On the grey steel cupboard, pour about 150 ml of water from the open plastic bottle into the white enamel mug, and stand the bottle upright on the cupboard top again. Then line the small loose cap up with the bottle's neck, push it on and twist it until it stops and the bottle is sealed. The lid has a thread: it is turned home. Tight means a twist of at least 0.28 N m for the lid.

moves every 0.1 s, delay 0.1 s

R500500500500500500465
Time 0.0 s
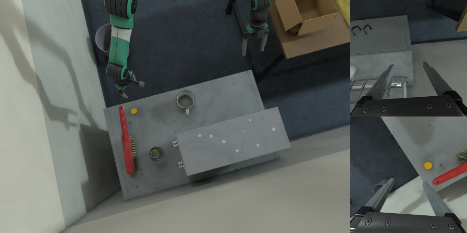C583 R445778319500600500460500408080e457674361 L592777364513588454596500527080e568702448

R500500495498499501500 L500499499
R500501488495497502500 L501498498499500500500
R504503485493493503500 L502495494498500499500
R509506487494490504500e512513508 L503492491497499498500
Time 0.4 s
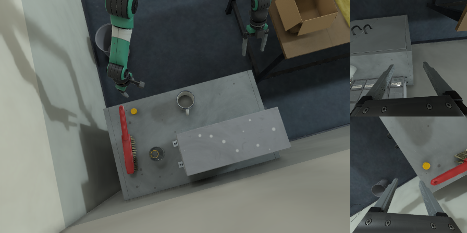C583 R445778317499600497461497408052e457674361 L592777364513588454596500527080e568702447

R515509490495486506500e517518512 L505488488496499497500
R519511492494483507500e520523518 L506485485495499497500
R522512494493480508500e522526524 L507483484494498497500
R523511495492479508500e522528529 L507482482494498497500
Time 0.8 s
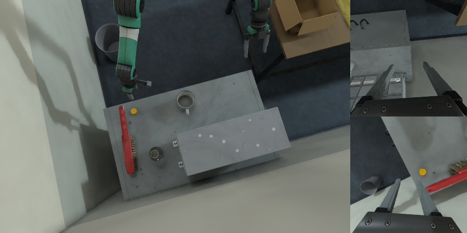C583 R450781314493599490477489403045e462679364 L593773360516585450596498528080e569702447

R525509498492479509500e522530533 L507482482494498497500
R526505500492480509500e521529536 L507482482494498497500
R527501500492480509500e519526536 L507483483494498497500
R528498501492480509500 L507483483494498496500
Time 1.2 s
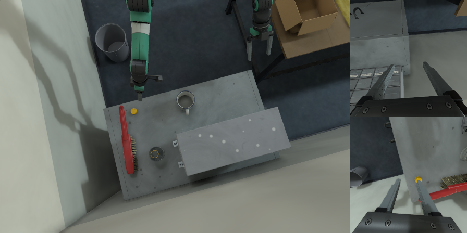C583 R458783313487597479502479402045e469688374 L596767354520581445595497530080e569702445

R528496500492479509500 L507482483493498496500
R529494501492479509500 L508482483493498496500
R530492501491479508500 L508482483494498497500
R531490502491479508500 L508482483494498497500
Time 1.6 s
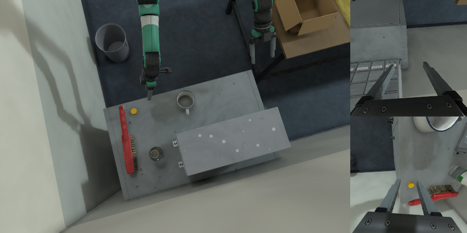C583 R467782313484593467527472408045e474695385 L598761348525576439594495533080e569702444

R532487503491479509500 L507482482494498497500
R533485503492479509500 L507482483494498497500
R535484504492479509500 L507482483494498497500
R535483505492479509500 L507482483494497497500
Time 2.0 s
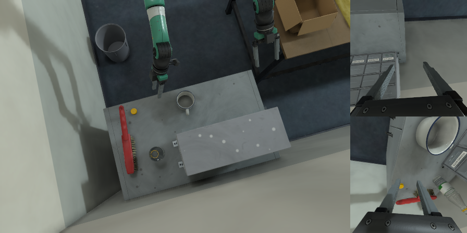C583 R478778314484588455551468420045e477699395 L600755343529571435593494535080e570702442

R536482506491479509500 L507482483494497497500
R537481507491479508500 L507482483494497497500
R539480507491479508500 L508482483494498497500
R541479507492479508500 L508483483494497497500
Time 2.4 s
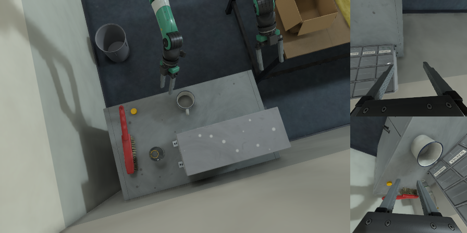C583 R490772316488581443571467438045e478701404 L603749337533565432592494539080e570702439

R542479508492479509500 L507483483494497497500
R544478508491479508500 L507482482494497498500
R545479509491479508500 L507482483494498498500
R547479509491479508500 L507482483494498498500
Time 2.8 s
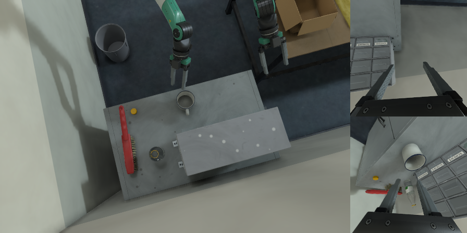C583 R504765318495574433586470460045e478701410 L605744331537560429591494542080e571701435

R550479509492479508500 L507482483494497498500
R552480510492479508500 L507482483494497498500
R554480511492479508500 L507482483494497498500
R556481512492478508500 L507482483494497498500
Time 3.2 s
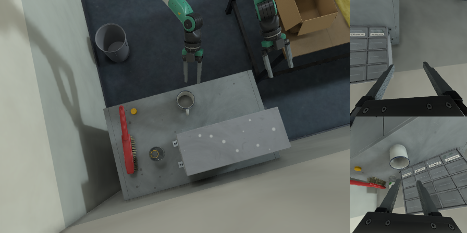C583 R520758321504568426596476484045e478702412 L608738326541554426589495545080e572701432

R557481512492478508500 L507482483494497499500
R558481513492478508500 L507482483494498499500
R559480513491479508500 L507482483494498499500
R559480514491479508500 L507482484494498499500
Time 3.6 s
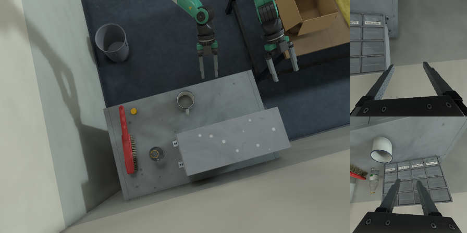C583 R539751326517562423598485510045e481701411 L610732320544548424588496548080e572700428

R555480513492480508500 L506483485494498499500
R548482512493482507500 L506484486494498499500
R538484509494485506500 L505488488496498500500
R528488507495489504500 L504491491497499500500
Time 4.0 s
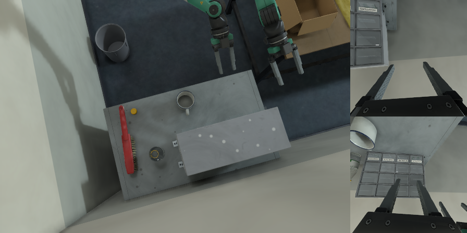C583 R556745330528556422595496532045e487700409 L612727315546542422586499550080e573699424

R517492504497493502500 L502494494498499500500
hold
R503499501
hold
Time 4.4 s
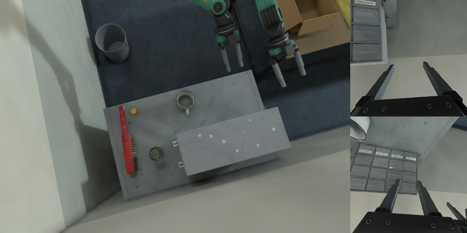C583 R562742331533554423592500539045e489700409 L613725313547541422586500551080e573698422

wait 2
B500499499
B502496492
B505489480
B509480466
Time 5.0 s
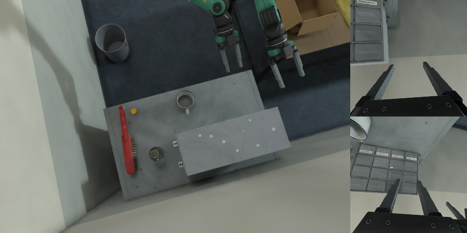C583 R560742330532554423593499538045e489700409 L610725311546541421587500550080e573698421

B512472453
B514466442
B516461433
B517458427
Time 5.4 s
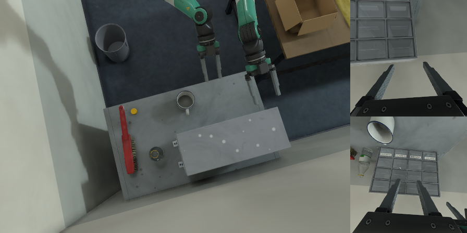C583 R534742318521554419597499524045e477700406 L582725292534541415593500537080e562698408

B518455423
B518454422
R499500500500500501500 B517455423
B516458428
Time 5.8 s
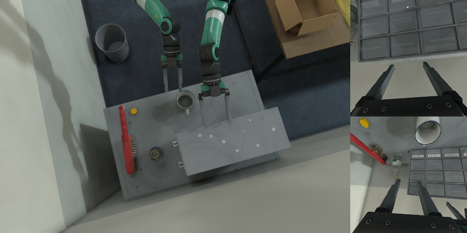C583 R492742306502554416600499502045e456700405 L532725270515541410599500516080e539698388

R501500501 B515462434
B514468443
B511474454
B508481467
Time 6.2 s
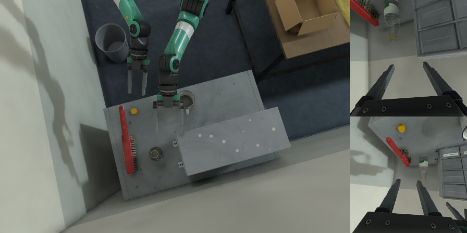C583 R456742304486555417599500484045e438700408 L489725261498541409600500498080e516698375

B505489481
hold
hold
hold
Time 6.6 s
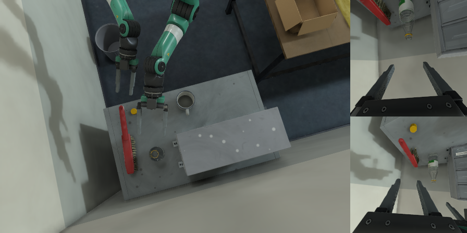C583 R447742304482555418598500479045e432700410 L478725260493541409600500493080e508698372

hold
hold
R500501500 L500501500
R500504500e500504500 L500504500e500504500
R500509500e500510500 L500509500e500510500
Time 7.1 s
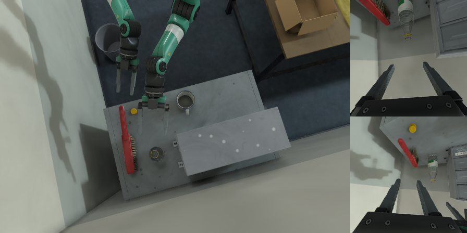C583 R447743304482555418598500479045e433700410 L478725260493541409600500493080e508698372

R500516500e500517500 L500516500e500517500
R500523500e500523500 L500523500e500523500
R500529500e500526500 L500529500e500526500
R500533500e500527499 L500533500e500527500
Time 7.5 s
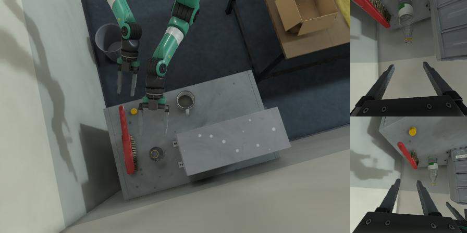C583 R447748304482555418598500479045e432704410 L478731260493541409600500492080e508703372

R500531500e500527499 L500531500e500527500
R500529500e500527500 L500529500e500527500
R500527500e500527500 L500527500e500527500
R500528500e500527500 L500528500e500527500
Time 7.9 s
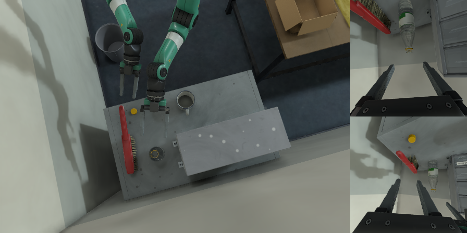C583 R447758304482555418598500479045e433713409 L478741260493541409600500492080e508712372

R500527500e500527500 L500527500e500527500
R500527500e500527500 L500527500e500527500
R500526500e500527500 L500526500e500527500
R500527500e500527500 L500527500e500527500
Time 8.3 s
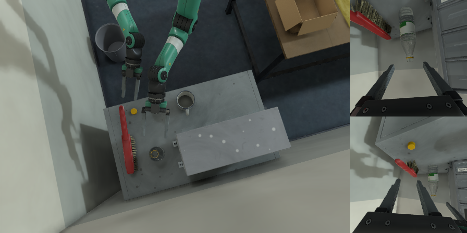C583 R447767304482555418598500479045e433722409 L478750260493541409600500493080e508720372

R500527500e500527500 L500528500e500527500
R500528500e500527500 L500528500e500527500
R500527500e500527500 L500527500e500527500
R500527500e500527500 L500526500e500527500
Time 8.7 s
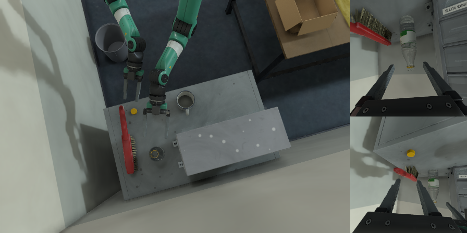C583 R447776304482555418598500479045e433731409 L478759260493541409600500493080e508729372

R500525500e500527500 L500525500e500527500
R500526500e500527500 L500527500e500527500
R500527500e500527500 L500527500e500527500
R500527500e500527500 L500527500e500527500
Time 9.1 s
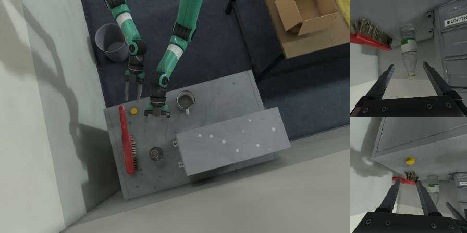C583 R447785304482555418598500479045e433739409 L478767260493541409600500492080e508738372

R500525500e500527500 L500524500e500527500
R500520500e499527501 L500520500e500527500
R500514500e499521501 L500514500e500521500
hold
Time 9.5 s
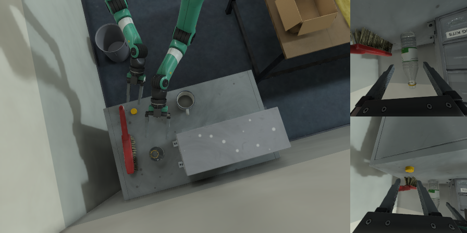C583 R447793304482555418598500479045e433748409 L478775260493541409600500492080e508747372

hold
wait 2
R500503498501500500500 L500502497
R499505496503500499500 L501503493
R498509492507500498500 L502505486
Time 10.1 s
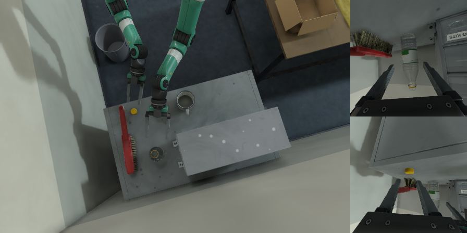C583 R447794304482555418598500479045e433751409 L478776260493541409600500492080e508750372

R498513489510500498500 L502507479
R498516486512500498500 L500511472
R497518485512500498500 L499513466
R497518485510499498500 L498514464
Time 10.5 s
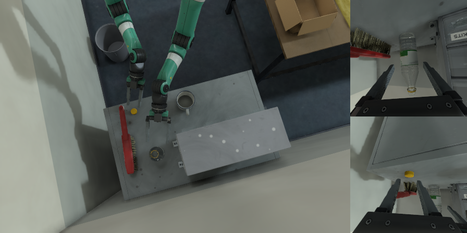C583 R446798301483562424598500479045e434750404 L478778254493541409600500493080e507748367

R497516487508499498500 L498513465
R498513490 L498511471
R499509492503500499500 L498509477
R499507495 L499506485
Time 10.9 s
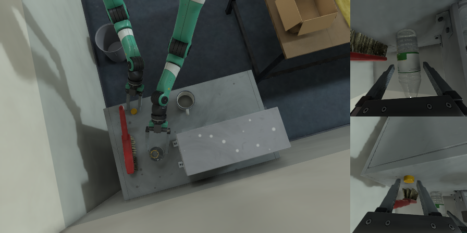C583 R445803297485570430598500480045e435747396 L478783243493540409600500493080e503741354

R500504496 L499504491
L499502495
hold
hold
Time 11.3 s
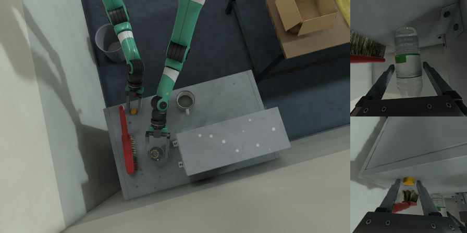C583 R445805295485571431598500480045e436745394 L478784239493541409600500493080e502737349

R500500500500500500494 L500501500500500500494
hold
R500500500500500500494
R500500500500500500494 L500500500500500500494
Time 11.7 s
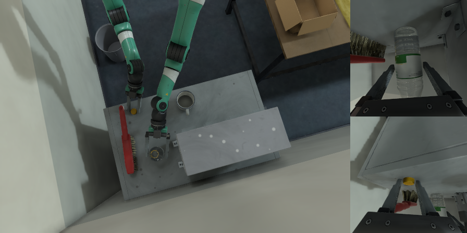C583 R445805295485571431598500480039e436745394 L477784238493540409600500493078e501737348

R500500500500500500494 L500500500500500500494
R500500500500500500494 L500500500500500500494
L500500500500500500494
L500500500500500500494
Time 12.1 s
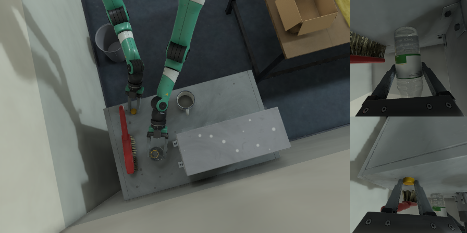C583 R445805295485571431598500480032e436745394 L477784238493540409600500492066e501737348

R500500500500500500494 L500500500500500500494
hold
L500500500500500500494
hold
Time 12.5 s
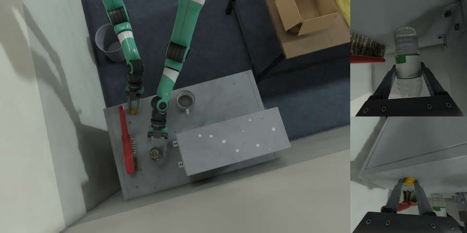C583 R445805295485571431598500480031e436745394 L477784238493540409600500493060e501737348

L500500500500500500494
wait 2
R500497502499499500500 L500498501
R501494504498497500500 L500496502
R503489508495494500500 L500491503
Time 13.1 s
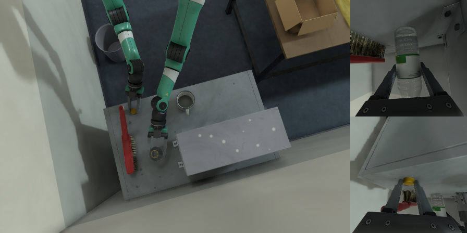C583 R445805295486571431598500480031e436745394 L477784239493540409600500493059e502737348

R505486509492491501500 L500486505500499501500
R507486509489488501500 L499485509500499503500
R508488507486486500500 L498486514500499505500
R507492506483486500500 L497489518499498508500
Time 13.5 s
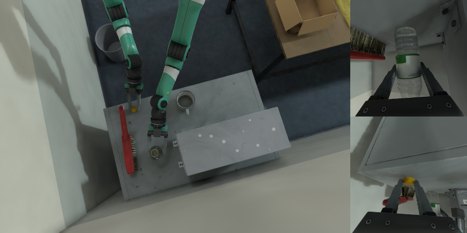C583 R447801298491565425599500488031e433749401 L478781240494541409600501493059e502740352

R506494504481486499500 L496493521499497510500
R504494506480487499500 L495498525499497512500
R503492508479487498500 L495500527499497513500
R501487512479488499500 L495501529499497514500
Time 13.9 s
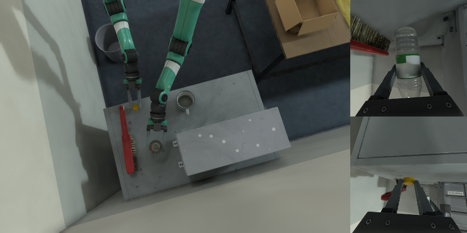C583 R449798299505549413600498504031e429752410 L476779247492540409599511496059e504744359

R502484516479487498500 L495501529499497514500
R502481520480487498500 L496501530500497514500
R502479523481488498500 L496501531500498514500
R502475525482487498500 L496501532500498514500
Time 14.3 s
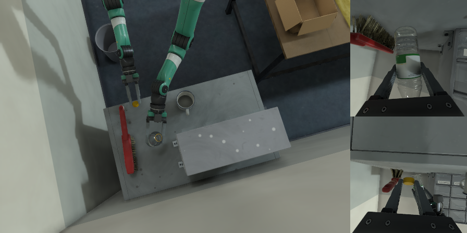C583 R449794304518528406598499519031e426753418 L475779256489538408596526499059e507749368

R503473527483486499500 L497501533500498514500
R504471527485484500500 L497501533500498514500
R505472526487482502500 L498501534500498514500
R505474520490481505500 L499501534500498515500
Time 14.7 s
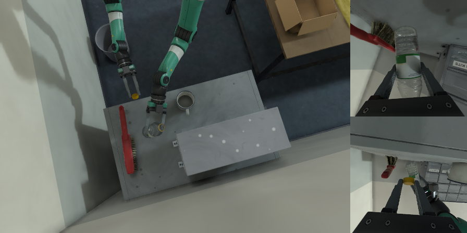C583 R450786312533509406594503533031e424754425 L473780267485536408591541501059e511752378

R504479512494480508500 L499501534499499515500
R500485499499481512500 L500502534499499514500
R494491486504483514500 L501502534500499514500
R489495474507485517500 L501502533500500514500
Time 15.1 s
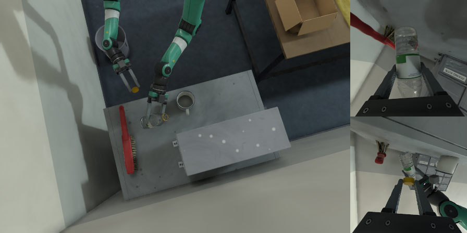C583 R451778317552504415584513552031e424754427 L473780279481533408583556503059e516753388

R486498467509487518500 L501502532500500514500
R486498463510487519500 L502503532501500514500
R487496462511487518500 L503503531501500514500
R490493463511486517500 L503503530501501515500
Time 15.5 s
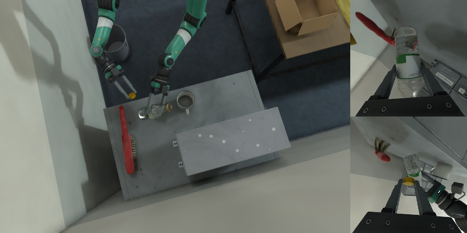C583 R448776308563522425571523567031e421752413 L474781290476530408573568503059e521753397

R493489466511486516500 L503503528501501515500
R497486471511484515500 L503504524502501514500
R501482477511483514500 L503504520503500514500
R505478483511482512500 L503505514503499514500
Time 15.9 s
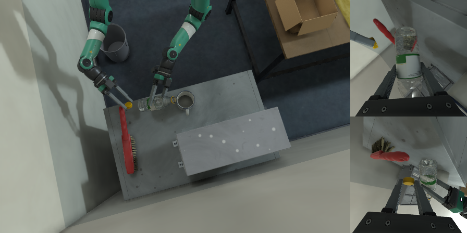C583 R445773297568542440554526580031e416745392 L475782299471527408561579504059e527752405

R507474489511482511500 L502506510504498514500
R510470495511481510500 L501507505504498513500
R512467500511480509500 L500507502504497512500
R513464506510479508500 L500506499504497512500
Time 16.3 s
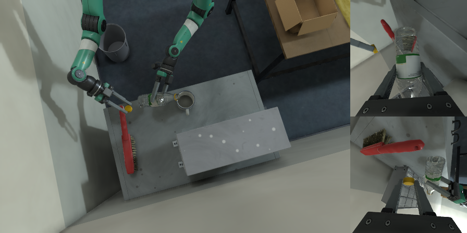C583 R447766292572558461533521592031e414733375 L476784303468526409548587508059e529751408

R514462511510479507500 L500506498504497511500
R514460516510478506500 L500506498504497511500
R513459519510478505500 L500506498503497510500
R512460521509480504500 L500506499503497509500
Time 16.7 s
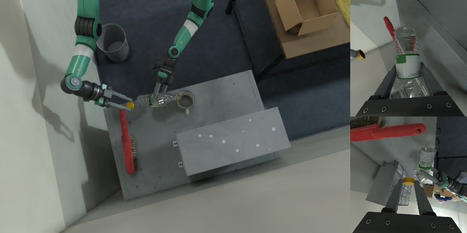C583 R452754295573567485509512599031e414718363 L475786303468526409536592514059e528752407

R511464520508482503500 L500504499503498508500
R509472517506486502500 L500504499502499506500
R506479512505490502500 L500502499501499505500
R503488507
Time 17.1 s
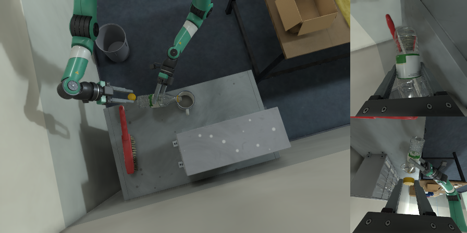C583 R455742301571570507488503599031e417704355 L475788303468526409527595518059e528752406

hold
hold
hold
hold
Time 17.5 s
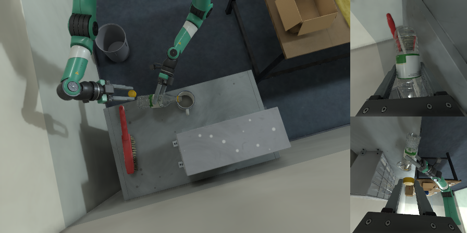C583 R456739303569571512484500599031e417701354 L475789302468526409525595518059e528752406

L500496499502499504500
L500493498503498507500
L500490497503498510500
L500490497503498510500
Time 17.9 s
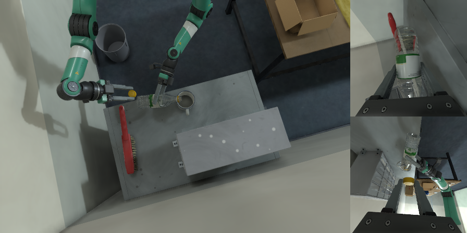C583 R456739303569571512484500599031e417701354 L475788302468526409522596520059e528752406

L501491497503498509500
L500493498503498508500
L500495498502498507500
L500496498502498506500
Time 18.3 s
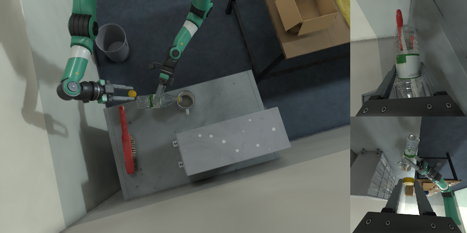C583 R456739303569571512484500599031e417701354 L476785301467526409511596524059e527752407

L500496498501498505500
L501496498501498504500
L501496499501499503500
L500497499501499503500
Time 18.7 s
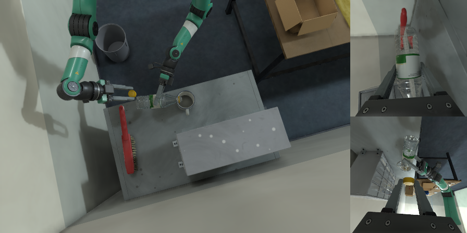C583 R456739303569571512484500599031e417701354 L476784301468526409505596526059e527752407

L500497499501499503500
L500497499501499503500
L500497499
L500497499501500503500
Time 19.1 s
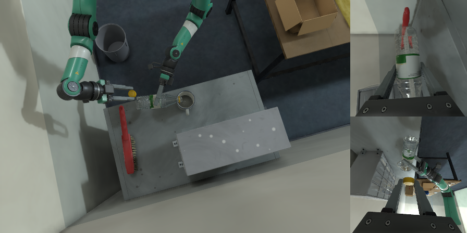C583 R456739303569571512484500599031e417701354 L476783300468526409501596527059e527752407

hold
hold
hold
hold
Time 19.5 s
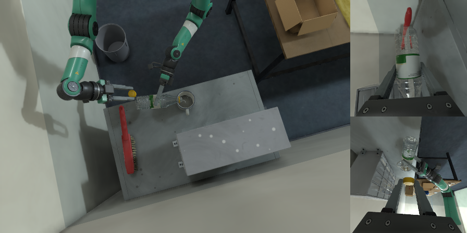C583 R456739303569571512484500599031e417701354 L476783300467526409499596528059e527752407

hold
hold
L501499499500499501500
L501498499
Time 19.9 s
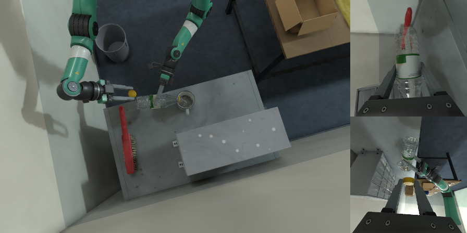C583 R456739303569571512484500599031e417701354 L476783300467526409499596528059e527752407

L500498499500499502500
hold
L500498500501500502500
L500498500501500502500
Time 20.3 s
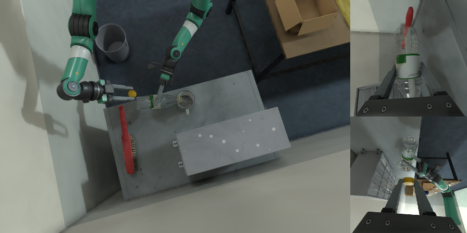C583 R456739303569571512484500599031e417701354 L476782300468526409497596528059e527752407

L501497499
L500498499500499502500
L500498499
L500498500500499502500
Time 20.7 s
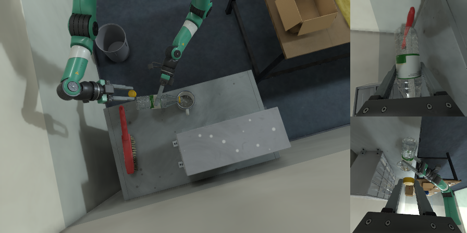C583 R456739303569571512484500599031e417701354 L476782300468526409495596529059e527752407

L500498500501500502500
L501498499501500502500
L501498499
L501498499500499502500
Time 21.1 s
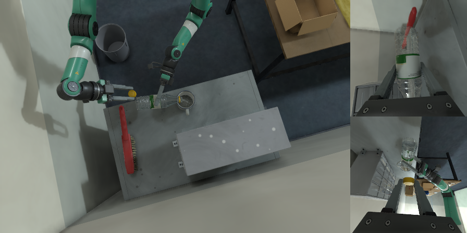C583 R456739303569571512484500599031e417701354 L476781300468526409493595530059e527752407

L500497499
L500498500501499502500
L500498499
hold
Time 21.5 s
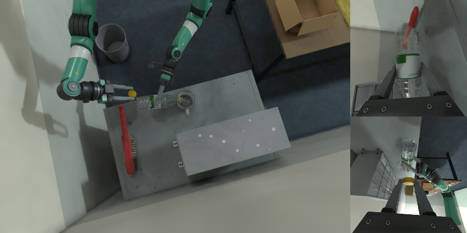C583 R456739303569571512484500599031e417701354 L476781299468526409491595530059e527752407

L501499499500500501500
L500499500500500501500
L500499500
L500499500500500501500
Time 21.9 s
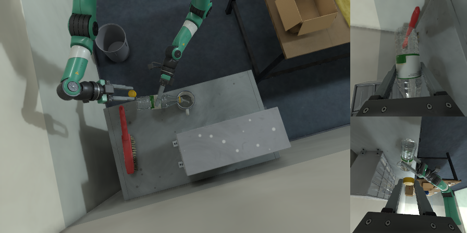C583 R456739303569571512484500599031e417701354 L476780299468526409490595531059e527752407

hold
L501498499500500501500
L501498499501499501500
hold
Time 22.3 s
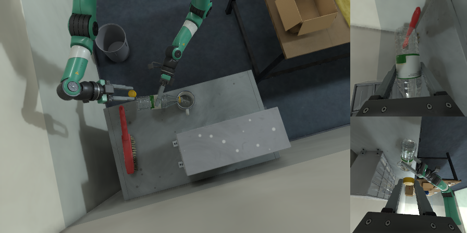C583 R456739303569571512484500599031e417701354 L476780299468526409489594531059e527752407

hold
L500499500500500501500
L500499500500500502500
hold
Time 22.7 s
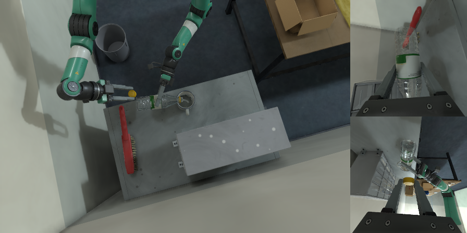C583 R456739303569571512484500599031e417701354 L476780299468526409488594532059e527752407

L501499500
L501498499500500501500
hold
L500498499501499502500
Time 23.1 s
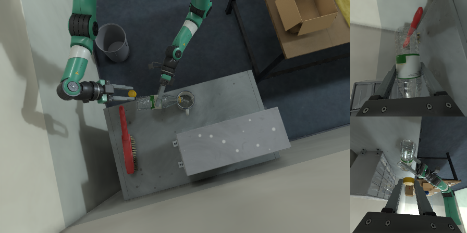C583 R456739303569571512484500599031e417701354 L476779299468526409486594532059e527752407

hold
hold
L500499500500500501500
L501498500500500501504
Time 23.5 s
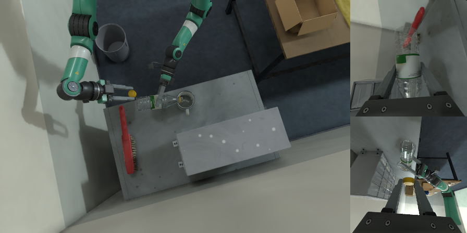C583 R456739303569571512484500599031e417701354 L476779299468526409484593532059e527752407

hold
L501499499501500501500
L500499499501499501500
L500499499501499502500
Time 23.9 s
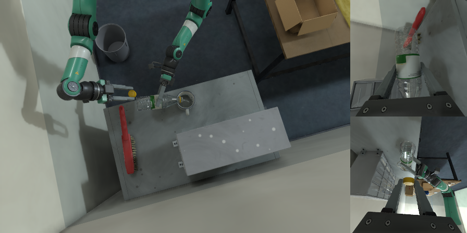C583 R456739303569571512484500599031e417701354 L477779299468526409484593533059e527752407

L500499500500500500500
L499505502497502494500
L497511505495504486500
L496517507493506481500
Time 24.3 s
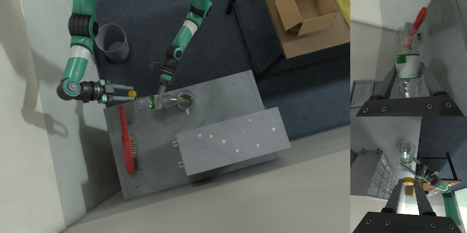C583 R456739303569571512484500599031e417701354 L477779299468526409484593533059e527752407

L496517507493506480500
L498512505495505485500
L499507503
hold
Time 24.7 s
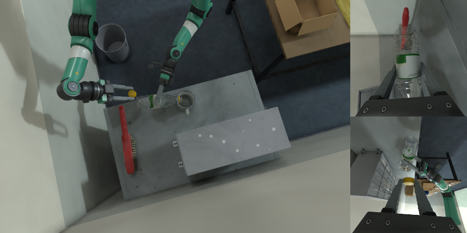C583 R456739303569571512484500599031e417701354 L476784301468526409505596526059e527752407

hold
hold
hold
hold
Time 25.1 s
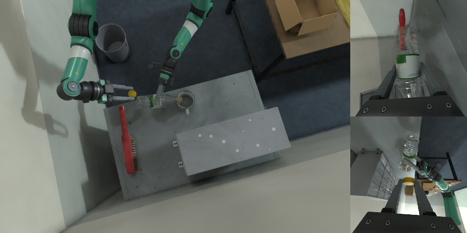C583 R456739303569571512484500599031e417701354 L476785301468527409508596525058e527752407

L500499500
hold
hold
hold
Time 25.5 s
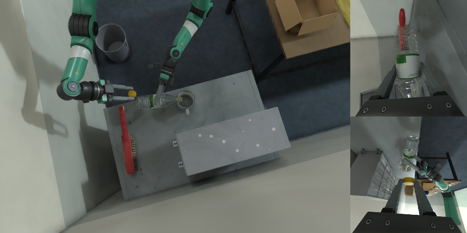C583 R456739303569571512484500599031e417701354 L476784301468526409508596525058e527752407

hold
hold
hold
hold
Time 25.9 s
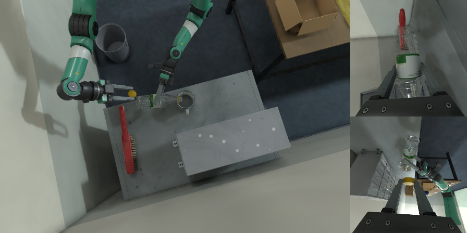C583 R456739303569571512484500599031e417701354 L476784301468526409508596525058e528752407

hold
hold
hold
hold
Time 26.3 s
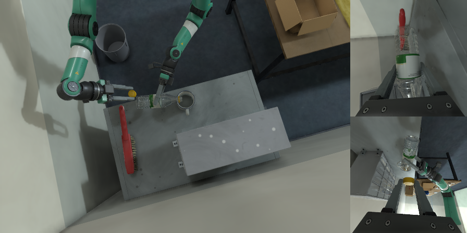C583 R456739303569571512484500599031e417701354 L476784301468526409508596525058e527752407

hold
hold
hold
hold
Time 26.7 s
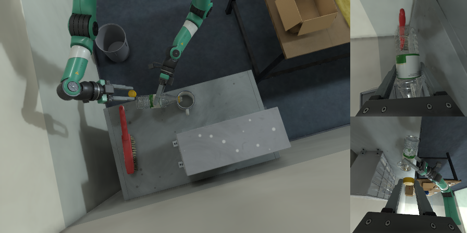C583 R456739303569571512484500599031e417701354 L476784301468526409508596525058e527752407

hold
hold
hold
hold
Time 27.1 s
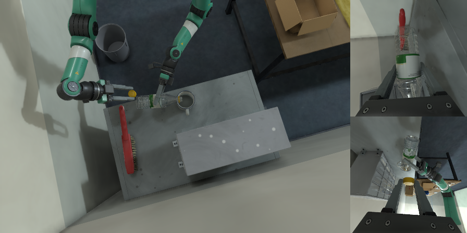C583 R456739303569571512484500599031e417701354 L476784301468526409508596525058e527752407

hold
hold
hold
hold
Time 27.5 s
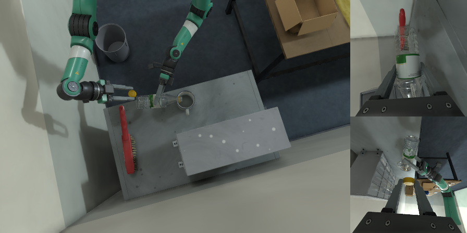C583 R456739303569571512484500599031e417701354 L476784301468526409508596525058e527752407

hold
hold
hold
hold
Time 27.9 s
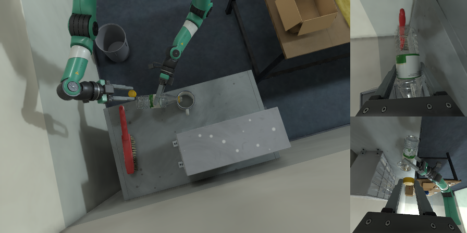C583 R456739303569571512484500599031e417701354 L476784301468526409508596525058e527752407

hold
hold
hold
hold
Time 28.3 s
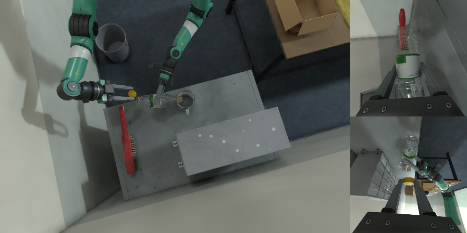C583 R456739303569571512484500599031e417701354 L476784301468526409508596525058e527752407

hold
hold
hold
hold
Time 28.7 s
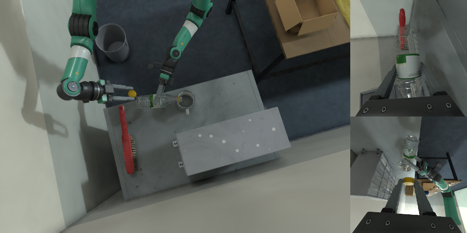C583 R456739303569571512484500599031e417701354 L476784301468526409508596525058e527752407

hold
hold
hold
hold
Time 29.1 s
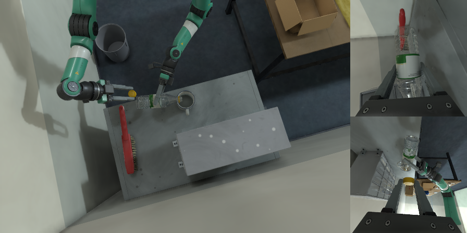C583 R456739303569571512484500599031e417701354 L476784301468526409508596525058e527752407

hold
hold
hold
hold
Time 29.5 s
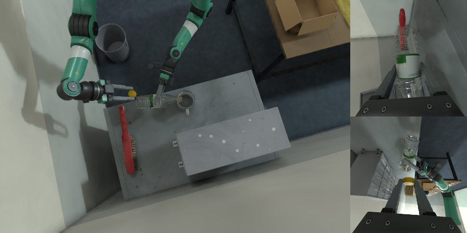C583 R456739303569571512484500599031e417701354 L476784301468526409508596525058e527752407

hold
hold
hold
hold
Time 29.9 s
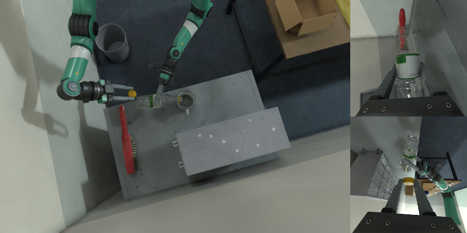C583 R456739303569571512484500599031e417701354 L476784301468526409508596525058e527752407

hold
hold
hold
hold
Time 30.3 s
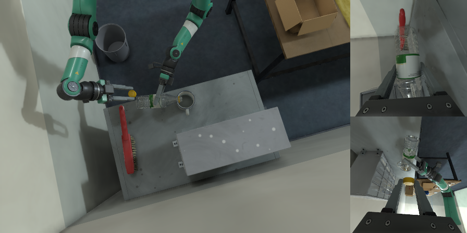C583 R456739303569571512484500599031e417701354 L476784301468526409508596525058e527752407

hold
hold
hold
hold
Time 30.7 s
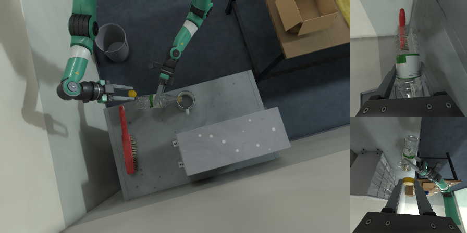C583 R456739303569571512484500599031e417701354 L476784301468526409508596525058e527752407

hold
hold
hold
hold
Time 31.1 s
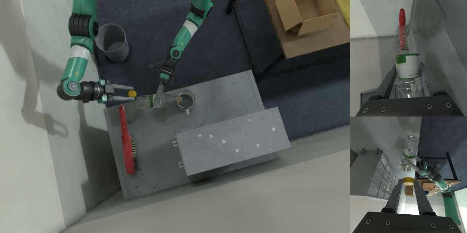C583 R456739303569571512484500599031e417701354 L476784301468526409508596525058e527752407

hold
hold
hold
hold
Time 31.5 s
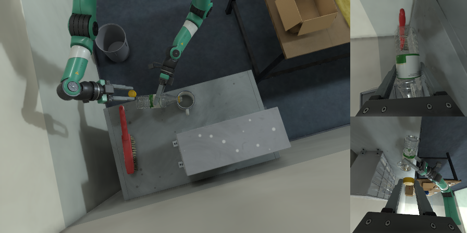C583 R456739303569571512484500599031e417701354 L476784301468526409508596525058e527752407

hold
L498499499499501498500
L497499499498502495500
L494498498497504491500
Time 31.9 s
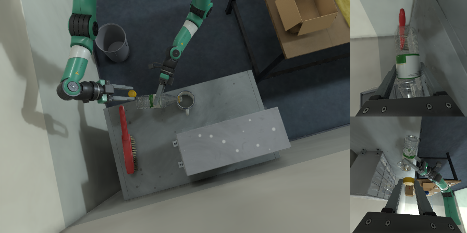C583 R456739303569571512484500599031e417701354 L476784301468526409509596525058e527752407

L493497497497505488500
L491495496496507484500
L490494496495509482500
L490494497494510480500
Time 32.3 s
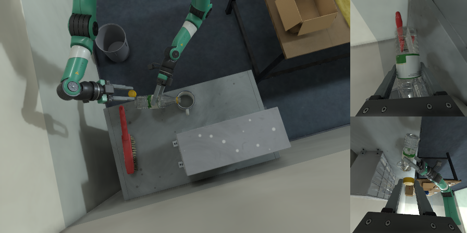C583 R456739303569571512484500599031e417701354 L473784300466528410522595521058e527752406

L491494497494511479500
L493494497494511479500
L494494496494511479500
L495495497493512479500
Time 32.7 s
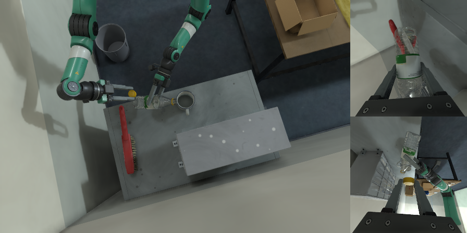C583 R456739303569571512484500599031e417701354 L470782299463530412545589512058e526752404

L496496497493512479500
L496497498493513480500
L497497498493513481500
L497498498493513481500
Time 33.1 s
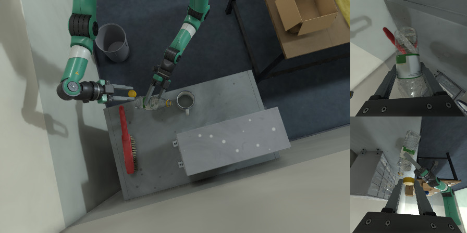C583 R456739303569571512484500599031e417701354 L469780298458533415565576498058e524753404

L497498498492514481500
L497499498492514481500
L497499498492515482500
L497499498492515482500
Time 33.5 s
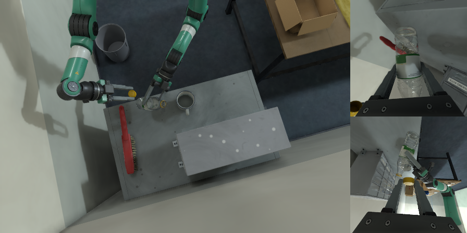C583 R456739303569571512484500599031e417701354 L468780298453536419578560481058e523753403

R500500499 L497500498491516483500
R500501498500501500500 L497500499491516484500
R501503496500502500500 L497500499490517485500
R502506494500505499500 L497499499490517485500
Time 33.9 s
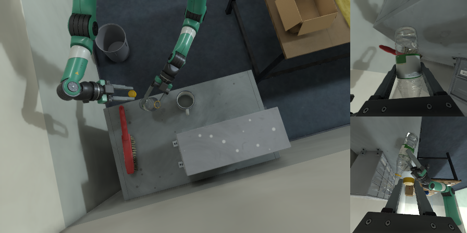C583 R456739303570571511484500599031e417700354 L467780297447538425583541462058e521753401

R503508493500507499500 L497499499489517485500
R505510492500507499500 L497499499489517486500
R507511492500507500500 L497500500489517487500
R510511494499505500500 L497501500489517488500
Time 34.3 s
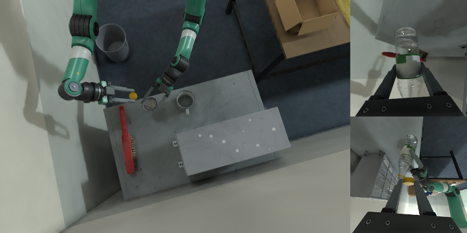C583 R457741301571570507490500599031e417703355 L466780297439540431579522443058e520753398

R511510497 L498502500490516489500
R512509499 L499505500491513491500
R512509500500501500500 L499507500493510493500
R512508500 L499509500
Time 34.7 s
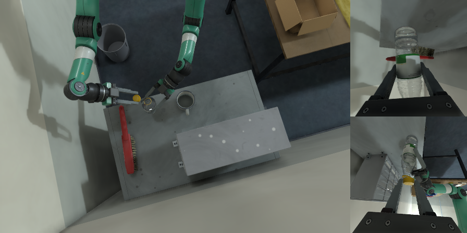C583 R460744299571570504494501600031e419706356 L465781297432540438569505428058e519754395

R510507500 L500511500498503498500
R508505500 L500510500
R505504500 L500508500
hold
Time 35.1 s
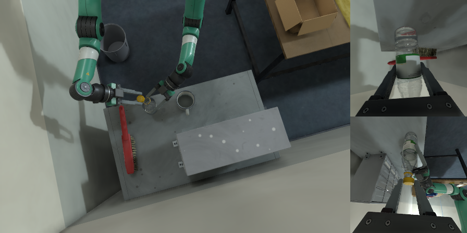C583 R464747299571570503495500600031e421707356 L465784297431540440565500424058e518754393

hold
hold
hold
hold
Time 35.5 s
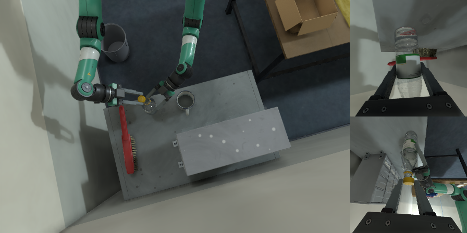C583 R465747299571570503495501600031e422707356 L465784297431540440565500424058e518754393

hold
hold
hold
hold
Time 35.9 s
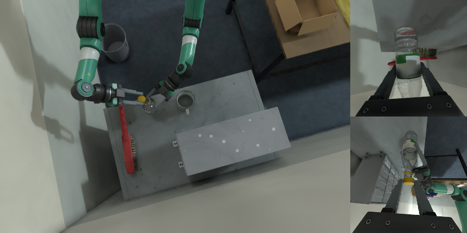C583 R465747299571570503495501600031e422707356 L465784297430540440565500424058e518754393

hold
hold
hold
hold
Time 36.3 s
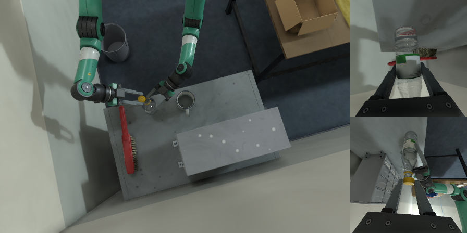C583 R465747299571570503495501600031e422707356 L465784297430540440565500424058e518754393

hold
hold
hold
hold
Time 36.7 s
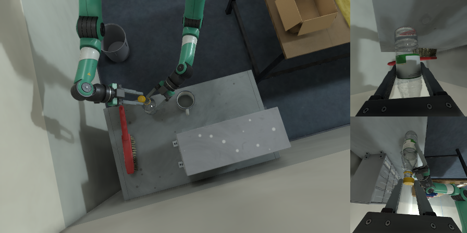C583 R465747299571570503495501600031e422707356 L465784297430540440565500424058e518754393

hold
hold
hold
hold
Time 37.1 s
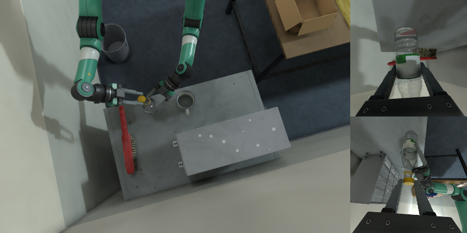C583 R465747299571570503495501600031e422707356 L465784297430540440565500424058e518754393

hold
hold
hold
hold
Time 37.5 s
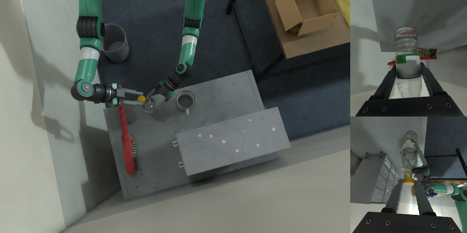C583 R465747299571570503495501600031e422707356 L465784297430540440565500424058e518754393

hold
hold
hold
hold
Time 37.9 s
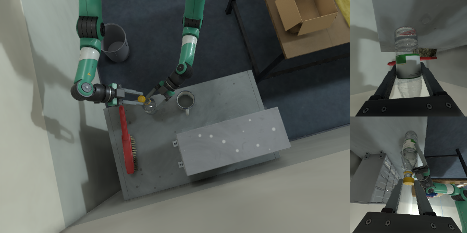C583 R465747299571570503495501600031e422707356 L465784296430540440565500424058e518754393

hold
hold
hold
hold
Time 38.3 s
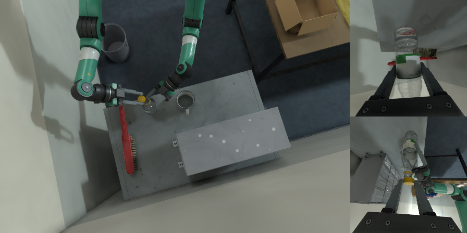C583 R465747299571570503495501600031e422707356 L465784296430540440565500424058e518754393

hold
hold
hold
hold
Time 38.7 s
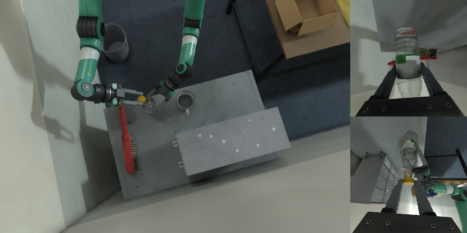C583 R465747299571570503495501600031e422707356 L465784296430540440565500424058e518754393

hold
hold
hold
hold
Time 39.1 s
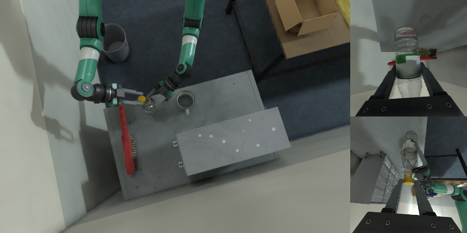C583 R465747299571570503495501600031e422707356 L465784296430540440565500424058e518754393

hold
hold
hold
hold
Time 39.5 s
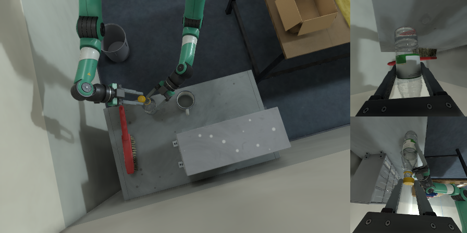C583 R465747299571570503495501600031e422707356 L465784296430540440565500424058e518754393

hold
hold
hold
hold
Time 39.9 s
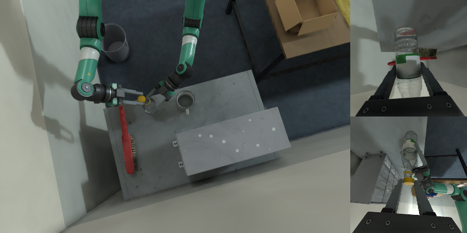C583 R465747299571570503495501600031e422707356 L465784296430540440565500424058e518754393

hold
hold
R501500500
R502501500
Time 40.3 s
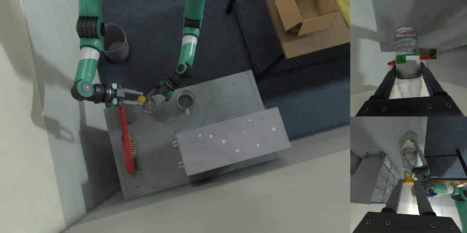C583 R465747299571570503495501600031e422707356 L465784296430540440565500424058e518754393

R503501500
R504502500
R505503500
R506503500
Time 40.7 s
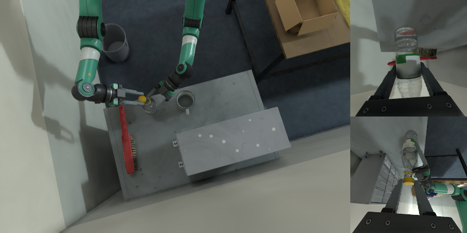C583 R465748299571570503495501600031e422707356 L465784296430540440565500424058e518754393

R506503500
R506503499
R506503499
R505503499
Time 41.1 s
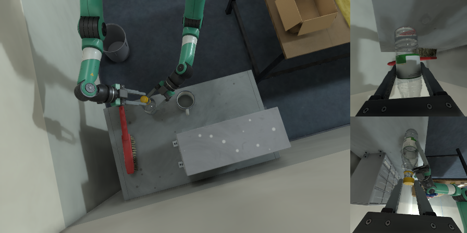C583 R467749299571570503495501600031e423707356 L465784296430540440565500424058e518754393

R505504500
R503505500
R502506500
R501507500
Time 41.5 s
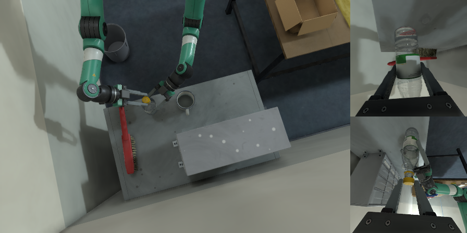C583 R469750299571570503495501600031e424707356 L465784296430540440565500424058e518754393

R500507500
R500507500
R500506500
R500505500
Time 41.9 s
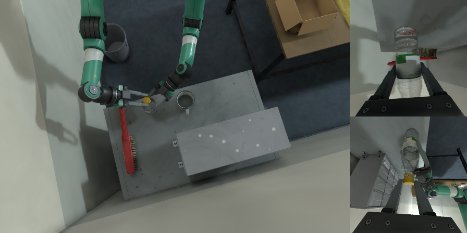C583 R469752299571570503495501600031e424707356 L465784296430540440565500424058e518754393

R500500500 L500500501500500500500
hold
hold
hold
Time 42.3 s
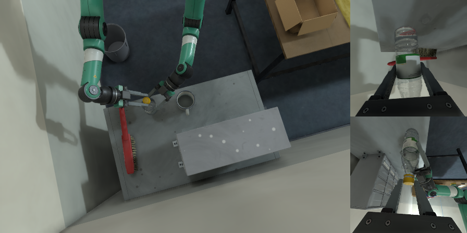C583 R469752299571570503495500600031e424707356 L465784296431540440565500424058e518754393

hold
R500500500
L500500500
R500500500500505501500 L500499500500496500500
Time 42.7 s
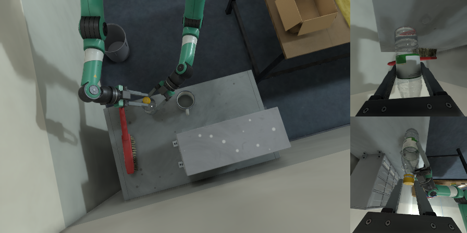C583 R469752299571570504495500600031e424707356 L465784297430540440565500424058e518754393

R500500501500512501500 L501498499500490500500
R500500501500519501500 L501498499501485499500
R500500501500522500500 L502498499501482499500
R500500500500523500500 L502498498500481499500
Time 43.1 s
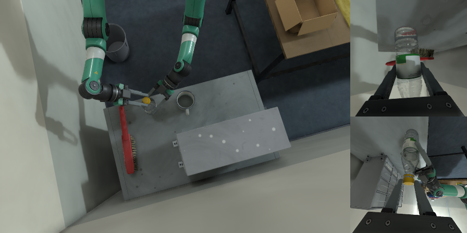C583 R469752299570571496505500600032e424715360 L465784296436540435571500430059e519754396

R501501500500523500500 L502498497500481500500
R500501500500523500500 L502499498500482500500
R500501500500522499500 L503498498500482500500
R500501499500522499500 L503498498500482500500
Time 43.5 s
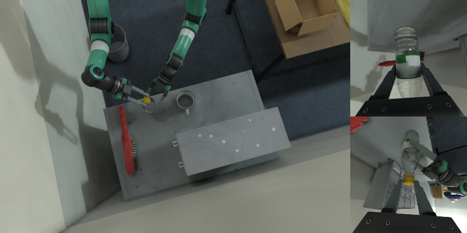C583 R469752299566572478531501595031e425727368 L466784296452541423585500447059e521753399

R500501499500522500500 L503498498500481500500
R500502499500523500500 L503498498499481500500
R500502499500523500500 L503498499499481500500
R500502499500523499500 L503499499499481500500
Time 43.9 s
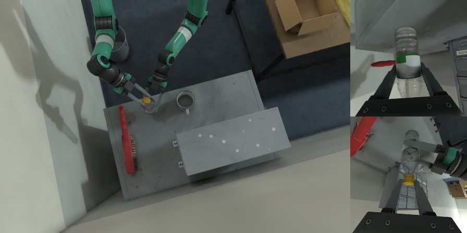C583 R469752298559571462554501584031e428734375 L467784295469542415594500465059e522753398

R500502499500522499511 L503500499499481500500
R500502499500517499500 L502500499499485500500
L501500500500491500500
R500501500500504500500 L501500500
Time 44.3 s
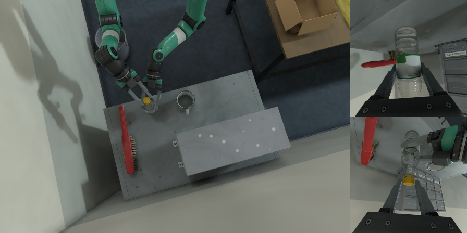C583 R469752298548571449573500568042e431738381 L468784295487541410599500486059e519754393

R500500500
R500500500500495500500 L500500500500504500500
R500499500500488500500 L499498500500510500500
R500499500500482500500 L499498500500515500500
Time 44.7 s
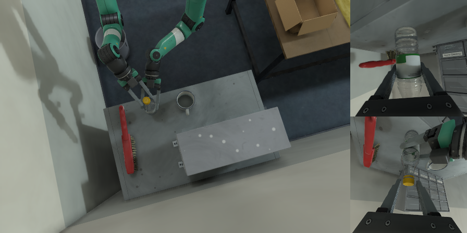C583 R469753298547571447575500567042e431739382 L468784295489541409599500488058e518754393

R500499500500479500500 L498498500500518500500
R500500501500477500500 L498499500500519500500
R500500501500477500500 L497499500499519500500
R500500501500477500500 L497498500499519500500
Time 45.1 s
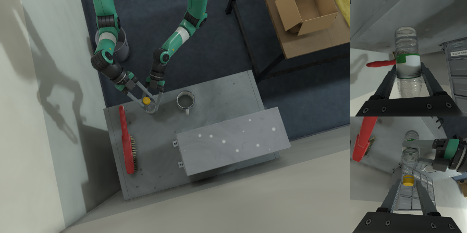C583 R469752298557571459559500581042e428735377 L467784295473542413595500470058e522753397

R500499501500478500500 L497498501499518500500
R500499501500478500500 L497498501499518500500
R500499501500478500500 L497499502499519500500
R500499501500477500500 L497499502500519500500
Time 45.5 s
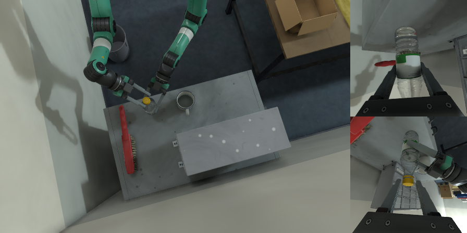C583 R469752299566571475536500593042e426729370 L466784296455541421587500451058e521753399

R500499501500477499500 L497498502500520500500
R500500500500477499500 L497499502499520500500
R500501499500478500500 L497501502499520501500
R500501499500483500500 L498501501499515501500
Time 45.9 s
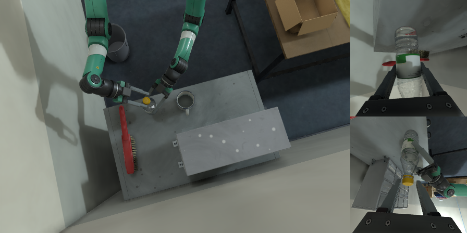C583 R469752299570571493510500599042e424718362 L466784296440542432575500434058e519754397

R500500500
hold
R500501501500499501494
hold
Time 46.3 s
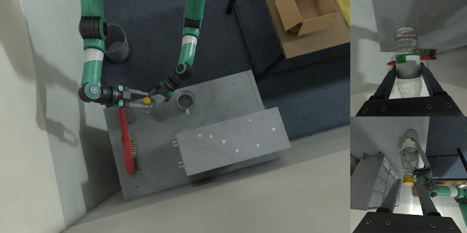C583 R469752299571571503495500600042e424707356 L465784296431541440565500424058e518754393

R500500500500500500494
R500500500500500500494
R500500500500500500494
R500500500500500500494
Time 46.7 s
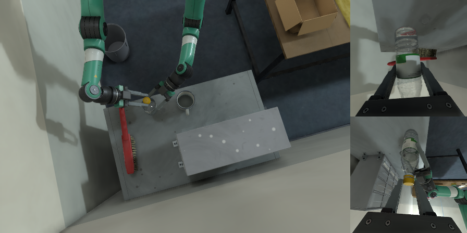C583 R469753299570571503495500600032e424707356 L465784296431541440565500424058e518754393

hold
R500500500500505500494 L500500501500496500500
R500499502500512500500 L501499500500490500500
R500499502500518500500 L501498500500485500500
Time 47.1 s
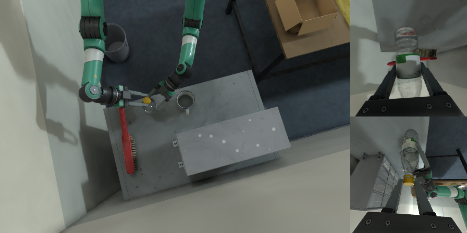C583 R469753299570571503496500600031e424707356 L465784296431541440566500425058e518754393

R500499501500522500500 L501498499500483500500
R500500500500522500500 L501499498500482500500
R500500499500523500500 L502499497500482500500
R500500499500522500500 L502499497500481500500
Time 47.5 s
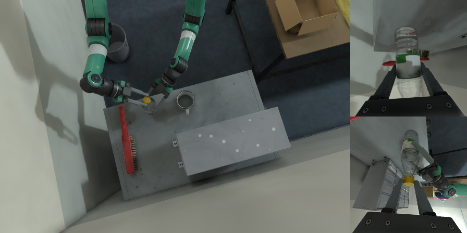C583 R469752299569571487518500598031e425722364 L466784296443541429578500438059e520753398

R500500499500522500500 L503499498500481500500
R500500499500522499500 L503498498500481500500
R500500499500523499500 L503499498500482500500
R500500499500523500500 L504499498500481500500
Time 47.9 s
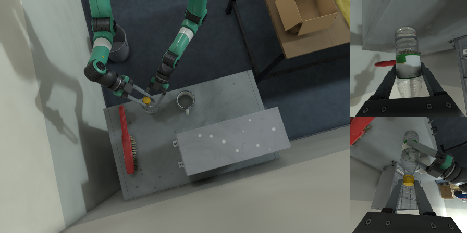C583 R469753299563572470543500590031e426731372 L466784296460541418590500456059e522753399

R500500499500522500500 L503499499500481500500
R500500499499522500500 L503499499500481500500
R499501499499522500500 L503501499499481499500
R499500499499517500500 L502501499499485500500
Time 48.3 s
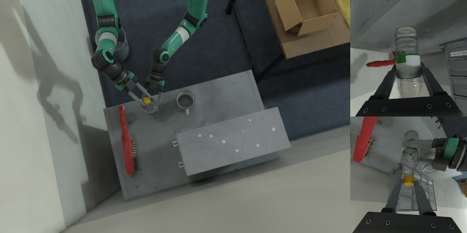C583 R469753298554572455565500576031e429736378 L467784295478541412597501476059e521754396

hold
hold
hold
hold
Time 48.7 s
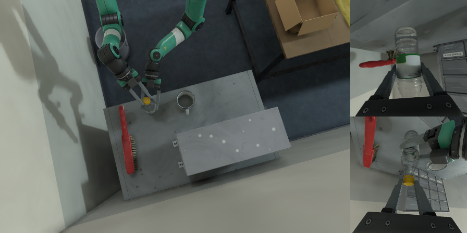C583 R469753298547571447575500566031e431739382 L468784295489541409599500489059e518754393

R500500500499500500511
hold
hold
hold
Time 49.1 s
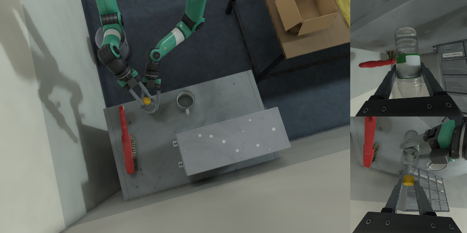C583 R469753298547571447575500566038e431739382 L468784295490541409599500489058e518754393

hold
R501500501500495500500 L500500500500504499500
R501500501501488500500 L499499500500510499500
R500499501501482500500 L499498500500515499500
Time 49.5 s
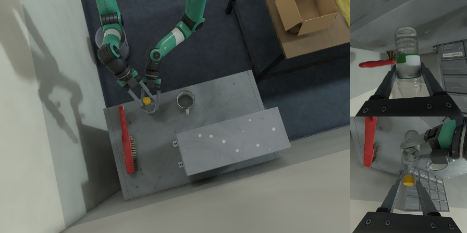C583 R469753298547571447575500567042e431739382 L468784295489541409599500488058e518754393

R500499500500479500500 L499498500500518500500
R500499501500478500500 L498498500500519500500
R500500500500477500500 L497498500500519500500
R500500501500477500500 L497498500499519500500
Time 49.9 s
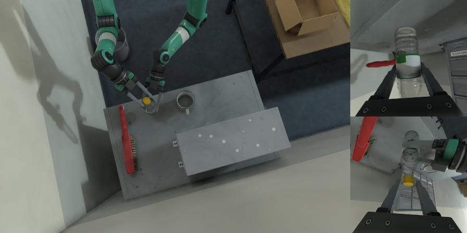C583 R469753298557571459559500581042e428735377 L467784295473542413595500470058e522753397

R500499500500477499500 L496498501499519500500
R500499501500478499500 L497498502499519500500
R500499501500478500500 L497498502499519500500
R500499502500478500500 L497498502499519501500
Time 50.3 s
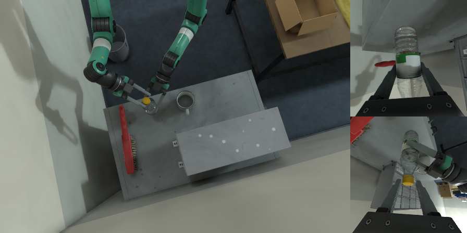C583 R469753299566571475536500593042e426729370 L466784296455542421587500451058e521753399

R500499502500477500500 L497499502499519501500
R500500501500477500500 L497499502499519501500
R500501499500478500500 L497501502499519500500
R500501499500483500500 L498501501499515500500
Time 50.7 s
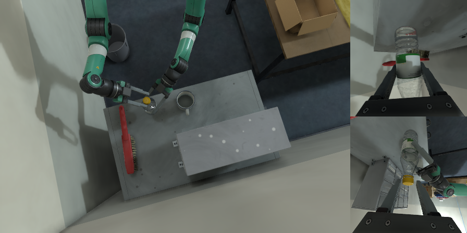C583 R469753299570571493510500599042e424718362 L466784296439541432575500434058e519754397

R500500499500490500500
L500501501500504500500
R500501501500499500494
L500501501
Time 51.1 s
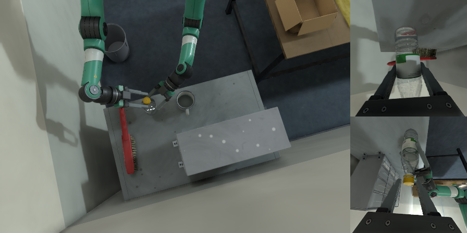C583 R469753299571571503495500600042e424707356 L465784296431540440565500424058e518754393

R500501501
R500500500500500500494
R500500500500500500494
R500500500500500500494
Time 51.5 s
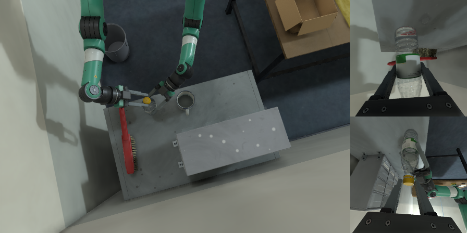C583 R469753299571571504495500600034e424707356 L465784296430540441565500424058e518754393

R500500500500500500494
hold
R500500500500500500494
R500500501500505500500 L500500500500496499500
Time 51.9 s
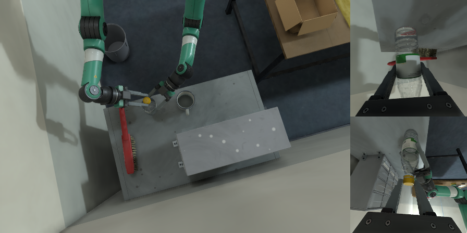C583 R469753299571571504495500600032e424706356 L465784296430540441565500424058e518754393

R500499502500512501500 L501499500500490499500
R500499502500519501500 L501499500500485499500
R501499501500522500500 L501499499500482500500
R501500500500523499500 L501499498500481500500
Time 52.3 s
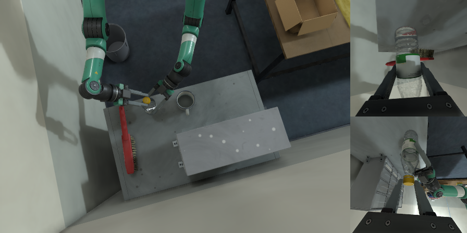C583 R469753299570571496506500600032e424715360 L465784296436541435571500430059e519754396

R501500499500523499500 L501499497500480500500
R500500499500523499500 L502499497500481500500
R500499499500523500500 L503499497500481500500
R500500499500524500500 L503499497500481500500
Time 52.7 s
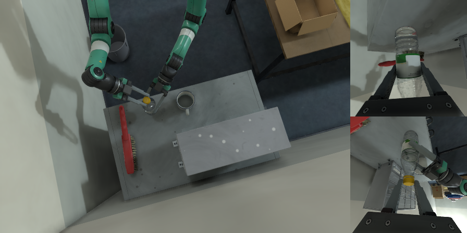C583 R469753299566571478532500595031e425727369 L466784296452541423585500447059e521753399

R500500499500523500500 L503499498500481500500
R500500499500521499500 L503499499500482500500
R500500499499518499500 L502499499499484500500
R500500499499515499500 L502500499499486500500
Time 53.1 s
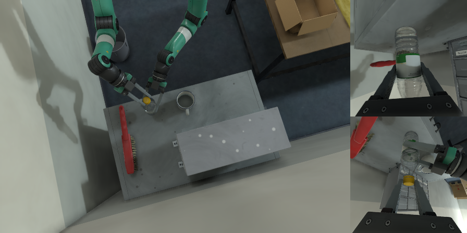C583 R469753299558572462555500583031e428734376 L467784295469541414594500466059e522753398

R500500499499514500500 L502500499499488500500
R500500499500513500500 L502500500500489500500
R500500499500514500500 L502501500500489500500
R500500499500511500500 L501501500500491500500
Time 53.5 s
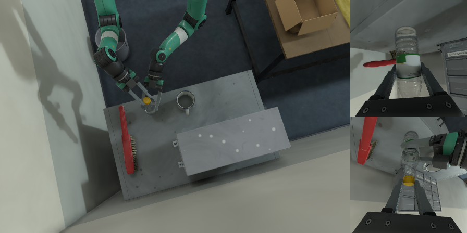C583 R469753299551571452569500573031e430738380 L468784295482541410598500480058e520754395

hold
hold
L501501500500498499500
hold
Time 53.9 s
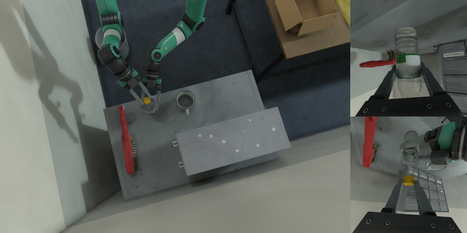C583 R469753298547571448575500567032e431739382 L468784295488541409599500487058e519754393

hold
hold
R500500499499501500511
hold
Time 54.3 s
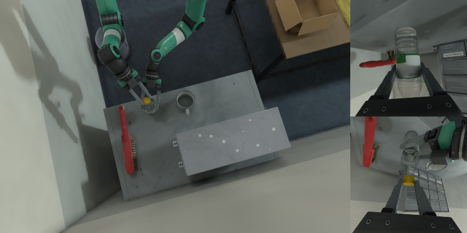C583 R469753298547571448575500567031e431739382 L468784295488541409599500488058e519754393

hold
hold
R500500501500499500500 L500501500500501500500
R500500501501493500500 L499500500500507500500
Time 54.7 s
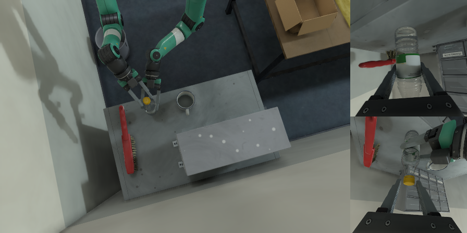C583 R469753298546571447575501566042e431739382 L468784295490541409599500489058e518754393

R500500501501486500500 L499499500500512500500
R500499501500480500500 L499499500500517500500
R500500501500478499500 L498498500500518500500
R500499501500477499500 L498498500500519500500
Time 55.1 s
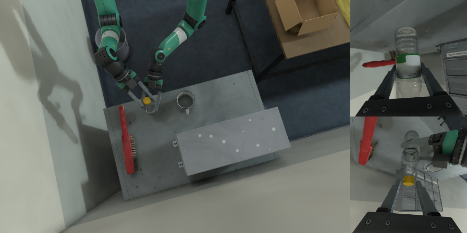C583 R469753298552571453567500575042e430737379 L468784295480541411598500478058e521754395

R500499500500477499500 L497498500500519500500
R500499500500477500500 L497499501499519500500
R500500501500477500500 L497499501499518500500
R500500502500478500500 L497499502499518500500
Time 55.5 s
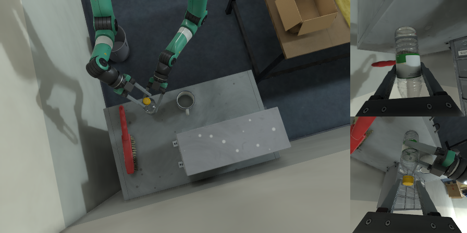C583 R469753298563571468545500589042e427732373 L467784295461542418591501458058e522753398

R500500502500478500500 L497499502499519500500
R500499502500478500500 L497499502499519500500
R500499501500478500500 L497499502499519500500
R500500500500477500500 L497500502500519500500
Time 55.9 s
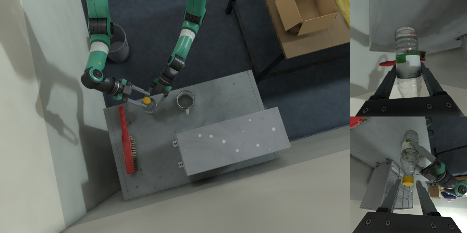C583 R469753299569571485521500598042e425723366 L466784296445541427580500440058e520753398

R500500499500479500500 L498501502499518500500
R500500499500485500500 L499501501499513500500
hold
R500501501
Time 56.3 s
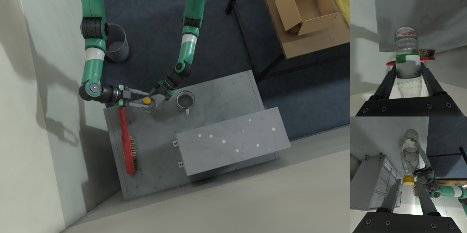C583 R469753299571571502497500600042e424709357 L465784296432541439567500426058e518754394

R500501501500500500494
hold
hold
R500500500500500500494
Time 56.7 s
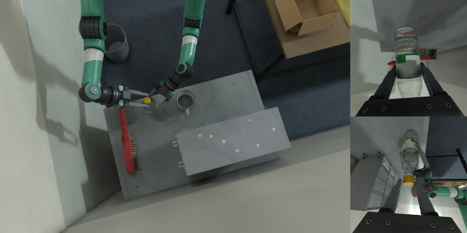C583 R469753299570571504495500600036e424707356 L465784296430540440565500424058e518754393

hold
R500500500500500500494
hold
R500500500500500500494
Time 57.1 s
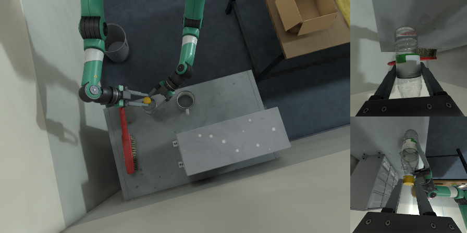C583 R469753299571571503495500600032e424707356 L465784296430540440565500424058e518754393

hold
R500500500500503500500
R500500500500506500500
R500500500500508500500
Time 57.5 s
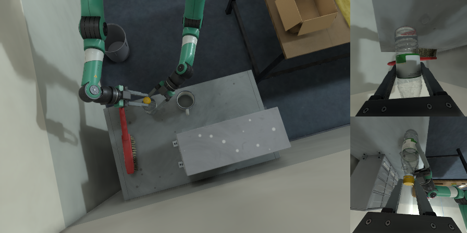C583 R469753299571571503496500600031e424707356 L465784296430540441565500424058e518754393

R500500499500510500500 L500501500
R500500499501511500500
R500500499501510500500
R501500500500507500500
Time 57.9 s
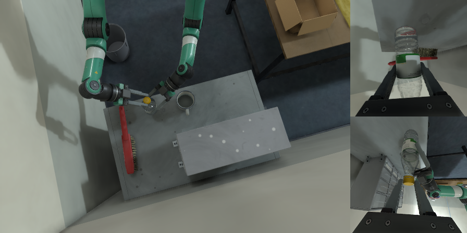C583 R469753299570571497504500600032e424715360 L465784297430540441564500423058e518754393

R501500499500505500500
hold
hold
L500501499500499499500
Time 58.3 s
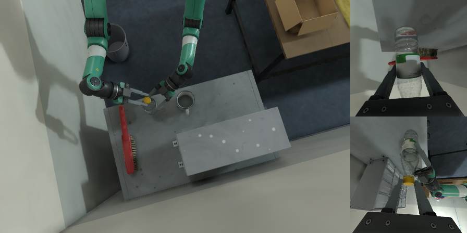C583 R469753299570571493510500600032e424718362 L465784297430540441564501423058e518754393

hold
hold
L500501499500498499500
R500500500500503500500 L500501499500496499500
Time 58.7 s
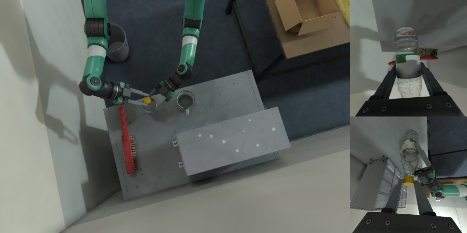C583 R469753299570571493510500599032e424718362 L465784297429540442564501423058e518754392

R500500500500505500500 L500501499500494499500
R500500500500507500500 L500501499500493499500
R500500500500508500500 L501501499500493499500
hold
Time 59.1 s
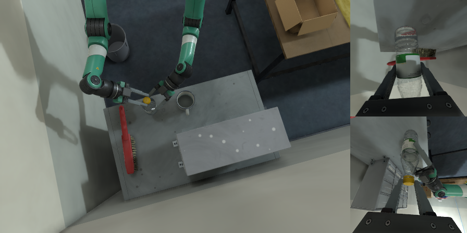C583 R469753299570571491513500599032e424720363 L465784297432540439567500426058e518754394

L501501499500496500500
hold
hold
hold
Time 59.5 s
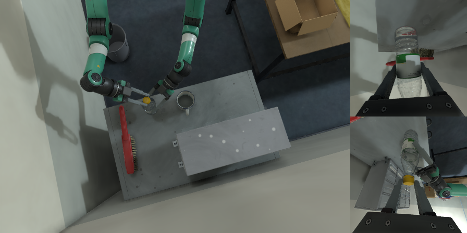C583 R469753299569571488517500598031e425722364 L465784296434540436570500428058e519754395

R500500499500502500518
hold
hold
hold
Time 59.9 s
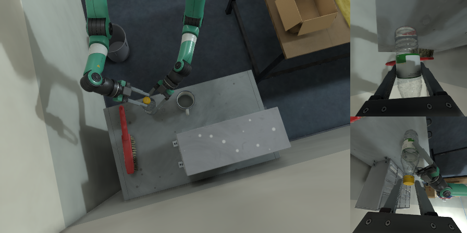C583 R469753299569571487518500598043e425722365 L465784296435540436570500429058e519754395

R500500500
R498498500
R496495501 L500502500500500500522
R491489502
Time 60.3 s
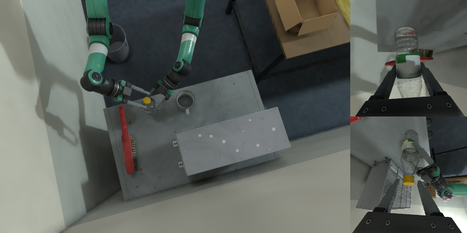C583 R469753299569571487519500598049e425722365 L465784296435540435571500429058e519754395

R487485503
R480480504
R474478504
R472478505 L502499503
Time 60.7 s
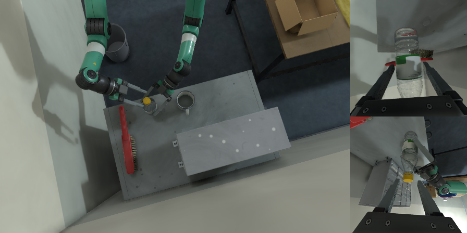C583 R465749300569571486519500598049e423722365 L466785296435541435571500429080e519754395

R473481505 L505498505500499500500
R479485505 L511497511500498500500
R484490503 L516496515500497500500
R491494502 L521494520500496500500
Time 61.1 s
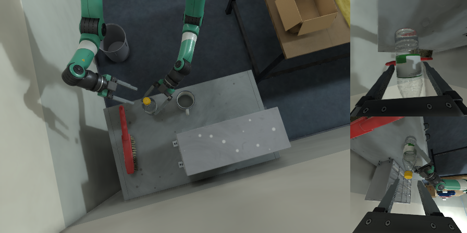C583 R457742301569571486519500598049e418721364 L467784298436541435571500430080e519753397

L524493523500495500500
L527492525500494500500
L527492525500495500500
L525493524500495500500
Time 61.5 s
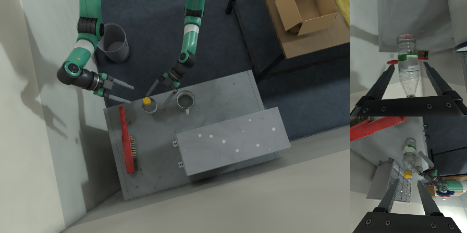C583 R454740302569571487519500598049e417720364 L474782305439541432575500434080e520752407

L522493520500496500500
L516495516500497500500
L512496511500498500500
hold
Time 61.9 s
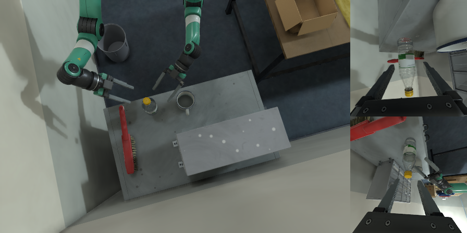C583 R454740302569571487519500598049e417720364 L482780312443541429578500437080e518750416

L503499503500499500500
hold
L500500500
hold
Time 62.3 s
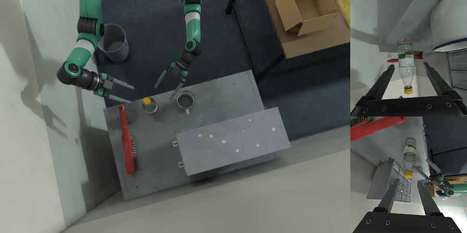C583 R454740302569571487519500598049e417720364 L484779313444541428579500438080e517749418

hold
hold
hold
hold
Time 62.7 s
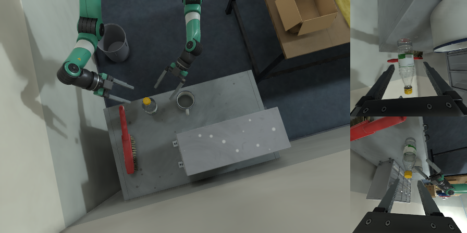C583 R454740302569571487519500598049e417720364 L484779313444541428579500438080e517749418

hold
hold
hold
hold
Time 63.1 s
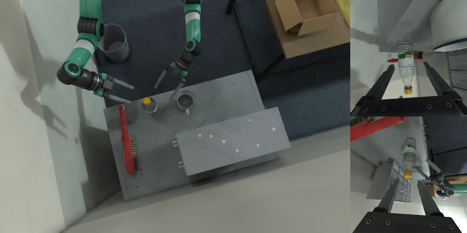C583 R454740302569571487519500598049e417720364 L484779313444541428579500438080e517749418

hold
hold
hold
hold
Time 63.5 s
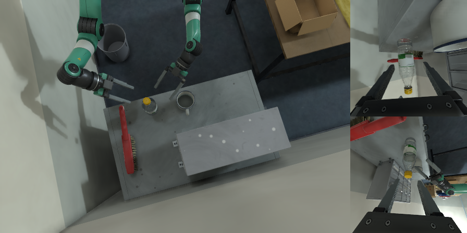C583 R454740302569571487519500598049e417720364 L484779313444541428579500438080e517749418

hold
hold
hold
hold
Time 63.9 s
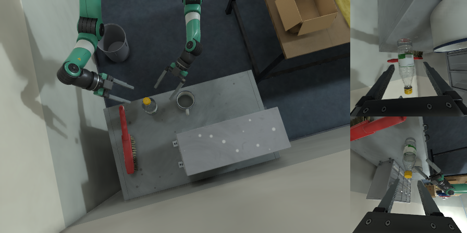C583 R454740302569571487519500598049e417720364 L484779313444541428579500438080e517749418

done
